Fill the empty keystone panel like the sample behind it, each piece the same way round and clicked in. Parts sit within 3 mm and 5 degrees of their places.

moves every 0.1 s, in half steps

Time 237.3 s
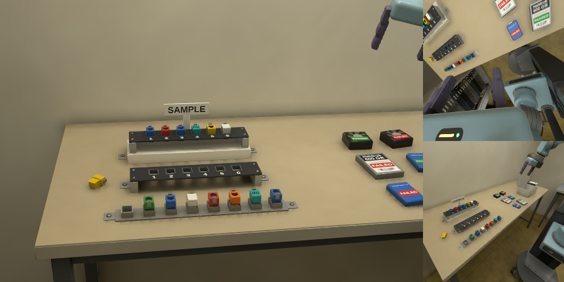C525 R592567472485595526597519485072e596503379

R500500500500500500460
R497502500501496498460
R493504499501490496460
R479514500502468491464
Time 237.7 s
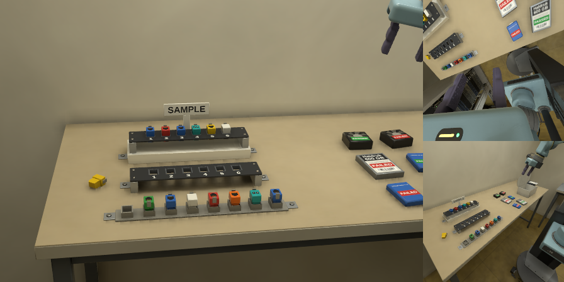C525 R591567472485596526598517492044e596503379

R463526500504442483500
R448536500505418475500
R438540500505402473500
R435544500505396473500
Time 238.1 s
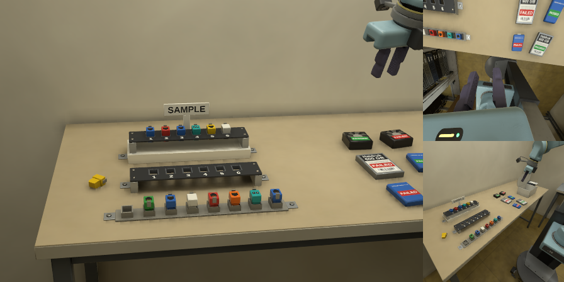C525 R579575473488597520584499554028e596503383

R432546500506392474500
R432544500505394475500
R432544500502392476500e507510553
R432546500502390479500
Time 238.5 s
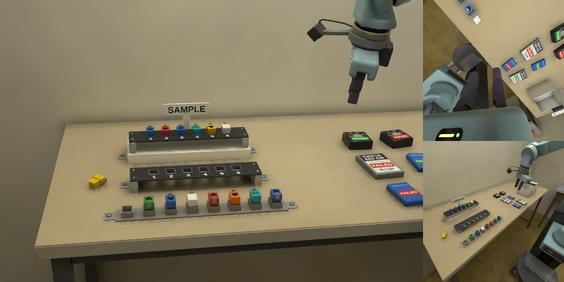C525 R566584473492599515527488595028e597505393

R435546500500390482500
R433544499499390483500
R432544500499392483500e499524572
R432546500497390485500e498530580
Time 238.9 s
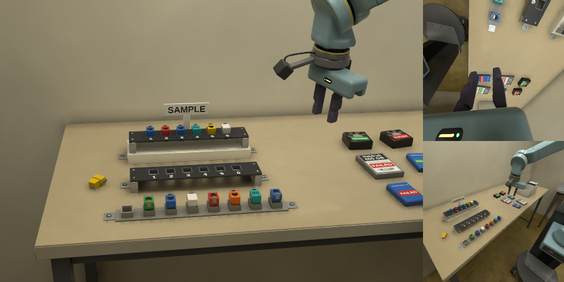C525 R549595473496600508437491577028e597509408

R432546500498390487500e493536580
R436544498495394490500e488538576
R438542500494396492500e484542575
R450538500495416493500e482538561
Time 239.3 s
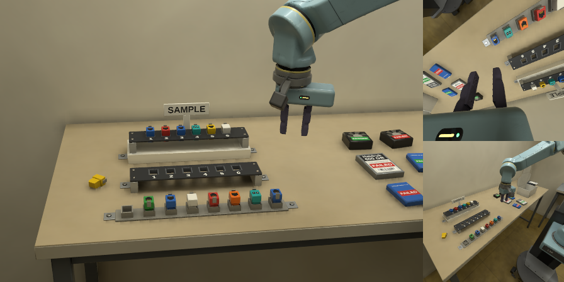C525 R535605473499600501400499509028e595518425

R464536499498442496500
R480538499498468499500
R493542499
R500544500500498500500
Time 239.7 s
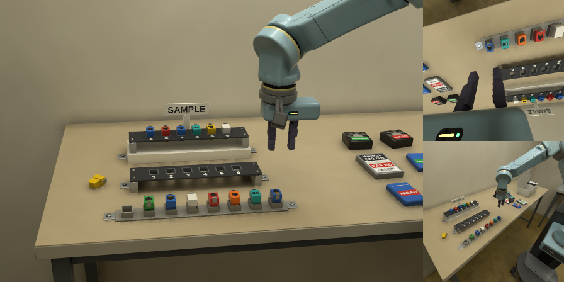C525 R532613473500600500401500488028e592523433

R502542501
R502532501
R500516500
R501508498
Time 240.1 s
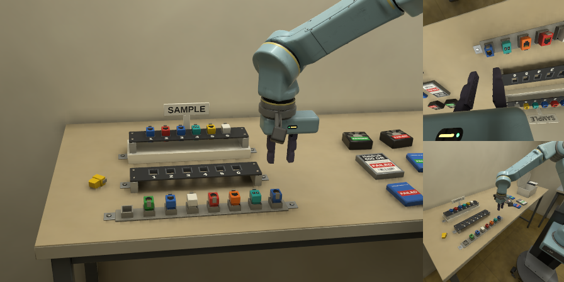C525 R532619473500600500401500488028e591525436

hold
R500500500
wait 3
R500506500
R498514499
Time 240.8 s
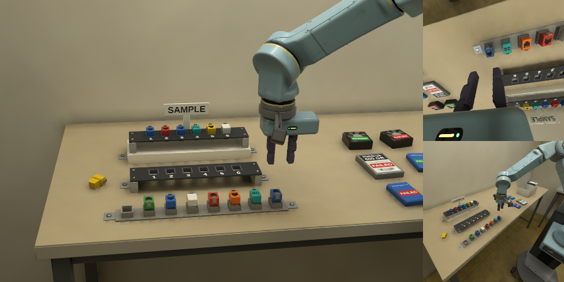C525 R532619473500600500401500488028e591526436

R498526499e500514516
R498538496
R498550496500498500500
R497554495
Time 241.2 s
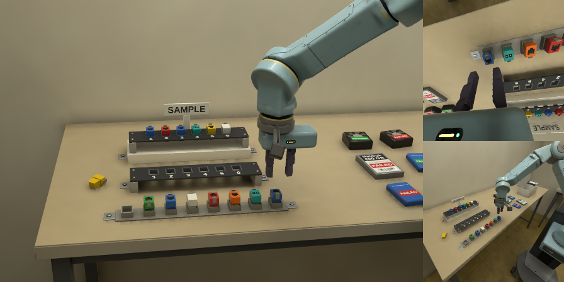C525 R531628473500600500401500487028e590529440

R500550497
R501542498
R504530498
R503518500
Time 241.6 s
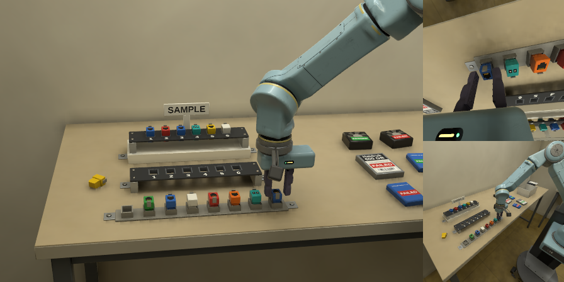C525 R531637472500600500401500487028e587533444

hold
hold
R500500500500500500473
hold
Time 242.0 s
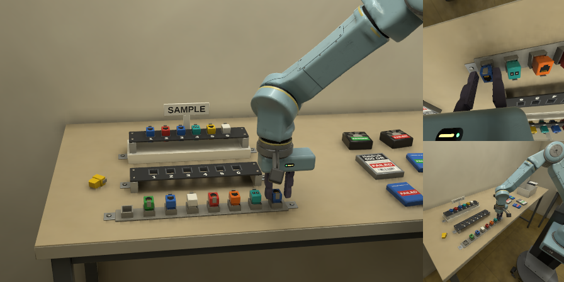C525 R532638472500600500401500487028e587533444

hold
hold
hold
hold
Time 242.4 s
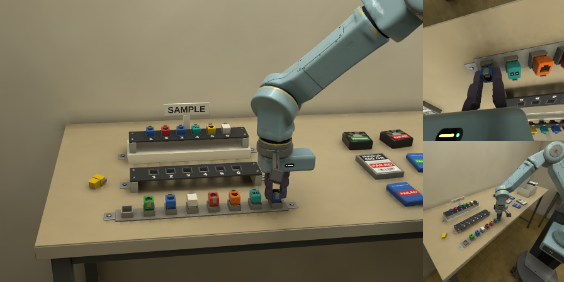C525 R532638472500600500401500487018e587533444

hold
hold
R500494500
R500484500e510496498
R500470500
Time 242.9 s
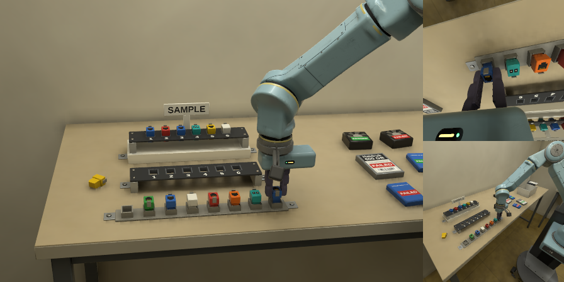C525 R532636472500600500401500487018e588533444

R499460502500496500500
R489456504500482500500
R478458508500464500500
R459472515500438500500
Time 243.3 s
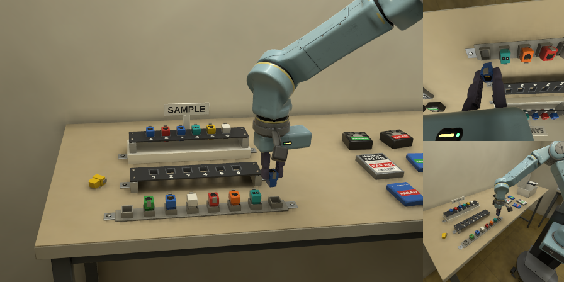C525 R528627473500600500405500468018e589530441

R444488520500416500500e483534533
R437498522500406500500e478546542
R437500522500404500500e475550542
R438500521500406500500e469548534
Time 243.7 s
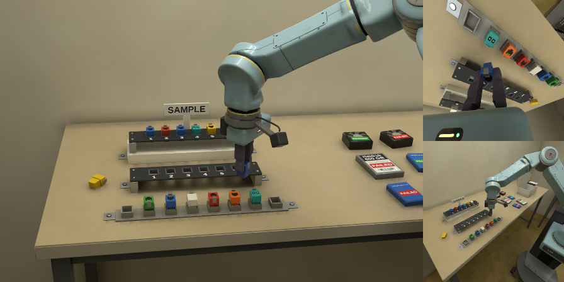C525 R515626478500600500449500414018e584539449

R439502522500406500500e462544526
R441500521500406500500e459542521
R442500522500408500500e456540518
R442500522502412501500e456538515
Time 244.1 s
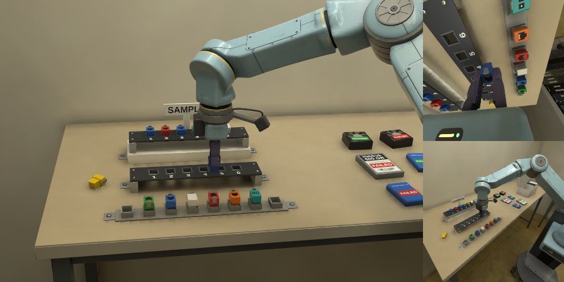C525 R504626483501600500508500400018e576549455

R444500520502414501500e455536509
R445500519500414500500e451536506
R446500520500416500500e451536503
R448500519500418500500e450536500
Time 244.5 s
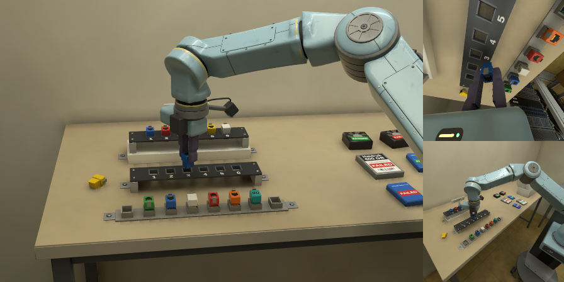C525 R490626488500600500571500430018e565557456

R448500519500418500500e447538497
R448500519502420501500
R450500518502422501500
R455502517500428500500
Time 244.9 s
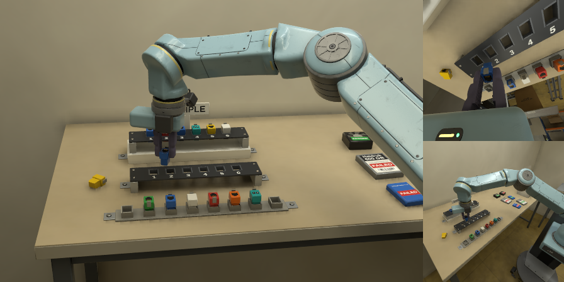C525 R480626492500600500597500475018e553565455

R459504515500436500500
R467506511500450500500
R482512506500472500500
R495514503500488500500
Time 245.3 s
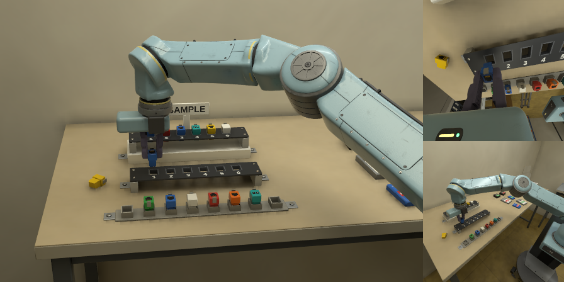C525 R473628495500600500599500512018e543571453

R500512500
R498506499
R500502500
hold
hold
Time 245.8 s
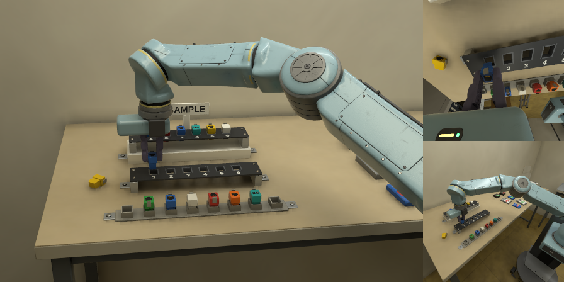C525 R473629495500600500599500513018e543572453

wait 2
R502504501
R503508503500502500500
R503514503
R502518501
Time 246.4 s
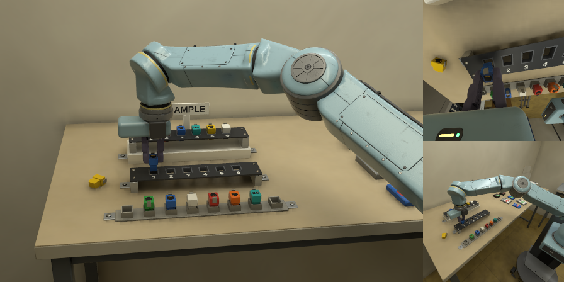C525 R474631495500600500599500513018e544573453

R500520500
R500520500
R500520500
R500522500e504516508
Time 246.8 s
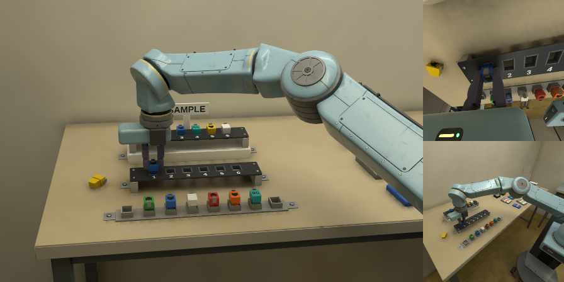C525 R474635495500600500599500513018e544574454

R500524500
R500528500
R500524500
R500522500
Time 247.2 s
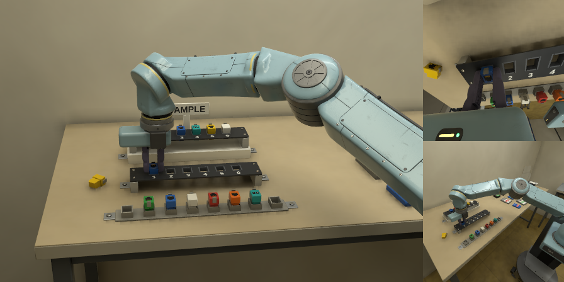C525 R474636495499600500599501512018e544576455

R500514500
R500506500
R500502500
R500498500501500498500
R500496500
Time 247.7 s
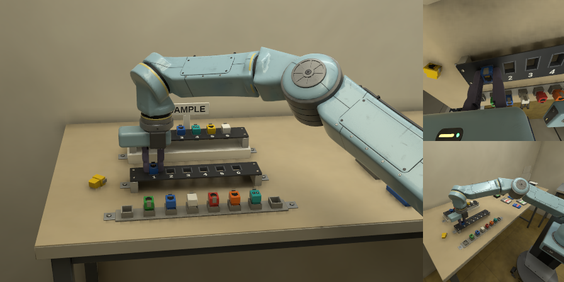C525 R474636495500600500599500512018e544575455

hold
hold
R500496500500500500510
R500496500500500500505
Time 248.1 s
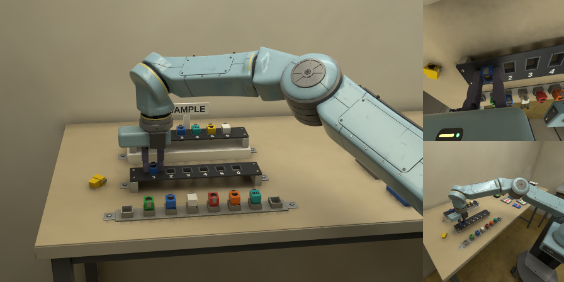C525 R474636495500600500599500512022e544575455

hold
hold
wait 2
R503494500
R503484500
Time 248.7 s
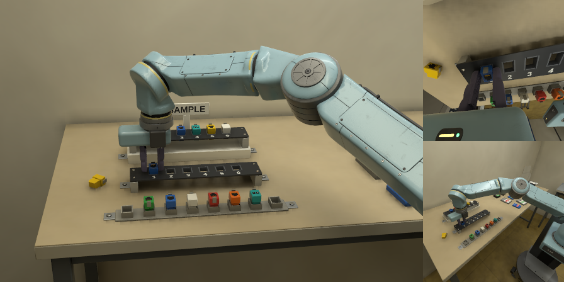C525 R474635495500600500599500512023e544575454

R503472500
R504468495502500501504
R515472482506500500500
R527480468510500501500
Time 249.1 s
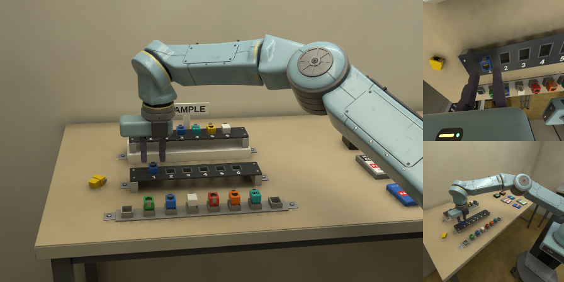C525 R476629493500600502599499512027e547569454

R533490455514500502500e563444509
R538498448516500503500e564444504
R542500444516500503500e558442496
R547500438519500503500e554440488
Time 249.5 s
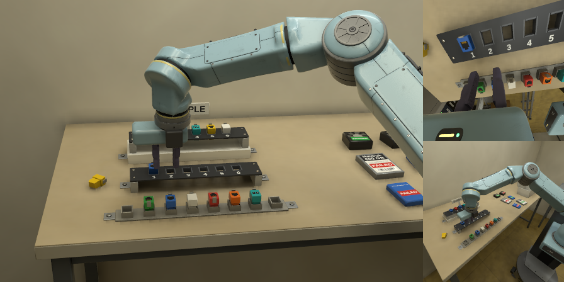C525 R484627482499599514599500512027e561556454

R553500427521500502500e552436479
R552502429520500504500e542440475
R543504442516500503500e528454476
R531510460512500502500
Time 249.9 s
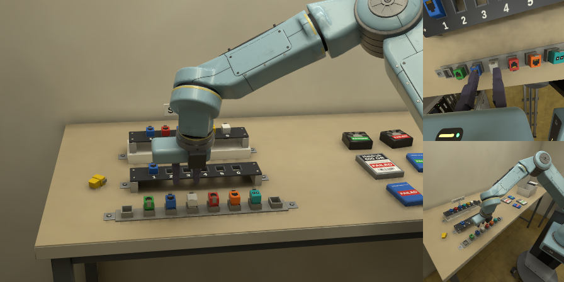C525 R494628468496596529599500513027e570543449

R514516483
R504518495
R500514500
R500506500501500498500
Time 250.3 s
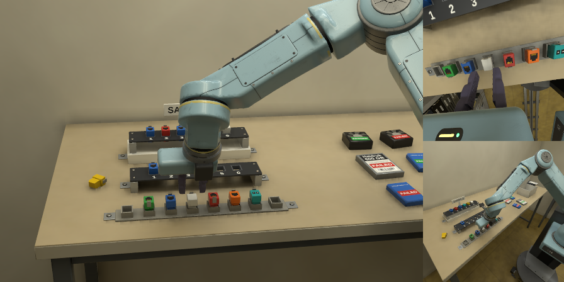C525 R496631465496595531599500513027e570543449

hold
hold
hold
hold
R499506504
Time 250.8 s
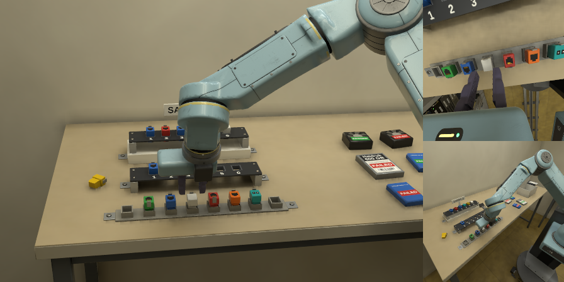C525 R496631465496595532599500513027e569543449

R499514507
R498522509
R498526509
R496524507
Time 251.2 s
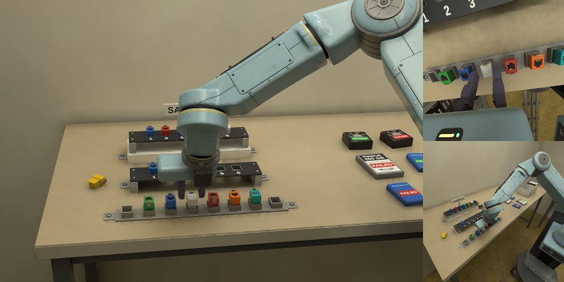C525 R495635467496595532599500513027e568546450

R493518505
hold
hold
hold
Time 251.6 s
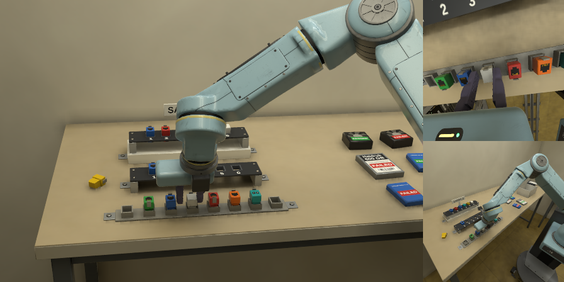C525 R495637468496595532599500513027e567547451

R500500500500500500473
hold
hold
hold
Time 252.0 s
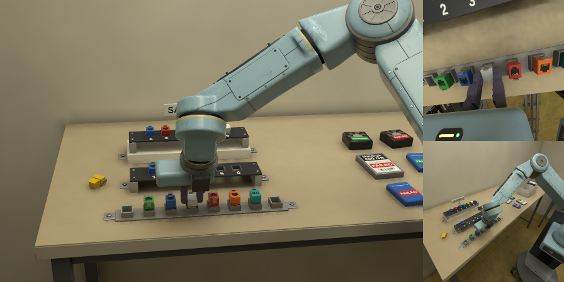C525 R495637468496595532599500513018e567547451

hold
hold
hold
hold
R500494500
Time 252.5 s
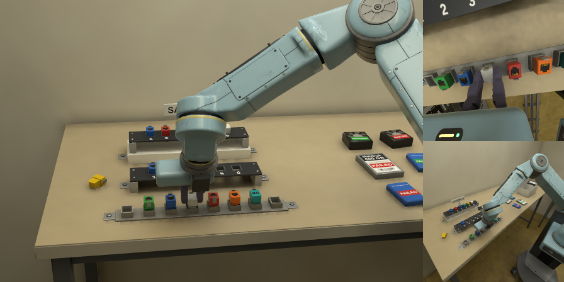C525 R495637468496595532599500513018e567547451

R500486500e509498502
R502472501
R502462504
R507456511
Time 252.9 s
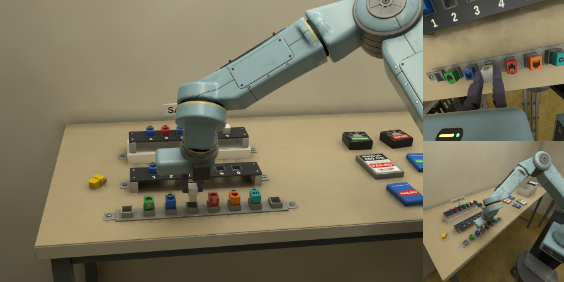C525 R495631468496595532599500513018e569545450

R518460523
R532470546
R544484566
R554494579e553508521
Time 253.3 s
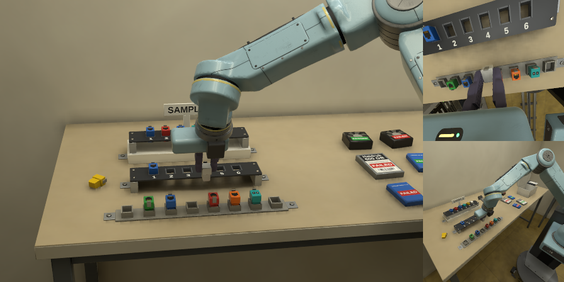C525 R503625480496595532599500513018e576541449

R558498583
R558500583
R553502576
R544504563
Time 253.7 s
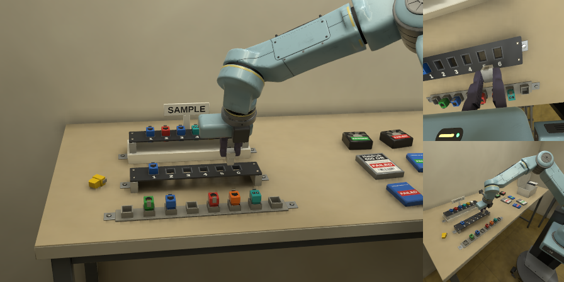C525 R515625496496595532599500513018e586544453

R531508544
R516512524
R505514510e507514511
R500510503
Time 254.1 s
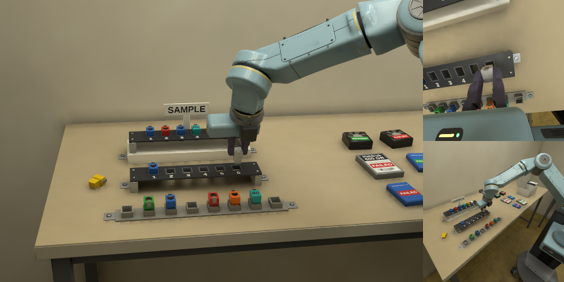C525 R518628501496595532599500513018e590547456

R500506500
hold
R500502500
hold
hold
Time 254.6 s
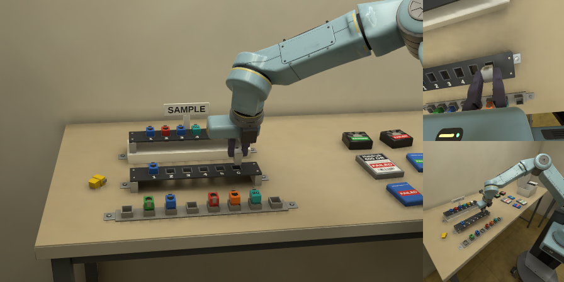C525 R518628501496595532599500513018e590547456

hold
R498504499
R497508500499500502500
R499514502
R500516500
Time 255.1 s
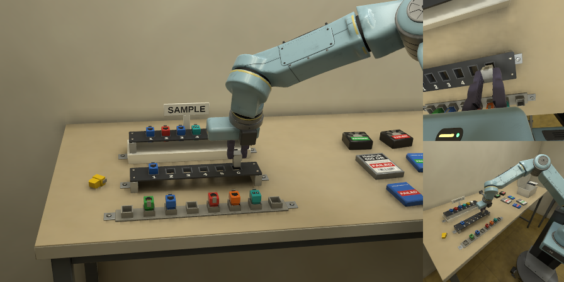C525 R518630501496595531599500513018e590548457

R500518500
R500518500
R500522500
R500526500
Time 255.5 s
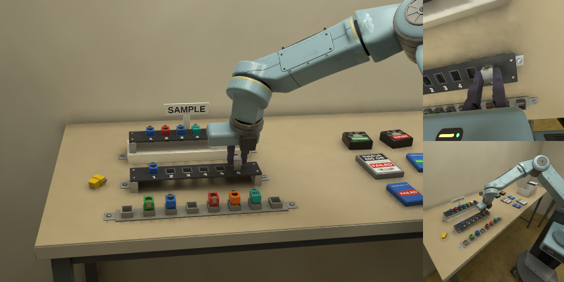C525 R518633501495595532599501513018e589550458

R499528502
R499532502
hold
hold
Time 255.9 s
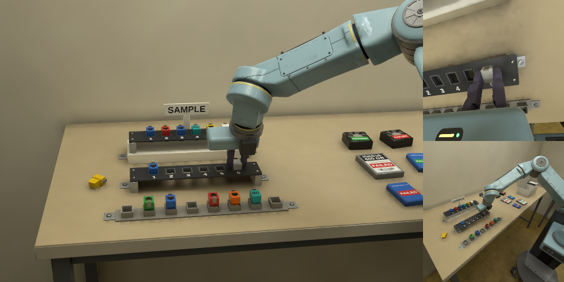C525 R518635501495595532599501513018e589551458

R499514502
R500506500
R500502500
R500498500
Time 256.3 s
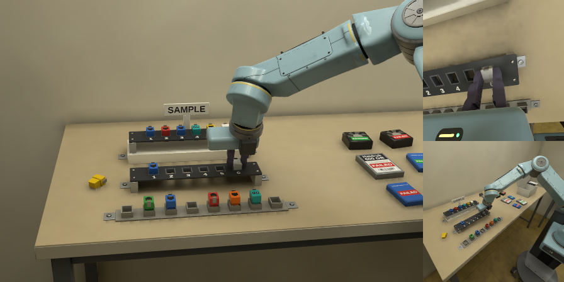C525 R518635501495595532599501513018e589550458

R500496500
hold
hold
R500496500500500500510
R500496500500500500505
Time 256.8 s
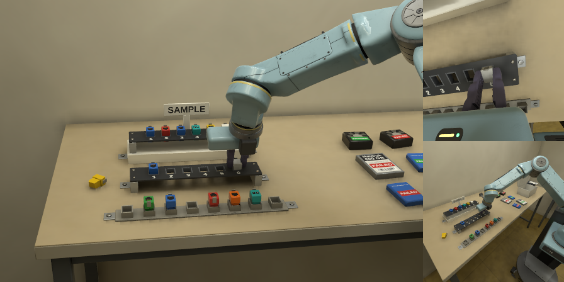C525 R518635501495595531599501513018e589550458

hold
hold
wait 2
R501496498
R503488497
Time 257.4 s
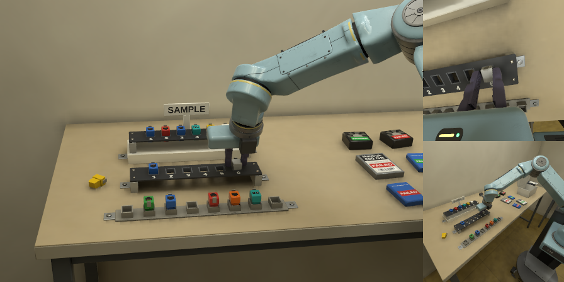C525 R518634501496595531599500513023e589550458

R504476495e511488493
R505468491500500500504e511484491
R507470480e511476483
R509478461e514472480
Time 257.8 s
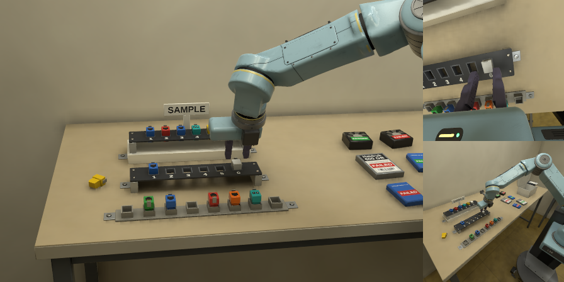C525 R519629500495595531599501513027e591546455

R517486436e518464476
R524496416e519460471
R525500406e517460467
R526502407e514464468
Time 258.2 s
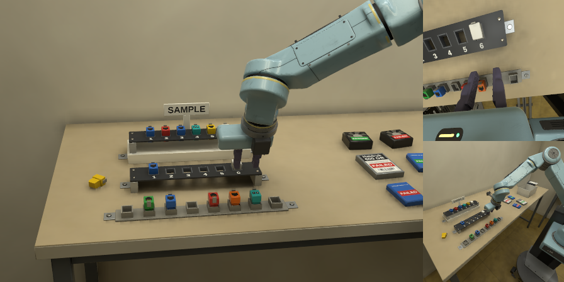C525 R523627482495595532599501513027e595537449

R522506424498500499500e509474476
R515510448e502486488
R506516474e497500500
R502518491
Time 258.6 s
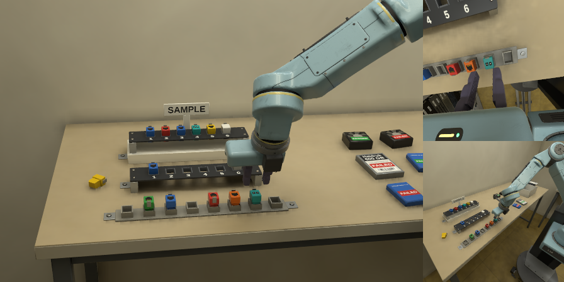C525 R527628469496595531599500513027e596534446

R499516502
R500508503
hold
R500502500
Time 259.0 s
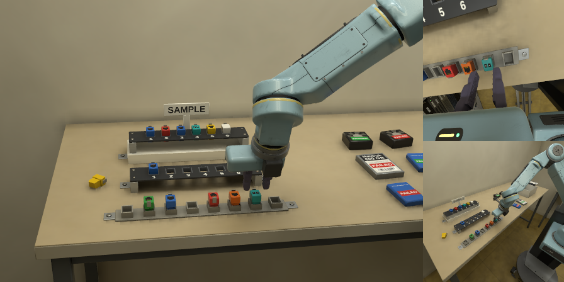C525 R527631470496595531599500513027e595535447

hold
hold
hold
R500506503
R500514506
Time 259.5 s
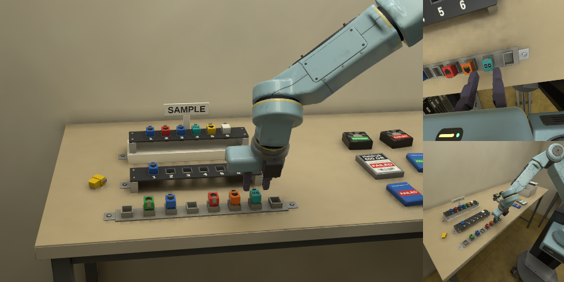C525 R527631470496595531599500513027e595535447

R498522509500502500500
R498526509
R496524507
R495518506
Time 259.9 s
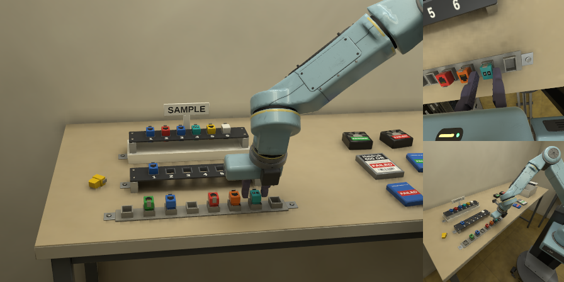C525 R526636471496595531599500512027e593539450

hold
hold
R500500500500500500473
hold
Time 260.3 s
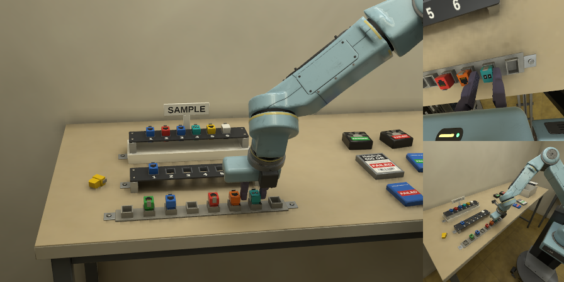C525 R526637472496595531599500512026e592539450

hold
hold
hold
hold
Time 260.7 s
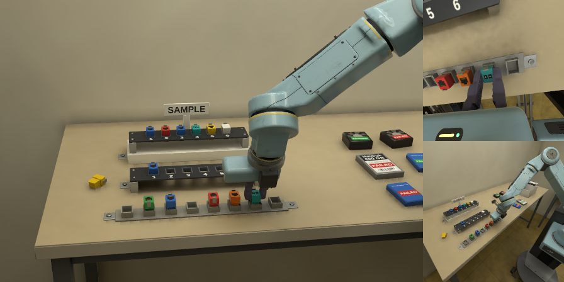C525 R526638472496595531599500512018e592539450

hold
hold
R500494500
R500484500
R500468500e512486489
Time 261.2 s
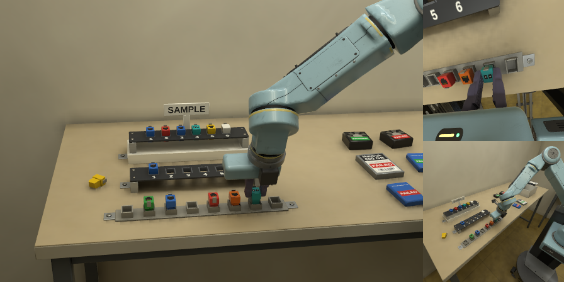C525 R526636472496595531599500512018e593538450

R497456503
R486456514
R469460531
R448474553
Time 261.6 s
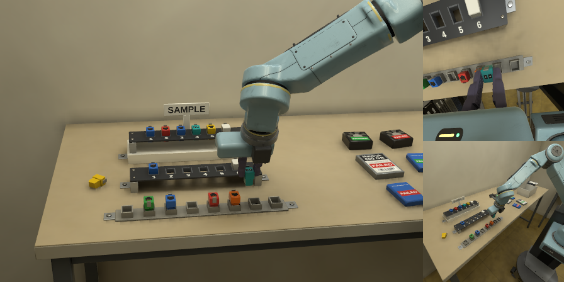C525 R521626477496595531599500512018e593536447

R435490568e456538528
R424498577e446550533
R427500577e440552528
R436502564502498501500e445544522
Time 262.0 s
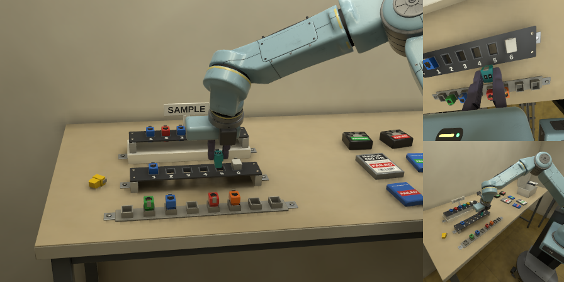C525 R506625493496595530599500512018e582545454

R449504551e455538517
R471510531
R488516514
R497512503
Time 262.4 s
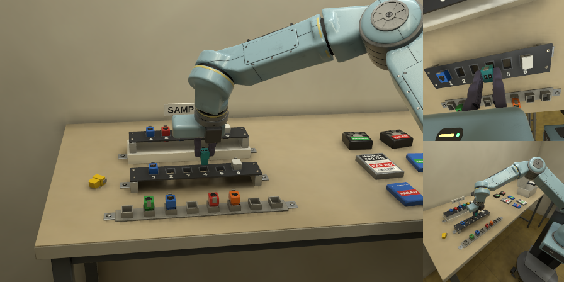C525 R500628499496595531599500512018e575551456

R498506499
hold
R500502500
hold
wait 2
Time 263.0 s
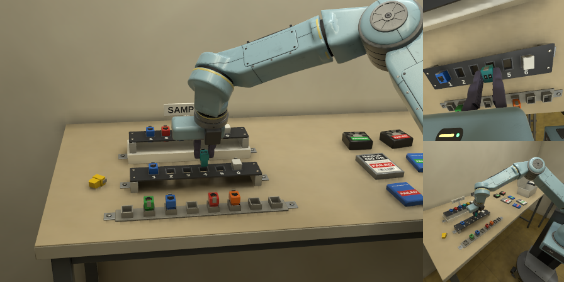C525 R500629499496595531599500513018e575552457

R500504500
R500508500
R500514500
R500516500
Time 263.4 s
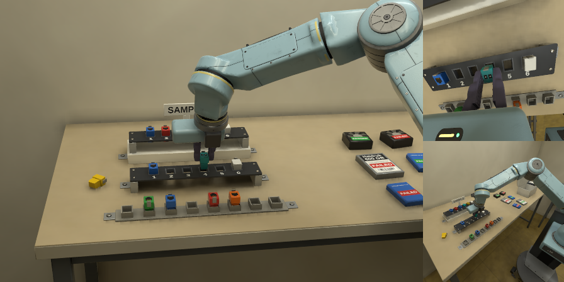C525 R500631499496595531599500513018e574553457

R502518501
R502520501
R502520501
R500524503
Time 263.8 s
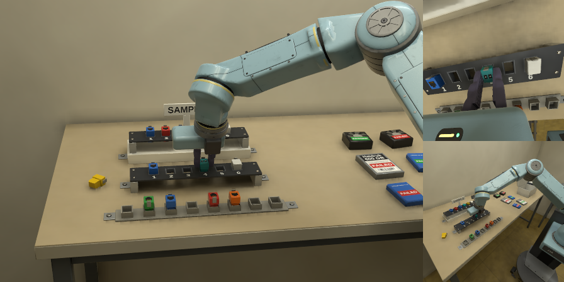C525 R500634499495595531599501513018e574554458

R500524503
R500528506
R500522506
hold
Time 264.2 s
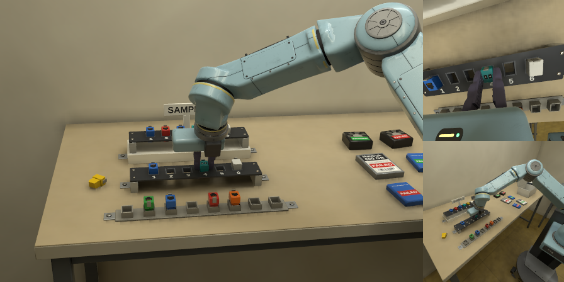C525 R500635499495595531599501513018e574555458

R500514503
R500506503
R502500501e503504503
R502496501
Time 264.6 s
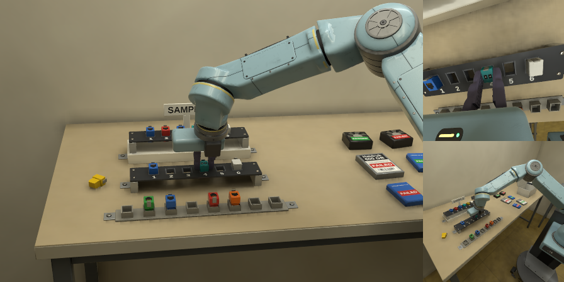C525 R500635499495595531599501513018e574555458

hold
hold
R502496501500500500510
R502496501500500500505
hold
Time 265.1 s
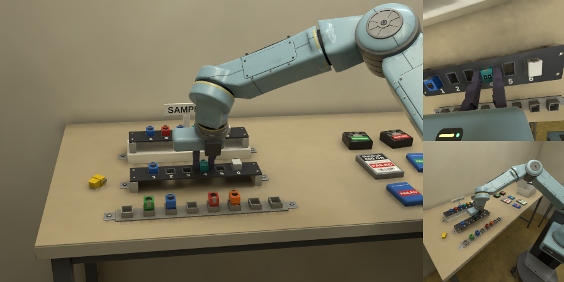C525 R501635499495595531599501513023e574555458

hold
hold
hold
R501494498
R503484497
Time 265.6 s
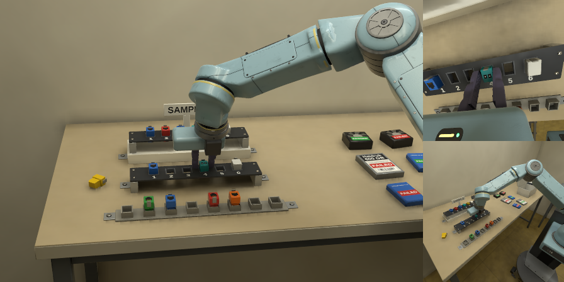C525 R501634499496595531599500513023e574555458

R504472495
R501466490500500500504
R491472474
R480480452501500498500
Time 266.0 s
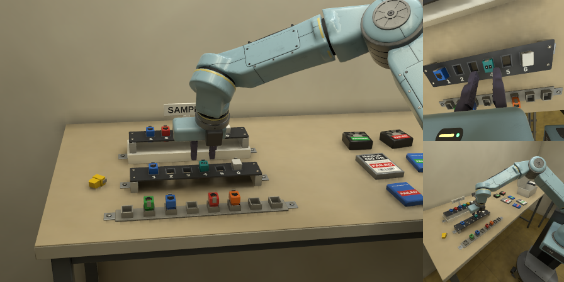C525 R501628497496595531599501513027e575550455

R467490428e477480481
R460496408503500500500e470482477
R454502399e462482473
R456502400e456484471
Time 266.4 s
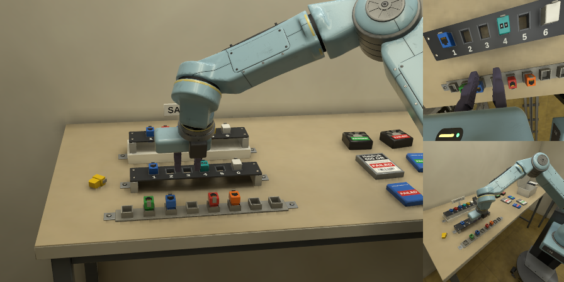C525 R492627478496595532599500513027e568546450

R463504419502500501500e462490476
R474508441e470496483
R485514469e480504493
R493518489e487510502
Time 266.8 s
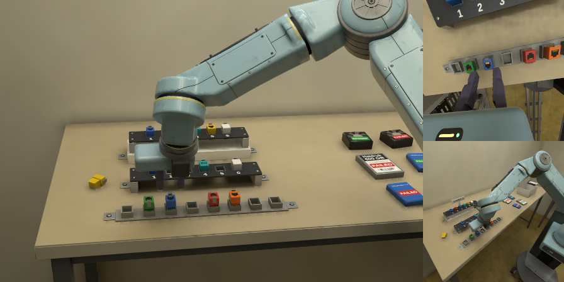C525 R485628464495594533599500513027e561545447

R500516500e495510506
R499510502e497506503
Re499504502
hold
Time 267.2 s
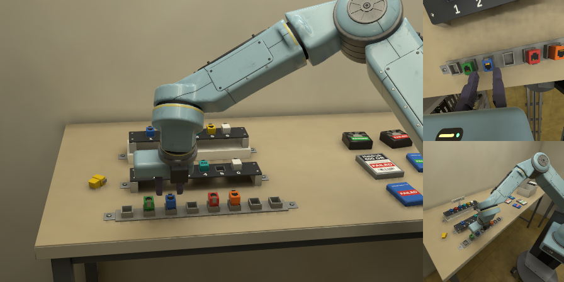C525 R485631464495594533599500513027e561546448

R502500501
hold
hold
hold
R502506501
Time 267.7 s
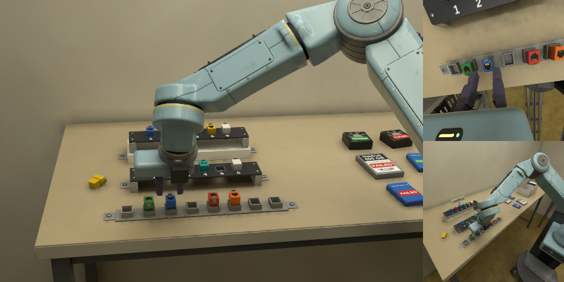C525 R485631464495594533599500513027e561546448

R502514504
R499522507
R498526509
R496524507
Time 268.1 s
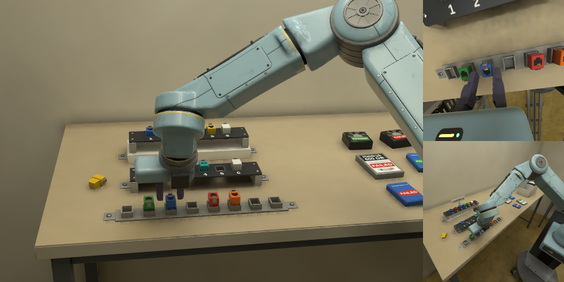C525 R485635466495594533599500513027e560549449

R495518506
hold
hold
R500500500501500498473
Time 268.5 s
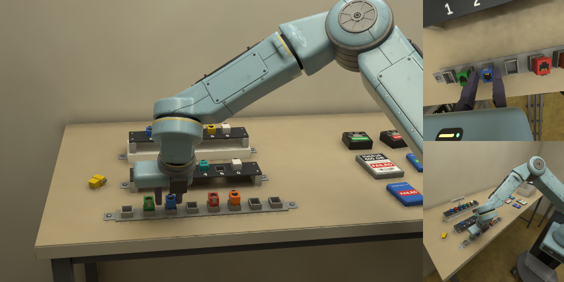C525 R484637467495594533599500513027e559550450

hold
R500500500500500500500
hold
hold
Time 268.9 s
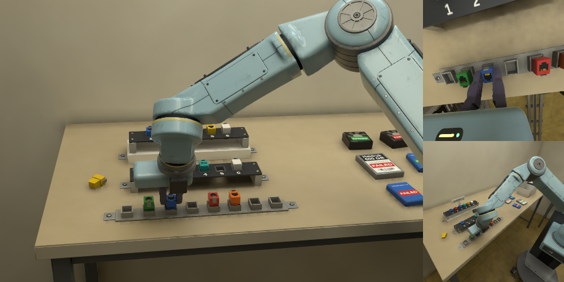C525 R484637467496594533599500513018e559550449

hold
hold
hold
R500494500
R500486500
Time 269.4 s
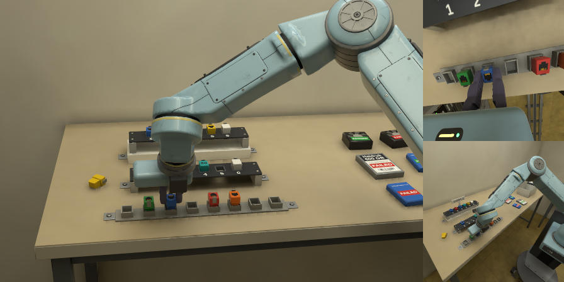C525 R484637467496594533599500513018e559550449

R500472500
R500460503e512484495
R503456515
R509458533
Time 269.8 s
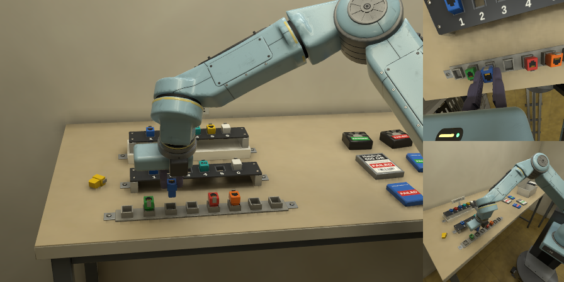C525 R485628469496594533599500513018e561547448

R513472558
R517484582
R520496598e521524528
R521500596e520530530
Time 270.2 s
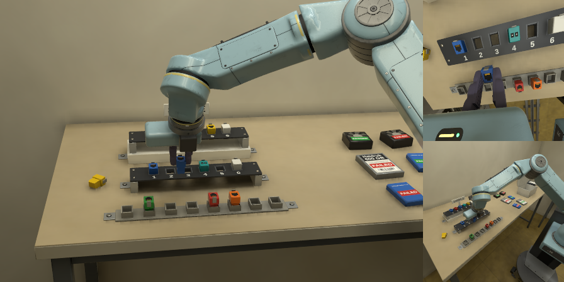C525 R488625484496594533599500513018e565548451

R518504581e515526523
R513506556e507520516
R505510531
R502514513
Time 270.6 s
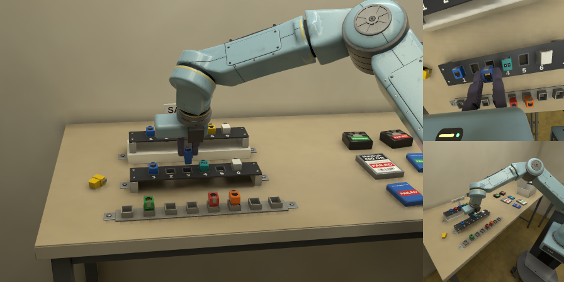C525 R492627498496594533599500513018e567553455

R500512503
R500508500
hold
hold
hold
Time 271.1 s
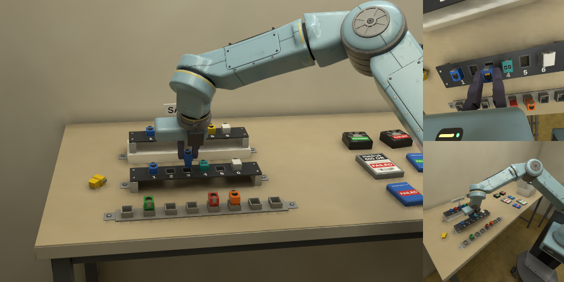C525 R492628498496594533599500513018e567554456

hold
R500500500
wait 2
R497504500
R497510500
R497514500
R498516499
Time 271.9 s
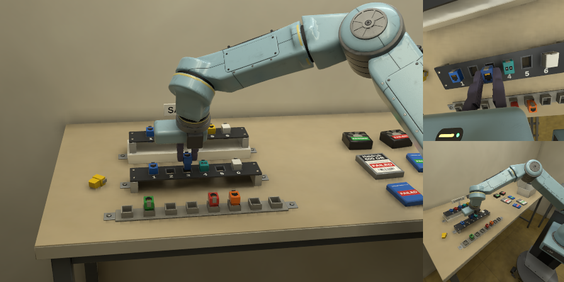C525 R491630498496594533599500513018e567555456

R500518500
R500518500
R500520500
R500524500
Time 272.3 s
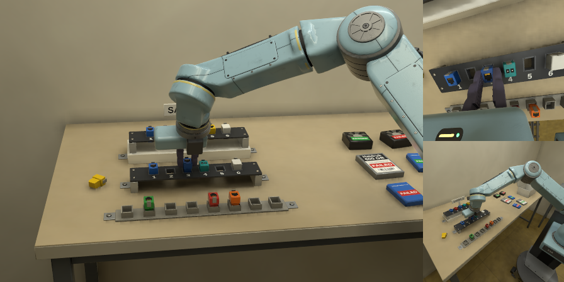C525 R491634498496594534599500513018e566556457

R499526502
R499528504
R499526504
R500522503
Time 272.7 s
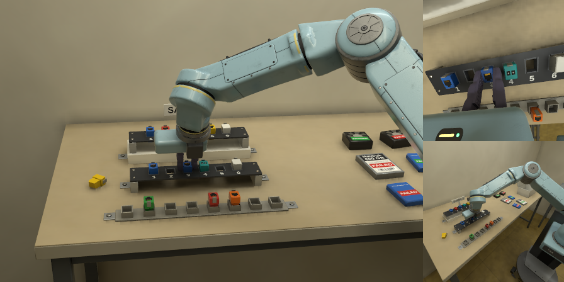C525 R491635498496594534599500513018e566557457

R499514502
R500506500
R500500500
R500496500
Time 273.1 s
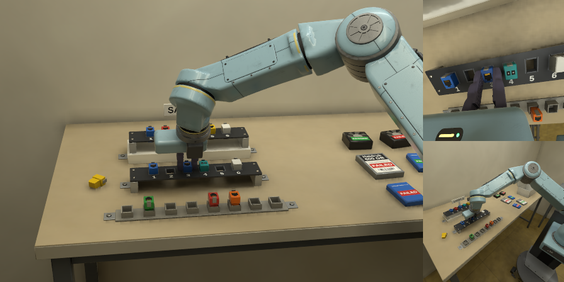C525 R491635498496594534599500513018e566557457

hold
hold
R500496500500500500510
R500496500500500500505
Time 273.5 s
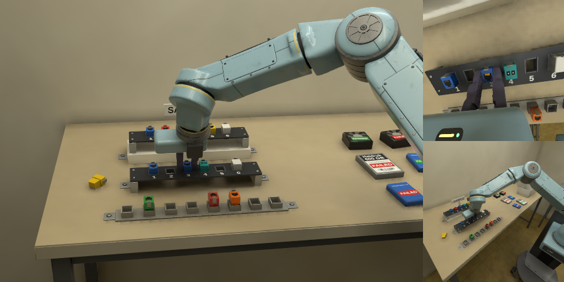C525 R491635498496594534599500513022e566557457

hold
hold
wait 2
R501494498e507502504
R503488497
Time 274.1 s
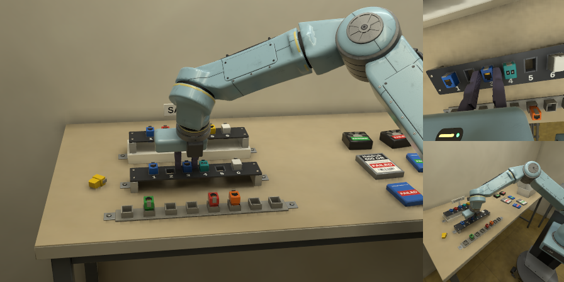C525 R491634498496594533599500513023e566557457

R504476495
R502468491499500502504
R508470481494500500500
R517478467488500498500
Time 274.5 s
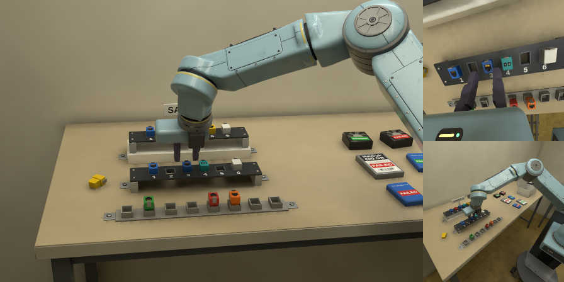C525 R492629496495594533599501513027e568553455

R529488444481500497500
R539496423473500495500e537482500
R544502414468500494500e541488504
R545504415468500494500e541490504
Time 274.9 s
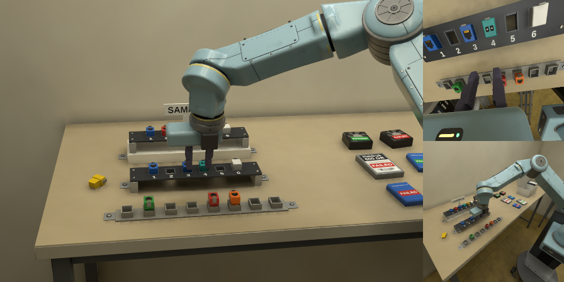C525 R500627480498599514599500513027e576548455

R537506432475500495500e531494503
R524510453483500496500e519502505
R512516473
R505518491496502499500
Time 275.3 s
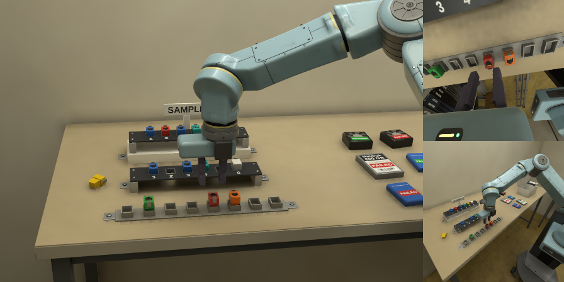C525 R506629469500600501599500513027e581548455

R501516498
R499508502499500502500
hold
R500502500
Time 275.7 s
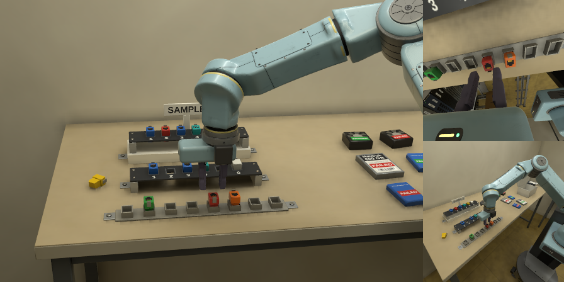C525 R506631469500600500599500513027e581549456

hold
hold
hold
R500506500
R502514501
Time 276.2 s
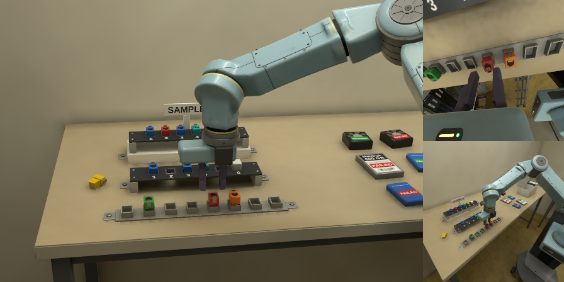C525 R506631469500600500599500513027e581550456

R502524501
R500530500
R497526500
R496518499
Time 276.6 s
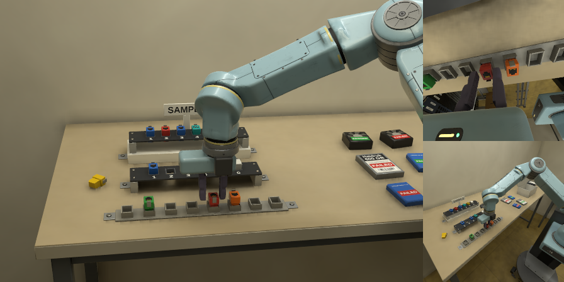C525 R506637469500600500599500513027e580552458

R496510499
hold
hold
R502500501500500500473
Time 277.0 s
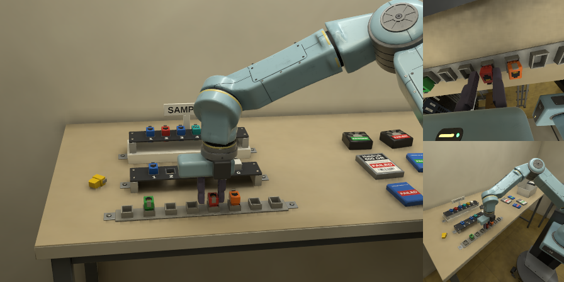C525 R505638469500600500599500513027e579553458

hold
R500500500
hold
hold
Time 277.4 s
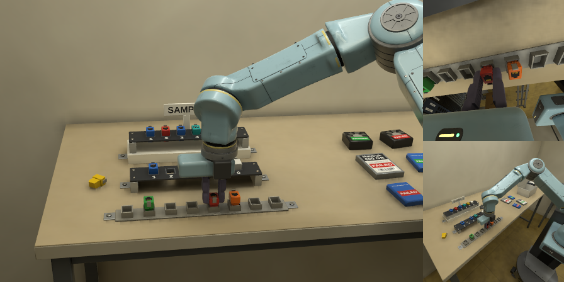C525 R505638469500600500599500513018e579553458

hold
hold
hold
R500494500
R500484500
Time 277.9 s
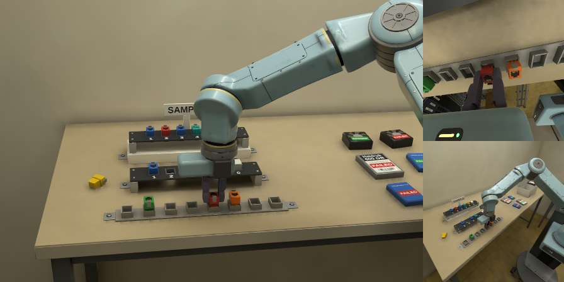C525 R505637469500600500599500513018e579553458

R500470500
R499460502500504500500e508482491
R495456506500518500500e503482490
R489458509500534500500e495482488
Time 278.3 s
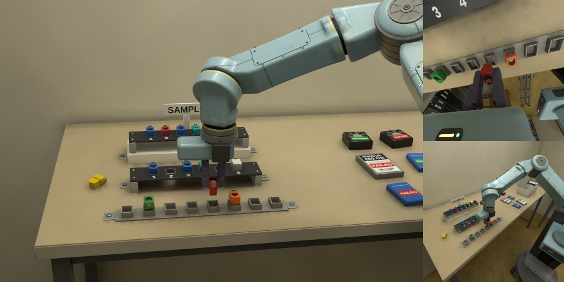C525 R504629470500600500600500503018e580549456

R480472517500560500500e481490489
R474488525501584498500e472500492
R470496530500598500500e465506494
R468498528500602500500e465508494
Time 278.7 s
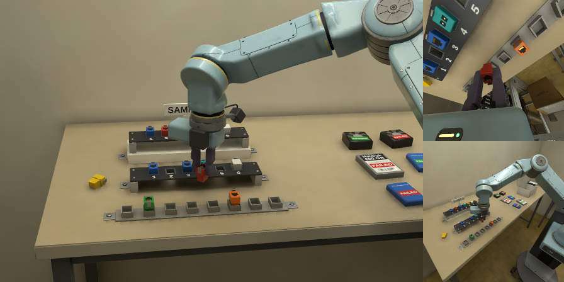C525 R499626475500600500582500442018e574548454

R469498531500606500500e463510495
R469500531502604501500e463512495
R470500530502604501500e461514496
R469500531500606500500e458516494
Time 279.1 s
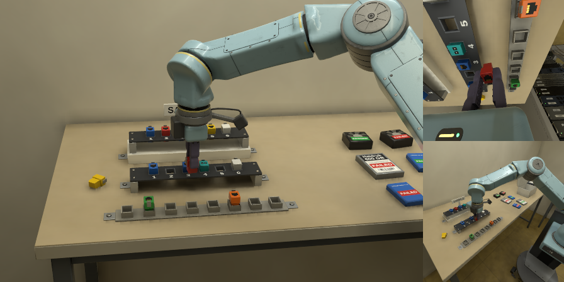C525 R493626481500600500526500403018e566551453

R467500530500606500500e457516492
R467500530500606500500e457518492
R467500530500606500500e457522492
R469500531500604500500e457526492
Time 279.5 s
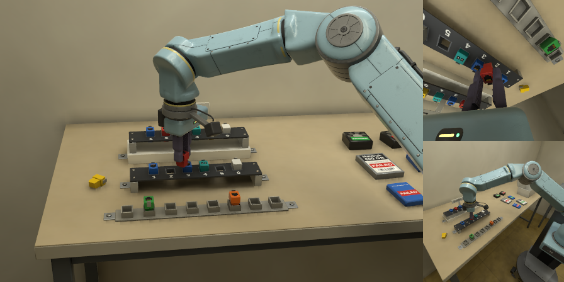C525 R486626488500600500447500415018e557555452

R470500530500602500500e455526491
R470500530500600500500e455530491
R473504522500582500500e461530493
R480506517500560500500e472524492
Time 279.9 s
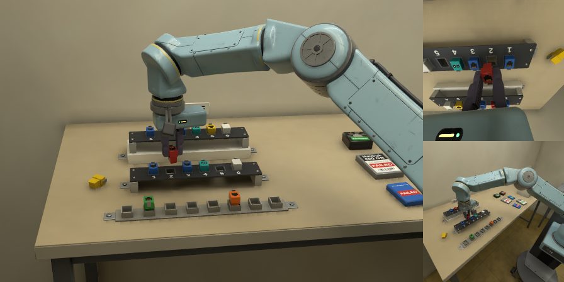C525 R479627494500600500403500476018e547562450

R491510511502534501500e484514500
R496514505500516500500e495512503
R499514502
R500508500
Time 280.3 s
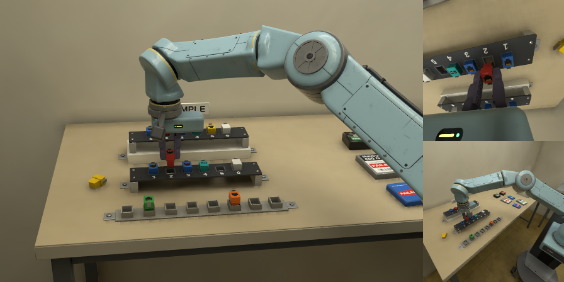C525 R478629496500600500401500487018e545565451

hold
hold
hold
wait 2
R498504499
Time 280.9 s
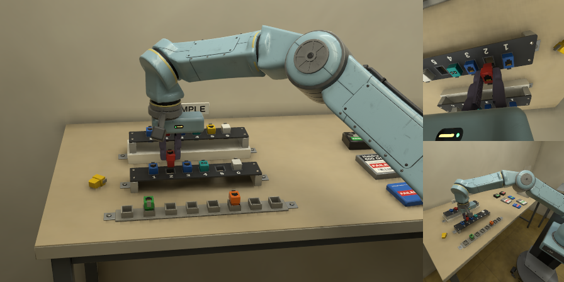C525 R478629496500600500401500487018e545565451

R498510496502500501500
R500516497
R500518500
R500520500
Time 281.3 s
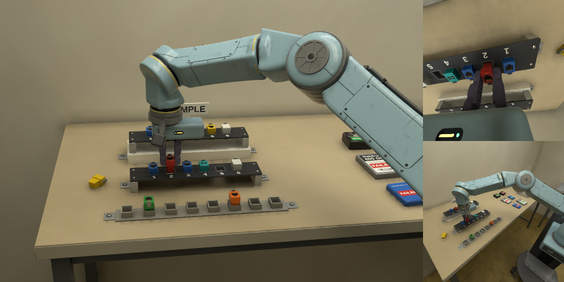C525 R478633495499600500401499487018e546565451

R500520500
R500520500
R500526500
R500526500
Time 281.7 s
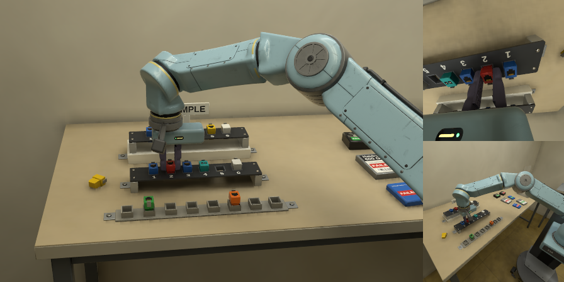C525 R478635495499600501401499487018e546566452

R499530502
R499528502
hold
R500514500
R500506500
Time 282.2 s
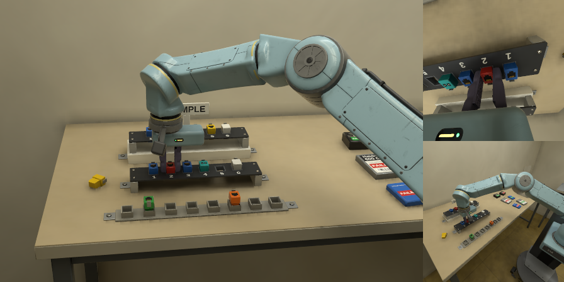C525 R478636495499600501401499487018e545567452

R500500500
R500496500
hold
hold
R500496500500500500510
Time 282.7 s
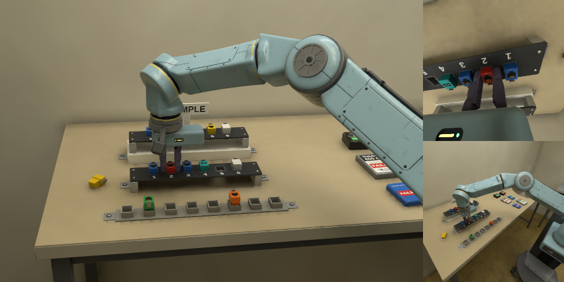C525 R478636495499600500401499487018e546566452

R498496499500500500505
R500496500
hold
hold
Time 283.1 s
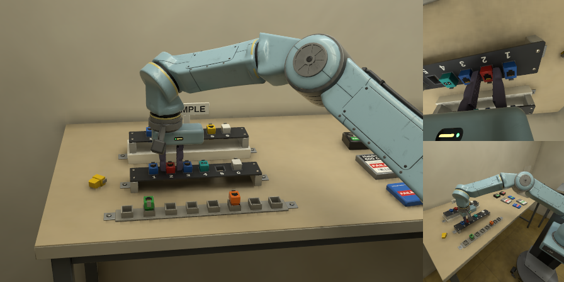C525 R478636495499600500401499487023e545566452

hold
R497496500
R496488499
R496476499
R498466499500500500520
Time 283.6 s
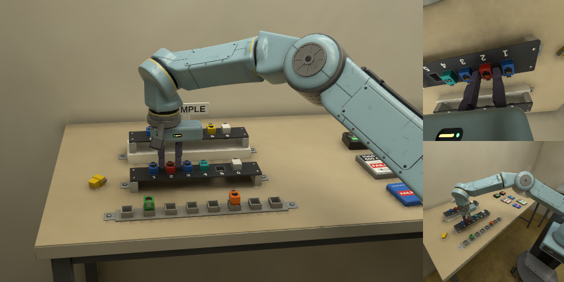C525 R477633495499600500401499487023e545565451

R494470498502496501500
R487478497503488503500
R474488494503480505500
R464496490505474510500
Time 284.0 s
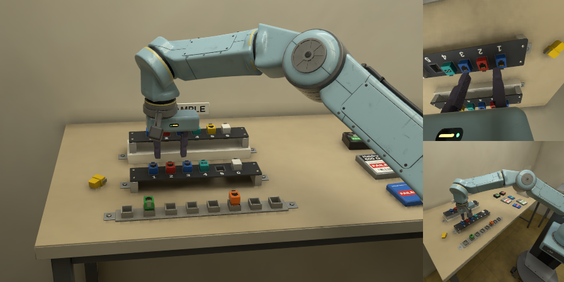C525 R474628494497600502402498479043e544564449

R458500488507468511500e494510500
R458500488508466512500
R457500490508468512500
R453500487509466511500
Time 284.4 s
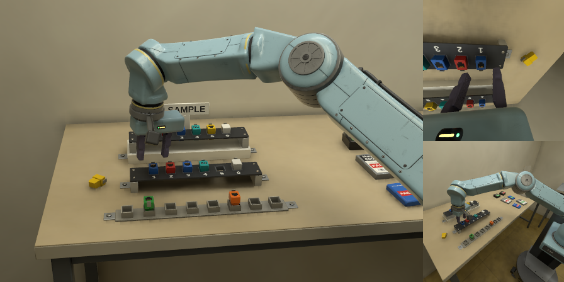C525 R465627492488599506411491455043e542566449

R455500488509466511500
R457500490509468511500
R457500490512468510500
R453500487514468509500
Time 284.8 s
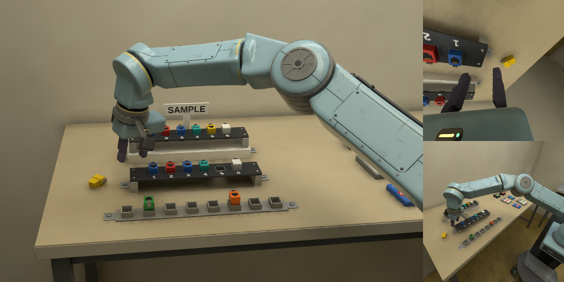C525 R455628490478597509426490434043e538568447

R455498488514468509500
R458500488514468509500
R464502490514472509500
R467504493512478507500
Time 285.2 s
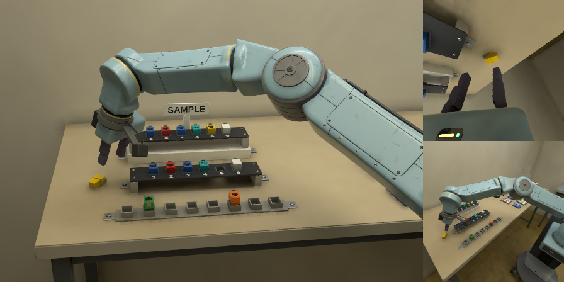C525 R447628487471595513442493419043e535570446

R475512495507486504500
R486520498503492503500
R493526502502496501500
R495528503
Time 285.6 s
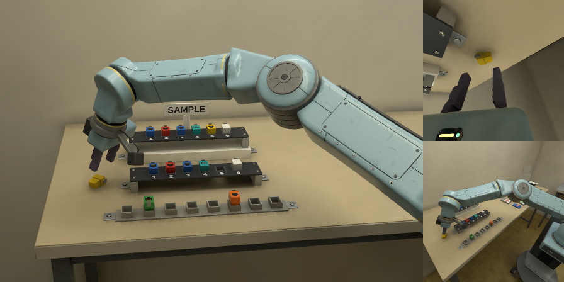C525 R442631487467593514451496413043e533574446

R494520500
R499512502
hold
hold
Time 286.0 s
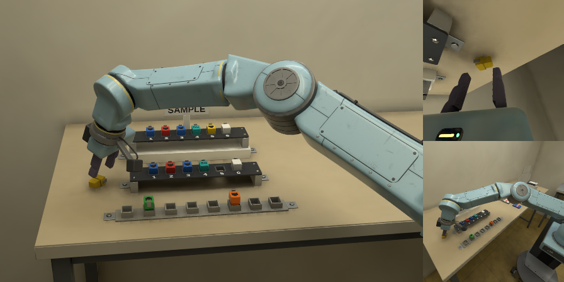C525 R442635487467593514451496413043e532576446

hold
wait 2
R497506500501500498500
R494516500
R490526502500500497500
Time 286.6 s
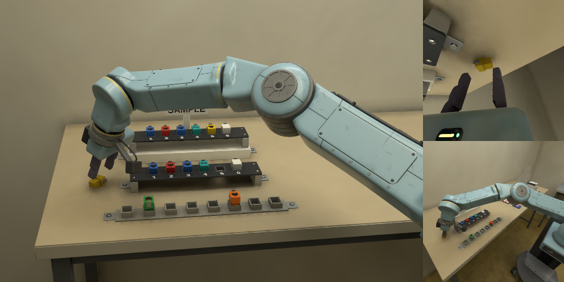C525 R441636487467593515451497413043e531577445

R490530505501500496500
R492530506
R496520507
R499510504
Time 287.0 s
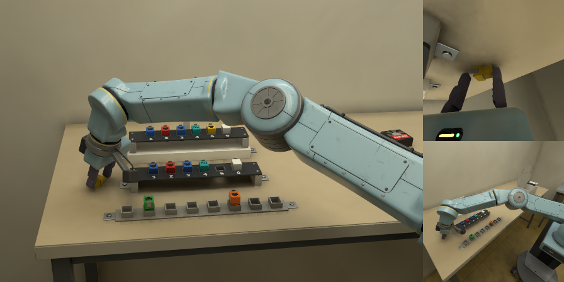C525 R440642489469594515451498413043e527583444

hold
hold
R500500500500500500460
R500500500500500500460
R500500500500500500460
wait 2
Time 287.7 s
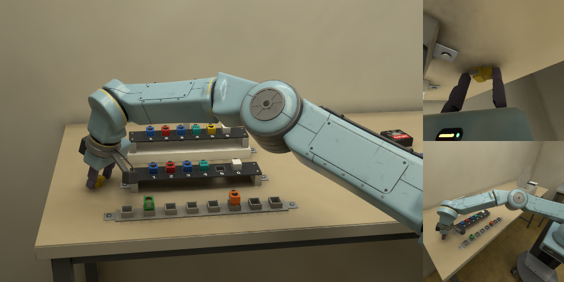C525 R439642489469594515451498413042e527583444

hold
R500500500500500500463
hold
hold
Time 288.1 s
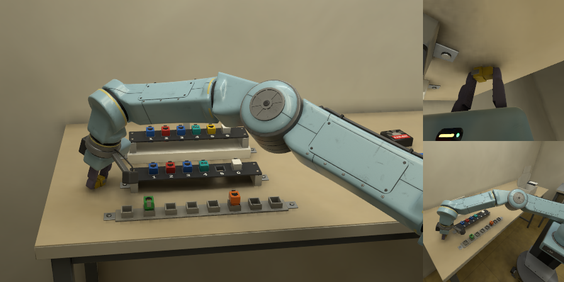C525 R439642489469594515451498413030e527583444

hold
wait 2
R500492500
R500484500
R500468500
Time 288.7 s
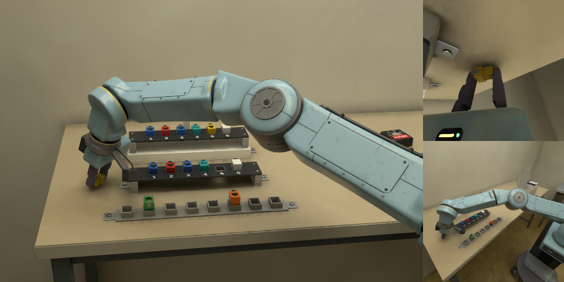C525 R439641489469594515451498413030e527583444

R500458500e504488498
R503452500e506482500
R510458501
R530470499500506500500
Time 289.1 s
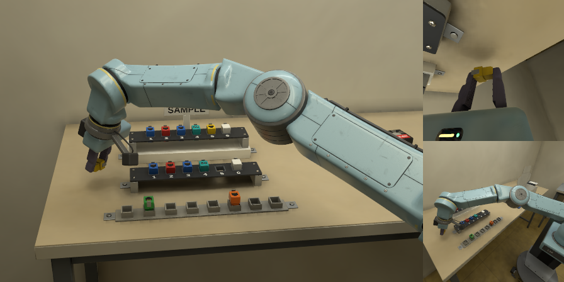C525 R440631489469594515451498413030e528578443

R552486500498512499500
R575496501498516499500
R586500497498518499500
R599500494498522499500
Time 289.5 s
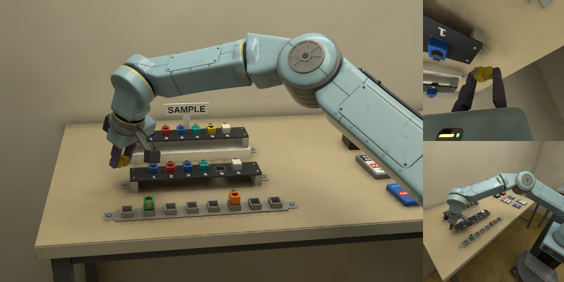C525 R455629488471594518441498419030e544563449

R606500495500522497500e582432511
R606502495500522497500e579440506
R610502496500524497500e575440498
R610500496500524497500
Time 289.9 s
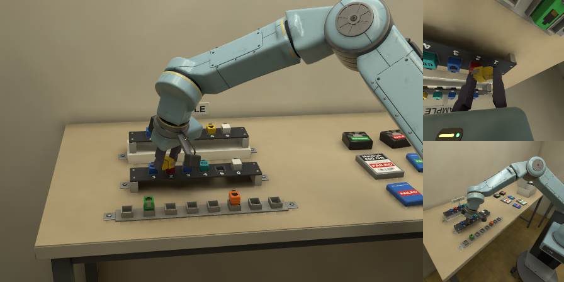C525 R478629487476594523428499431030e561549450

R610500496500524497500
R608500497498524499500
R608500497500524500500e562452479
R609500495501522498500e559454477
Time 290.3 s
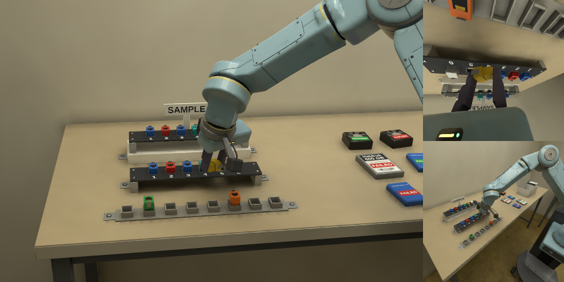C525 R502629485481594527416499445030e575536445

R606500495501522498500e553456471
R598500496503522500500e546460471
R586500497502518501500e539468473
R562502498500514500500e525478479
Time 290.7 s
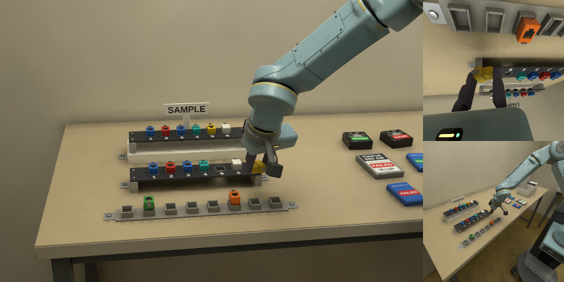C525 R522629484485594531410500457030e585528438

R534506500
R513516500501502498500
R504526501
R500534500
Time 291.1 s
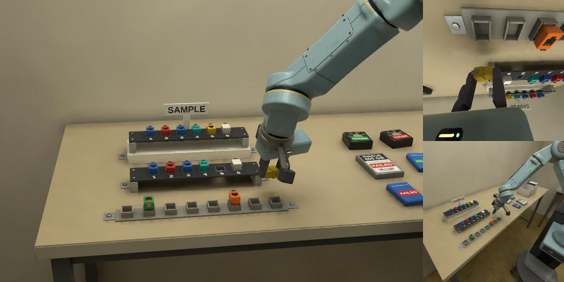C525 R528633484487594532408500462030e585527438

R500534500
R498528499
R500516500
R500506500
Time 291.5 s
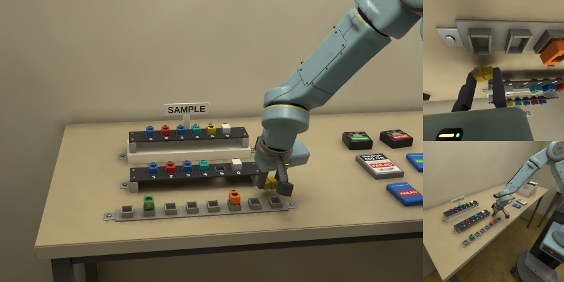C525 R528639484487594532408500462030e582530440

hold
hold
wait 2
R500506500
R500510500
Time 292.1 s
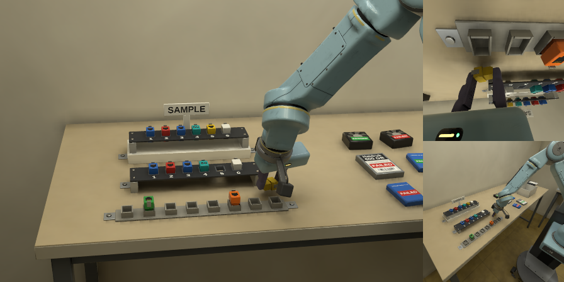C525 R528639484487594532408500462030e582530440

R500512500
R500510500
R500510500
R500508500
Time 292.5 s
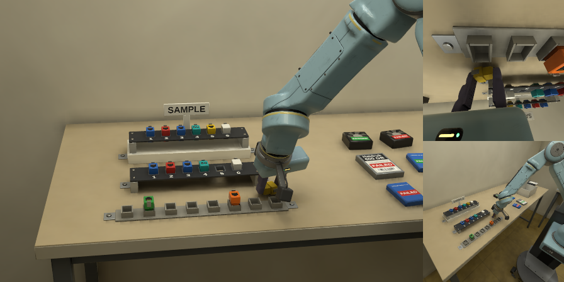C525 R528642484487594532408500462030e581531441

R500506500
hold
hold
R500502500499500502510
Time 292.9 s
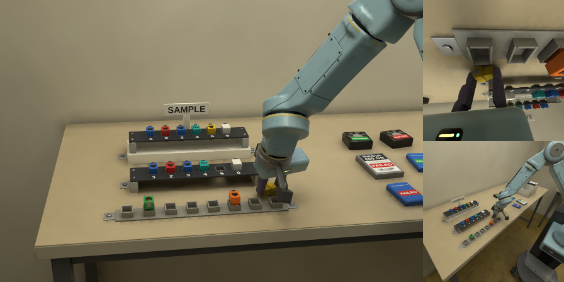C525 R528642484487594532408501462030e580531441

R500502500499500502505
hold
hold
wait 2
R498494499
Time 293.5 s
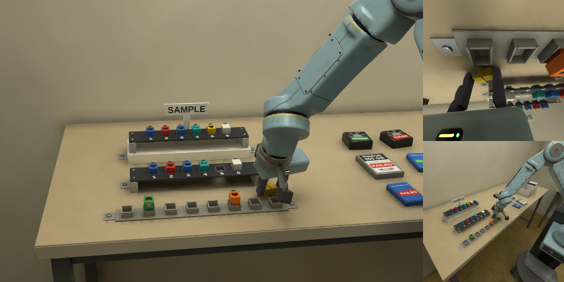C525 R528642484487594532408500462035e581531441

R497488497e508494496
R500476494e512488492
R502468494499502502497e519484487
R504470495498508506500e525488489
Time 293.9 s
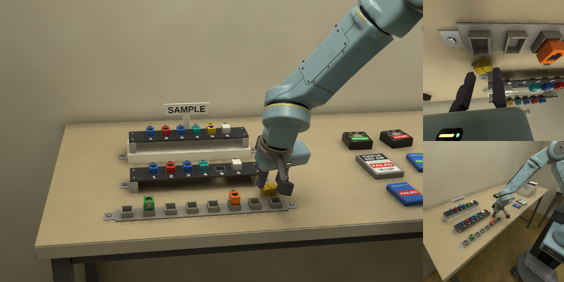C525 R528637483486594531407499463032e583529439

R504478501493514512500e533494499
R508488506483526520500
R511498509474536528500
R512502510469542531500
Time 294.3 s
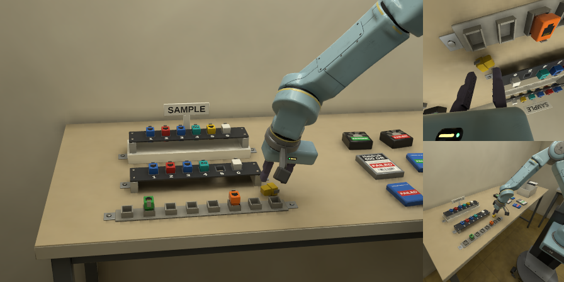C525 R530635484476595522403479486032e592530441

R512500513466544531500
R511500512464544530500
R514500512461544527500
R511500512459542523500e573554535
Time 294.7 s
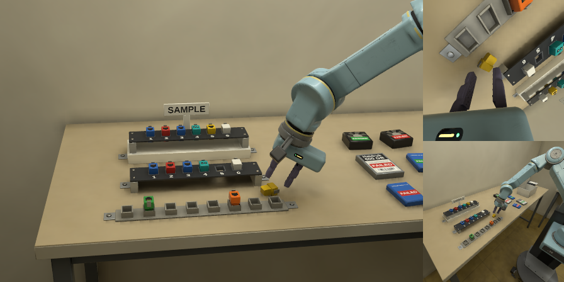C525 R533634486461592507412460527032e608538448

R511500512458542522500
R512500510454542521500
R512498510453540518500
R512498513452538514500
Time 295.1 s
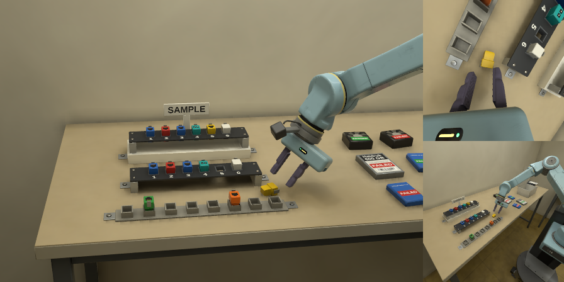C525 R536634489447584491433465566032e621549454

R512498510450538513500
R512498510448536511500e534550518
R512500510451532508500e527546518
R509502508459524505500e515534513
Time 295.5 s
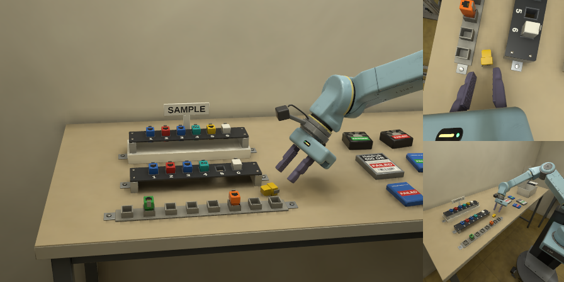C525 R538633491436573476456491589032e628559458

R503506505472516502500e507526511
R499512502483508501500
R496514499
R497512497500502500500
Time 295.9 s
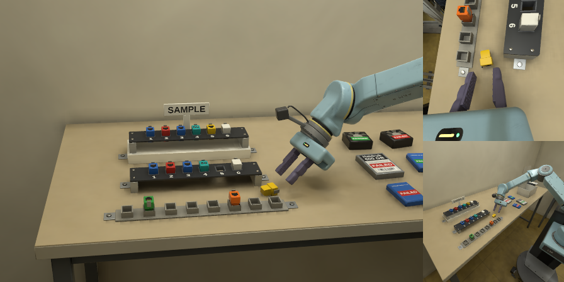C525 R538635492434570472461500592032e629564460

R498508499
R500504500500500500500
hold
hold
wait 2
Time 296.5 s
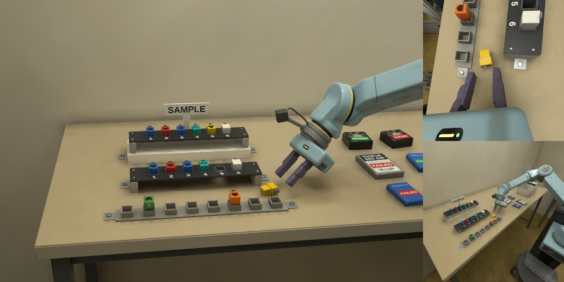C525 R538636491434570472461500592032e629564460

R494504498501500498500
R488508495
R481516492501502498500
R481520489
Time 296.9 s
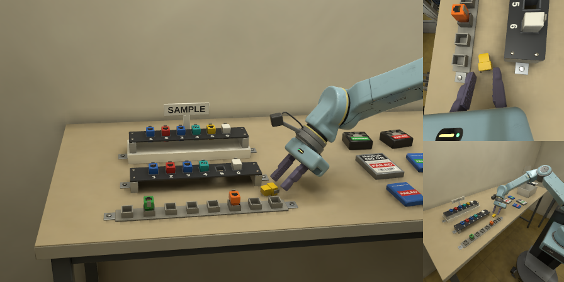C525 R535639490434571473462500592032e627564461

R483518489
R489514491
hold
hold
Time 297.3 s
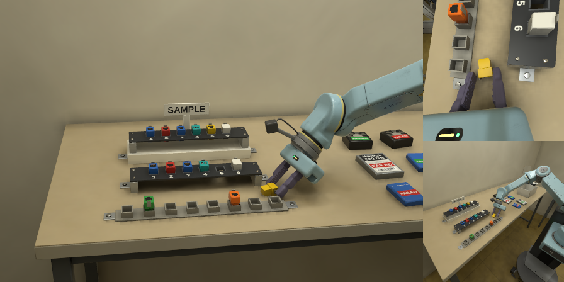C525 R533641489434571473462500593032e625565462

R500500500
R500500500500500500468
hold
hold
hold
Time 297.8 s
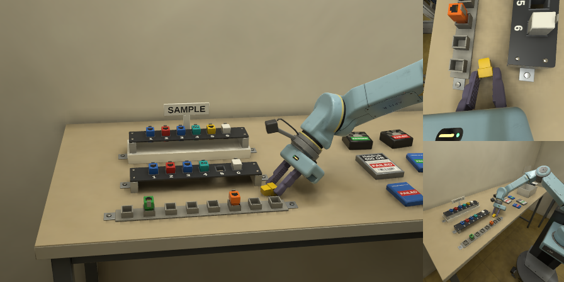C525 R533641489434571473462500593024e625565462

hold
hold
hold
hold
R500494500
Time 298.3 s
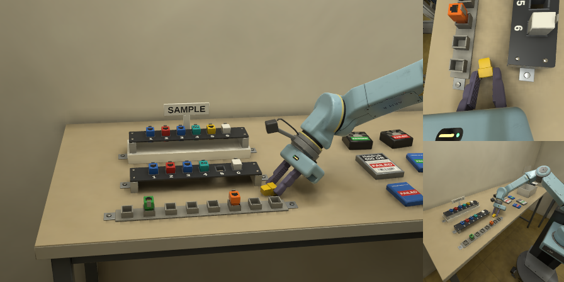C525 R533641489434571473462500593024e625565462

R498486499
R498468499
R500452500503498500500
R497442500509492502500e504472485
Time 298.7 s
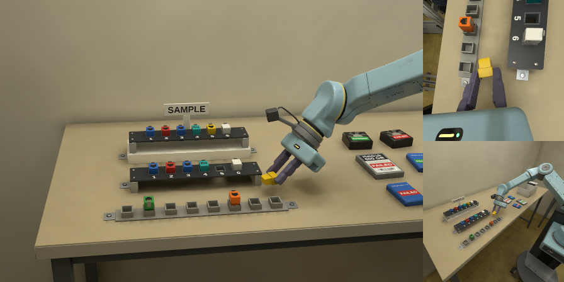C525 R533635489435571474462499592024e625561459

R490438502519482508500
R482448506537462515500
R475462508556446521500
R469480508567436525500
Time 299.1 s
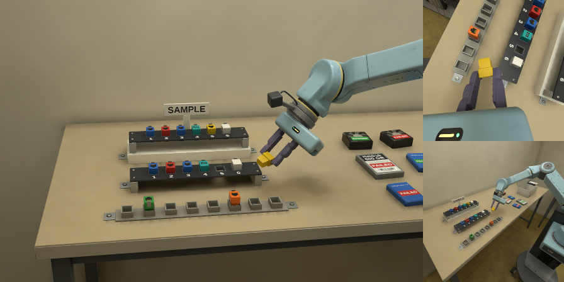C525 R528623490434571476437464569024e626559458

R469492508572432527500e506542518
R467498509575428526500
R468500510574430523500
R467500509577428523500
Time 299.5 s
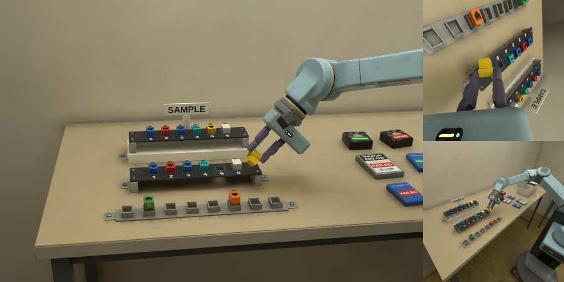C525 R522622492432571481428431498024e626568462

R467500509577428523500
R467500509577428520500e487540518
R467500509577430518500
R468500510577430518500
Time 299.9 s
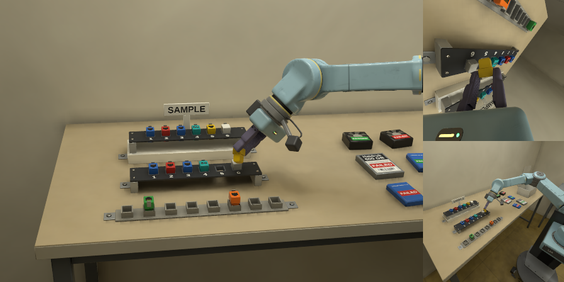C525 R514622494431571486458446427024e623576466

R467500509577430518500
R469502508574432515500
R474502507565440513500e484528510
R481504504548456509500e488524508
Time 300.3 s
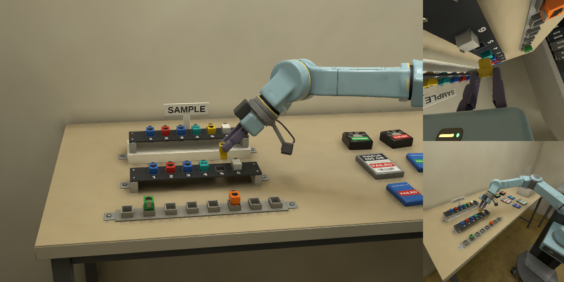C525 R509623496430571490501486401024e619581469

R489510504529474506500
R496518502513488503500
R500524500504498501500
R500518500
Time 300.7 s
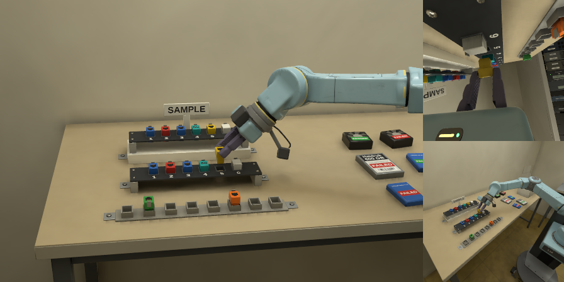C525 R507627496430571491513500401024e618585470

R500510500
hold
hold
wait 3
R500504500498498499500
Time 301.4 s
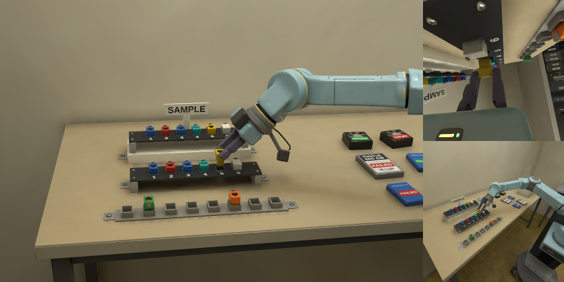C525 R507627496430571491513500401024e618585470

R502510501
R502514501
R501516498
R501518498
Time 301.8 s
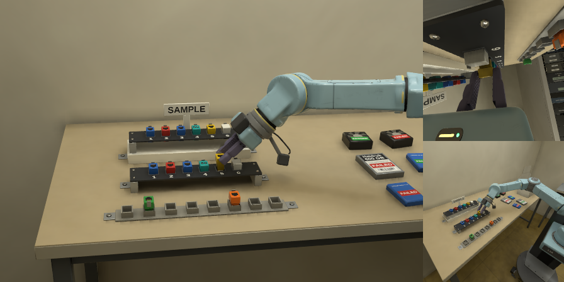C525 R507631496430571490513500401024e618587470

R500520500
R498522499
R497524500
R496524499
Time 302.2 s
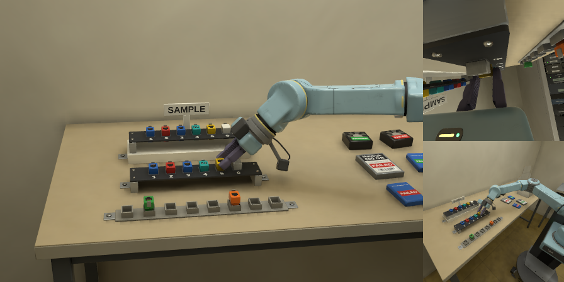C525 R507633496430570491513500401024e618589470

R493530499
hold
hold
R496514499
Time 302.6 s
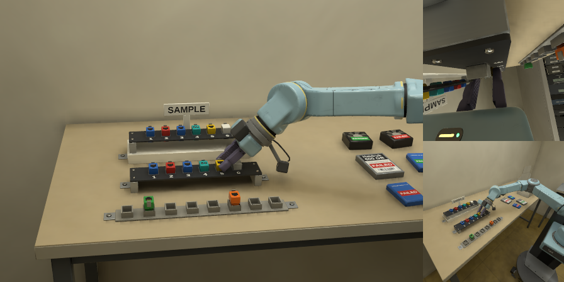C525 R507634497430570491513500401024e618589470

R498506499
R498500499
R500496500e496504502
hold
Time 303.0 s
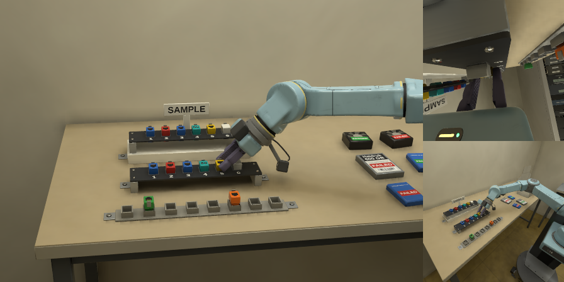C525 R507634497430571491513500401024e618589470

R500496500500500500500
hold
hold
R500496500500500500510
R500496500500500500505
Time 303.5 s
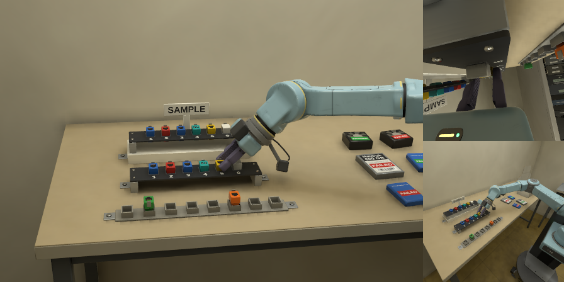C525 R507634496430571490513500401027e618589470

hold
hold
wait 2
R504494498
R507486498
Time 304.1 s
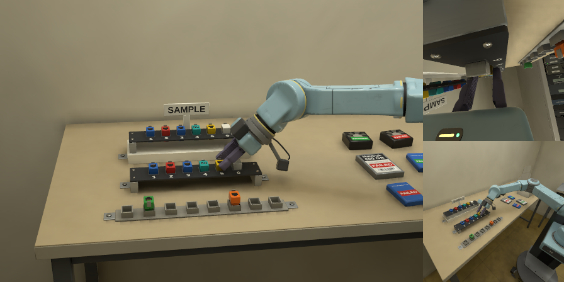C525 R507633496430571490513500401029e619589470

R513470498
R518458497
R525448482
R531442463500500500540
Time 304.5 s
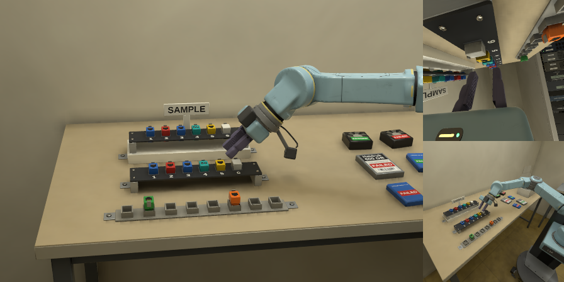C525 R512624495430571491513500401029e623583468

R538438443500500500540
R541436427500500500540e555452468
R539442426500500500536
R534452435
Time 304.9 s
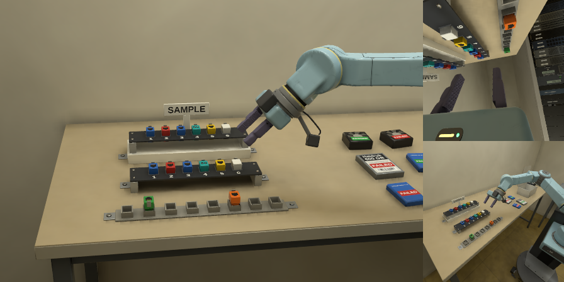C525 R520611480430571491513500401063e634571461

R522468456
R511484478
R504494493
hold
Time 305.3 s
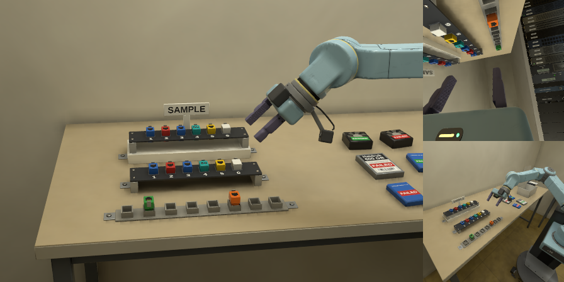C525 R523606474430571491513500401072e638567457

hold
hold
hold
hold
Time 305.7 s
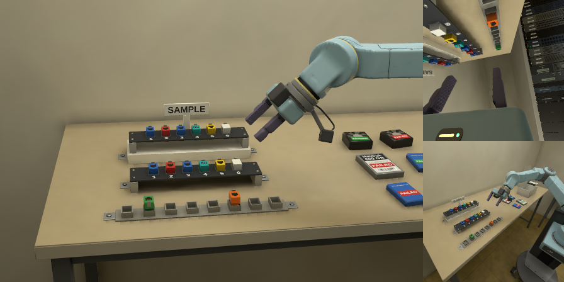C525 R523606474430571491513500401072e638567457

hold
hold
hold
hold
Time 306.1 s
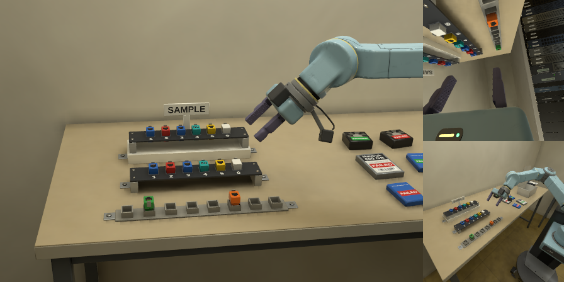C525 R523606474430571491513500401072e638567457

done
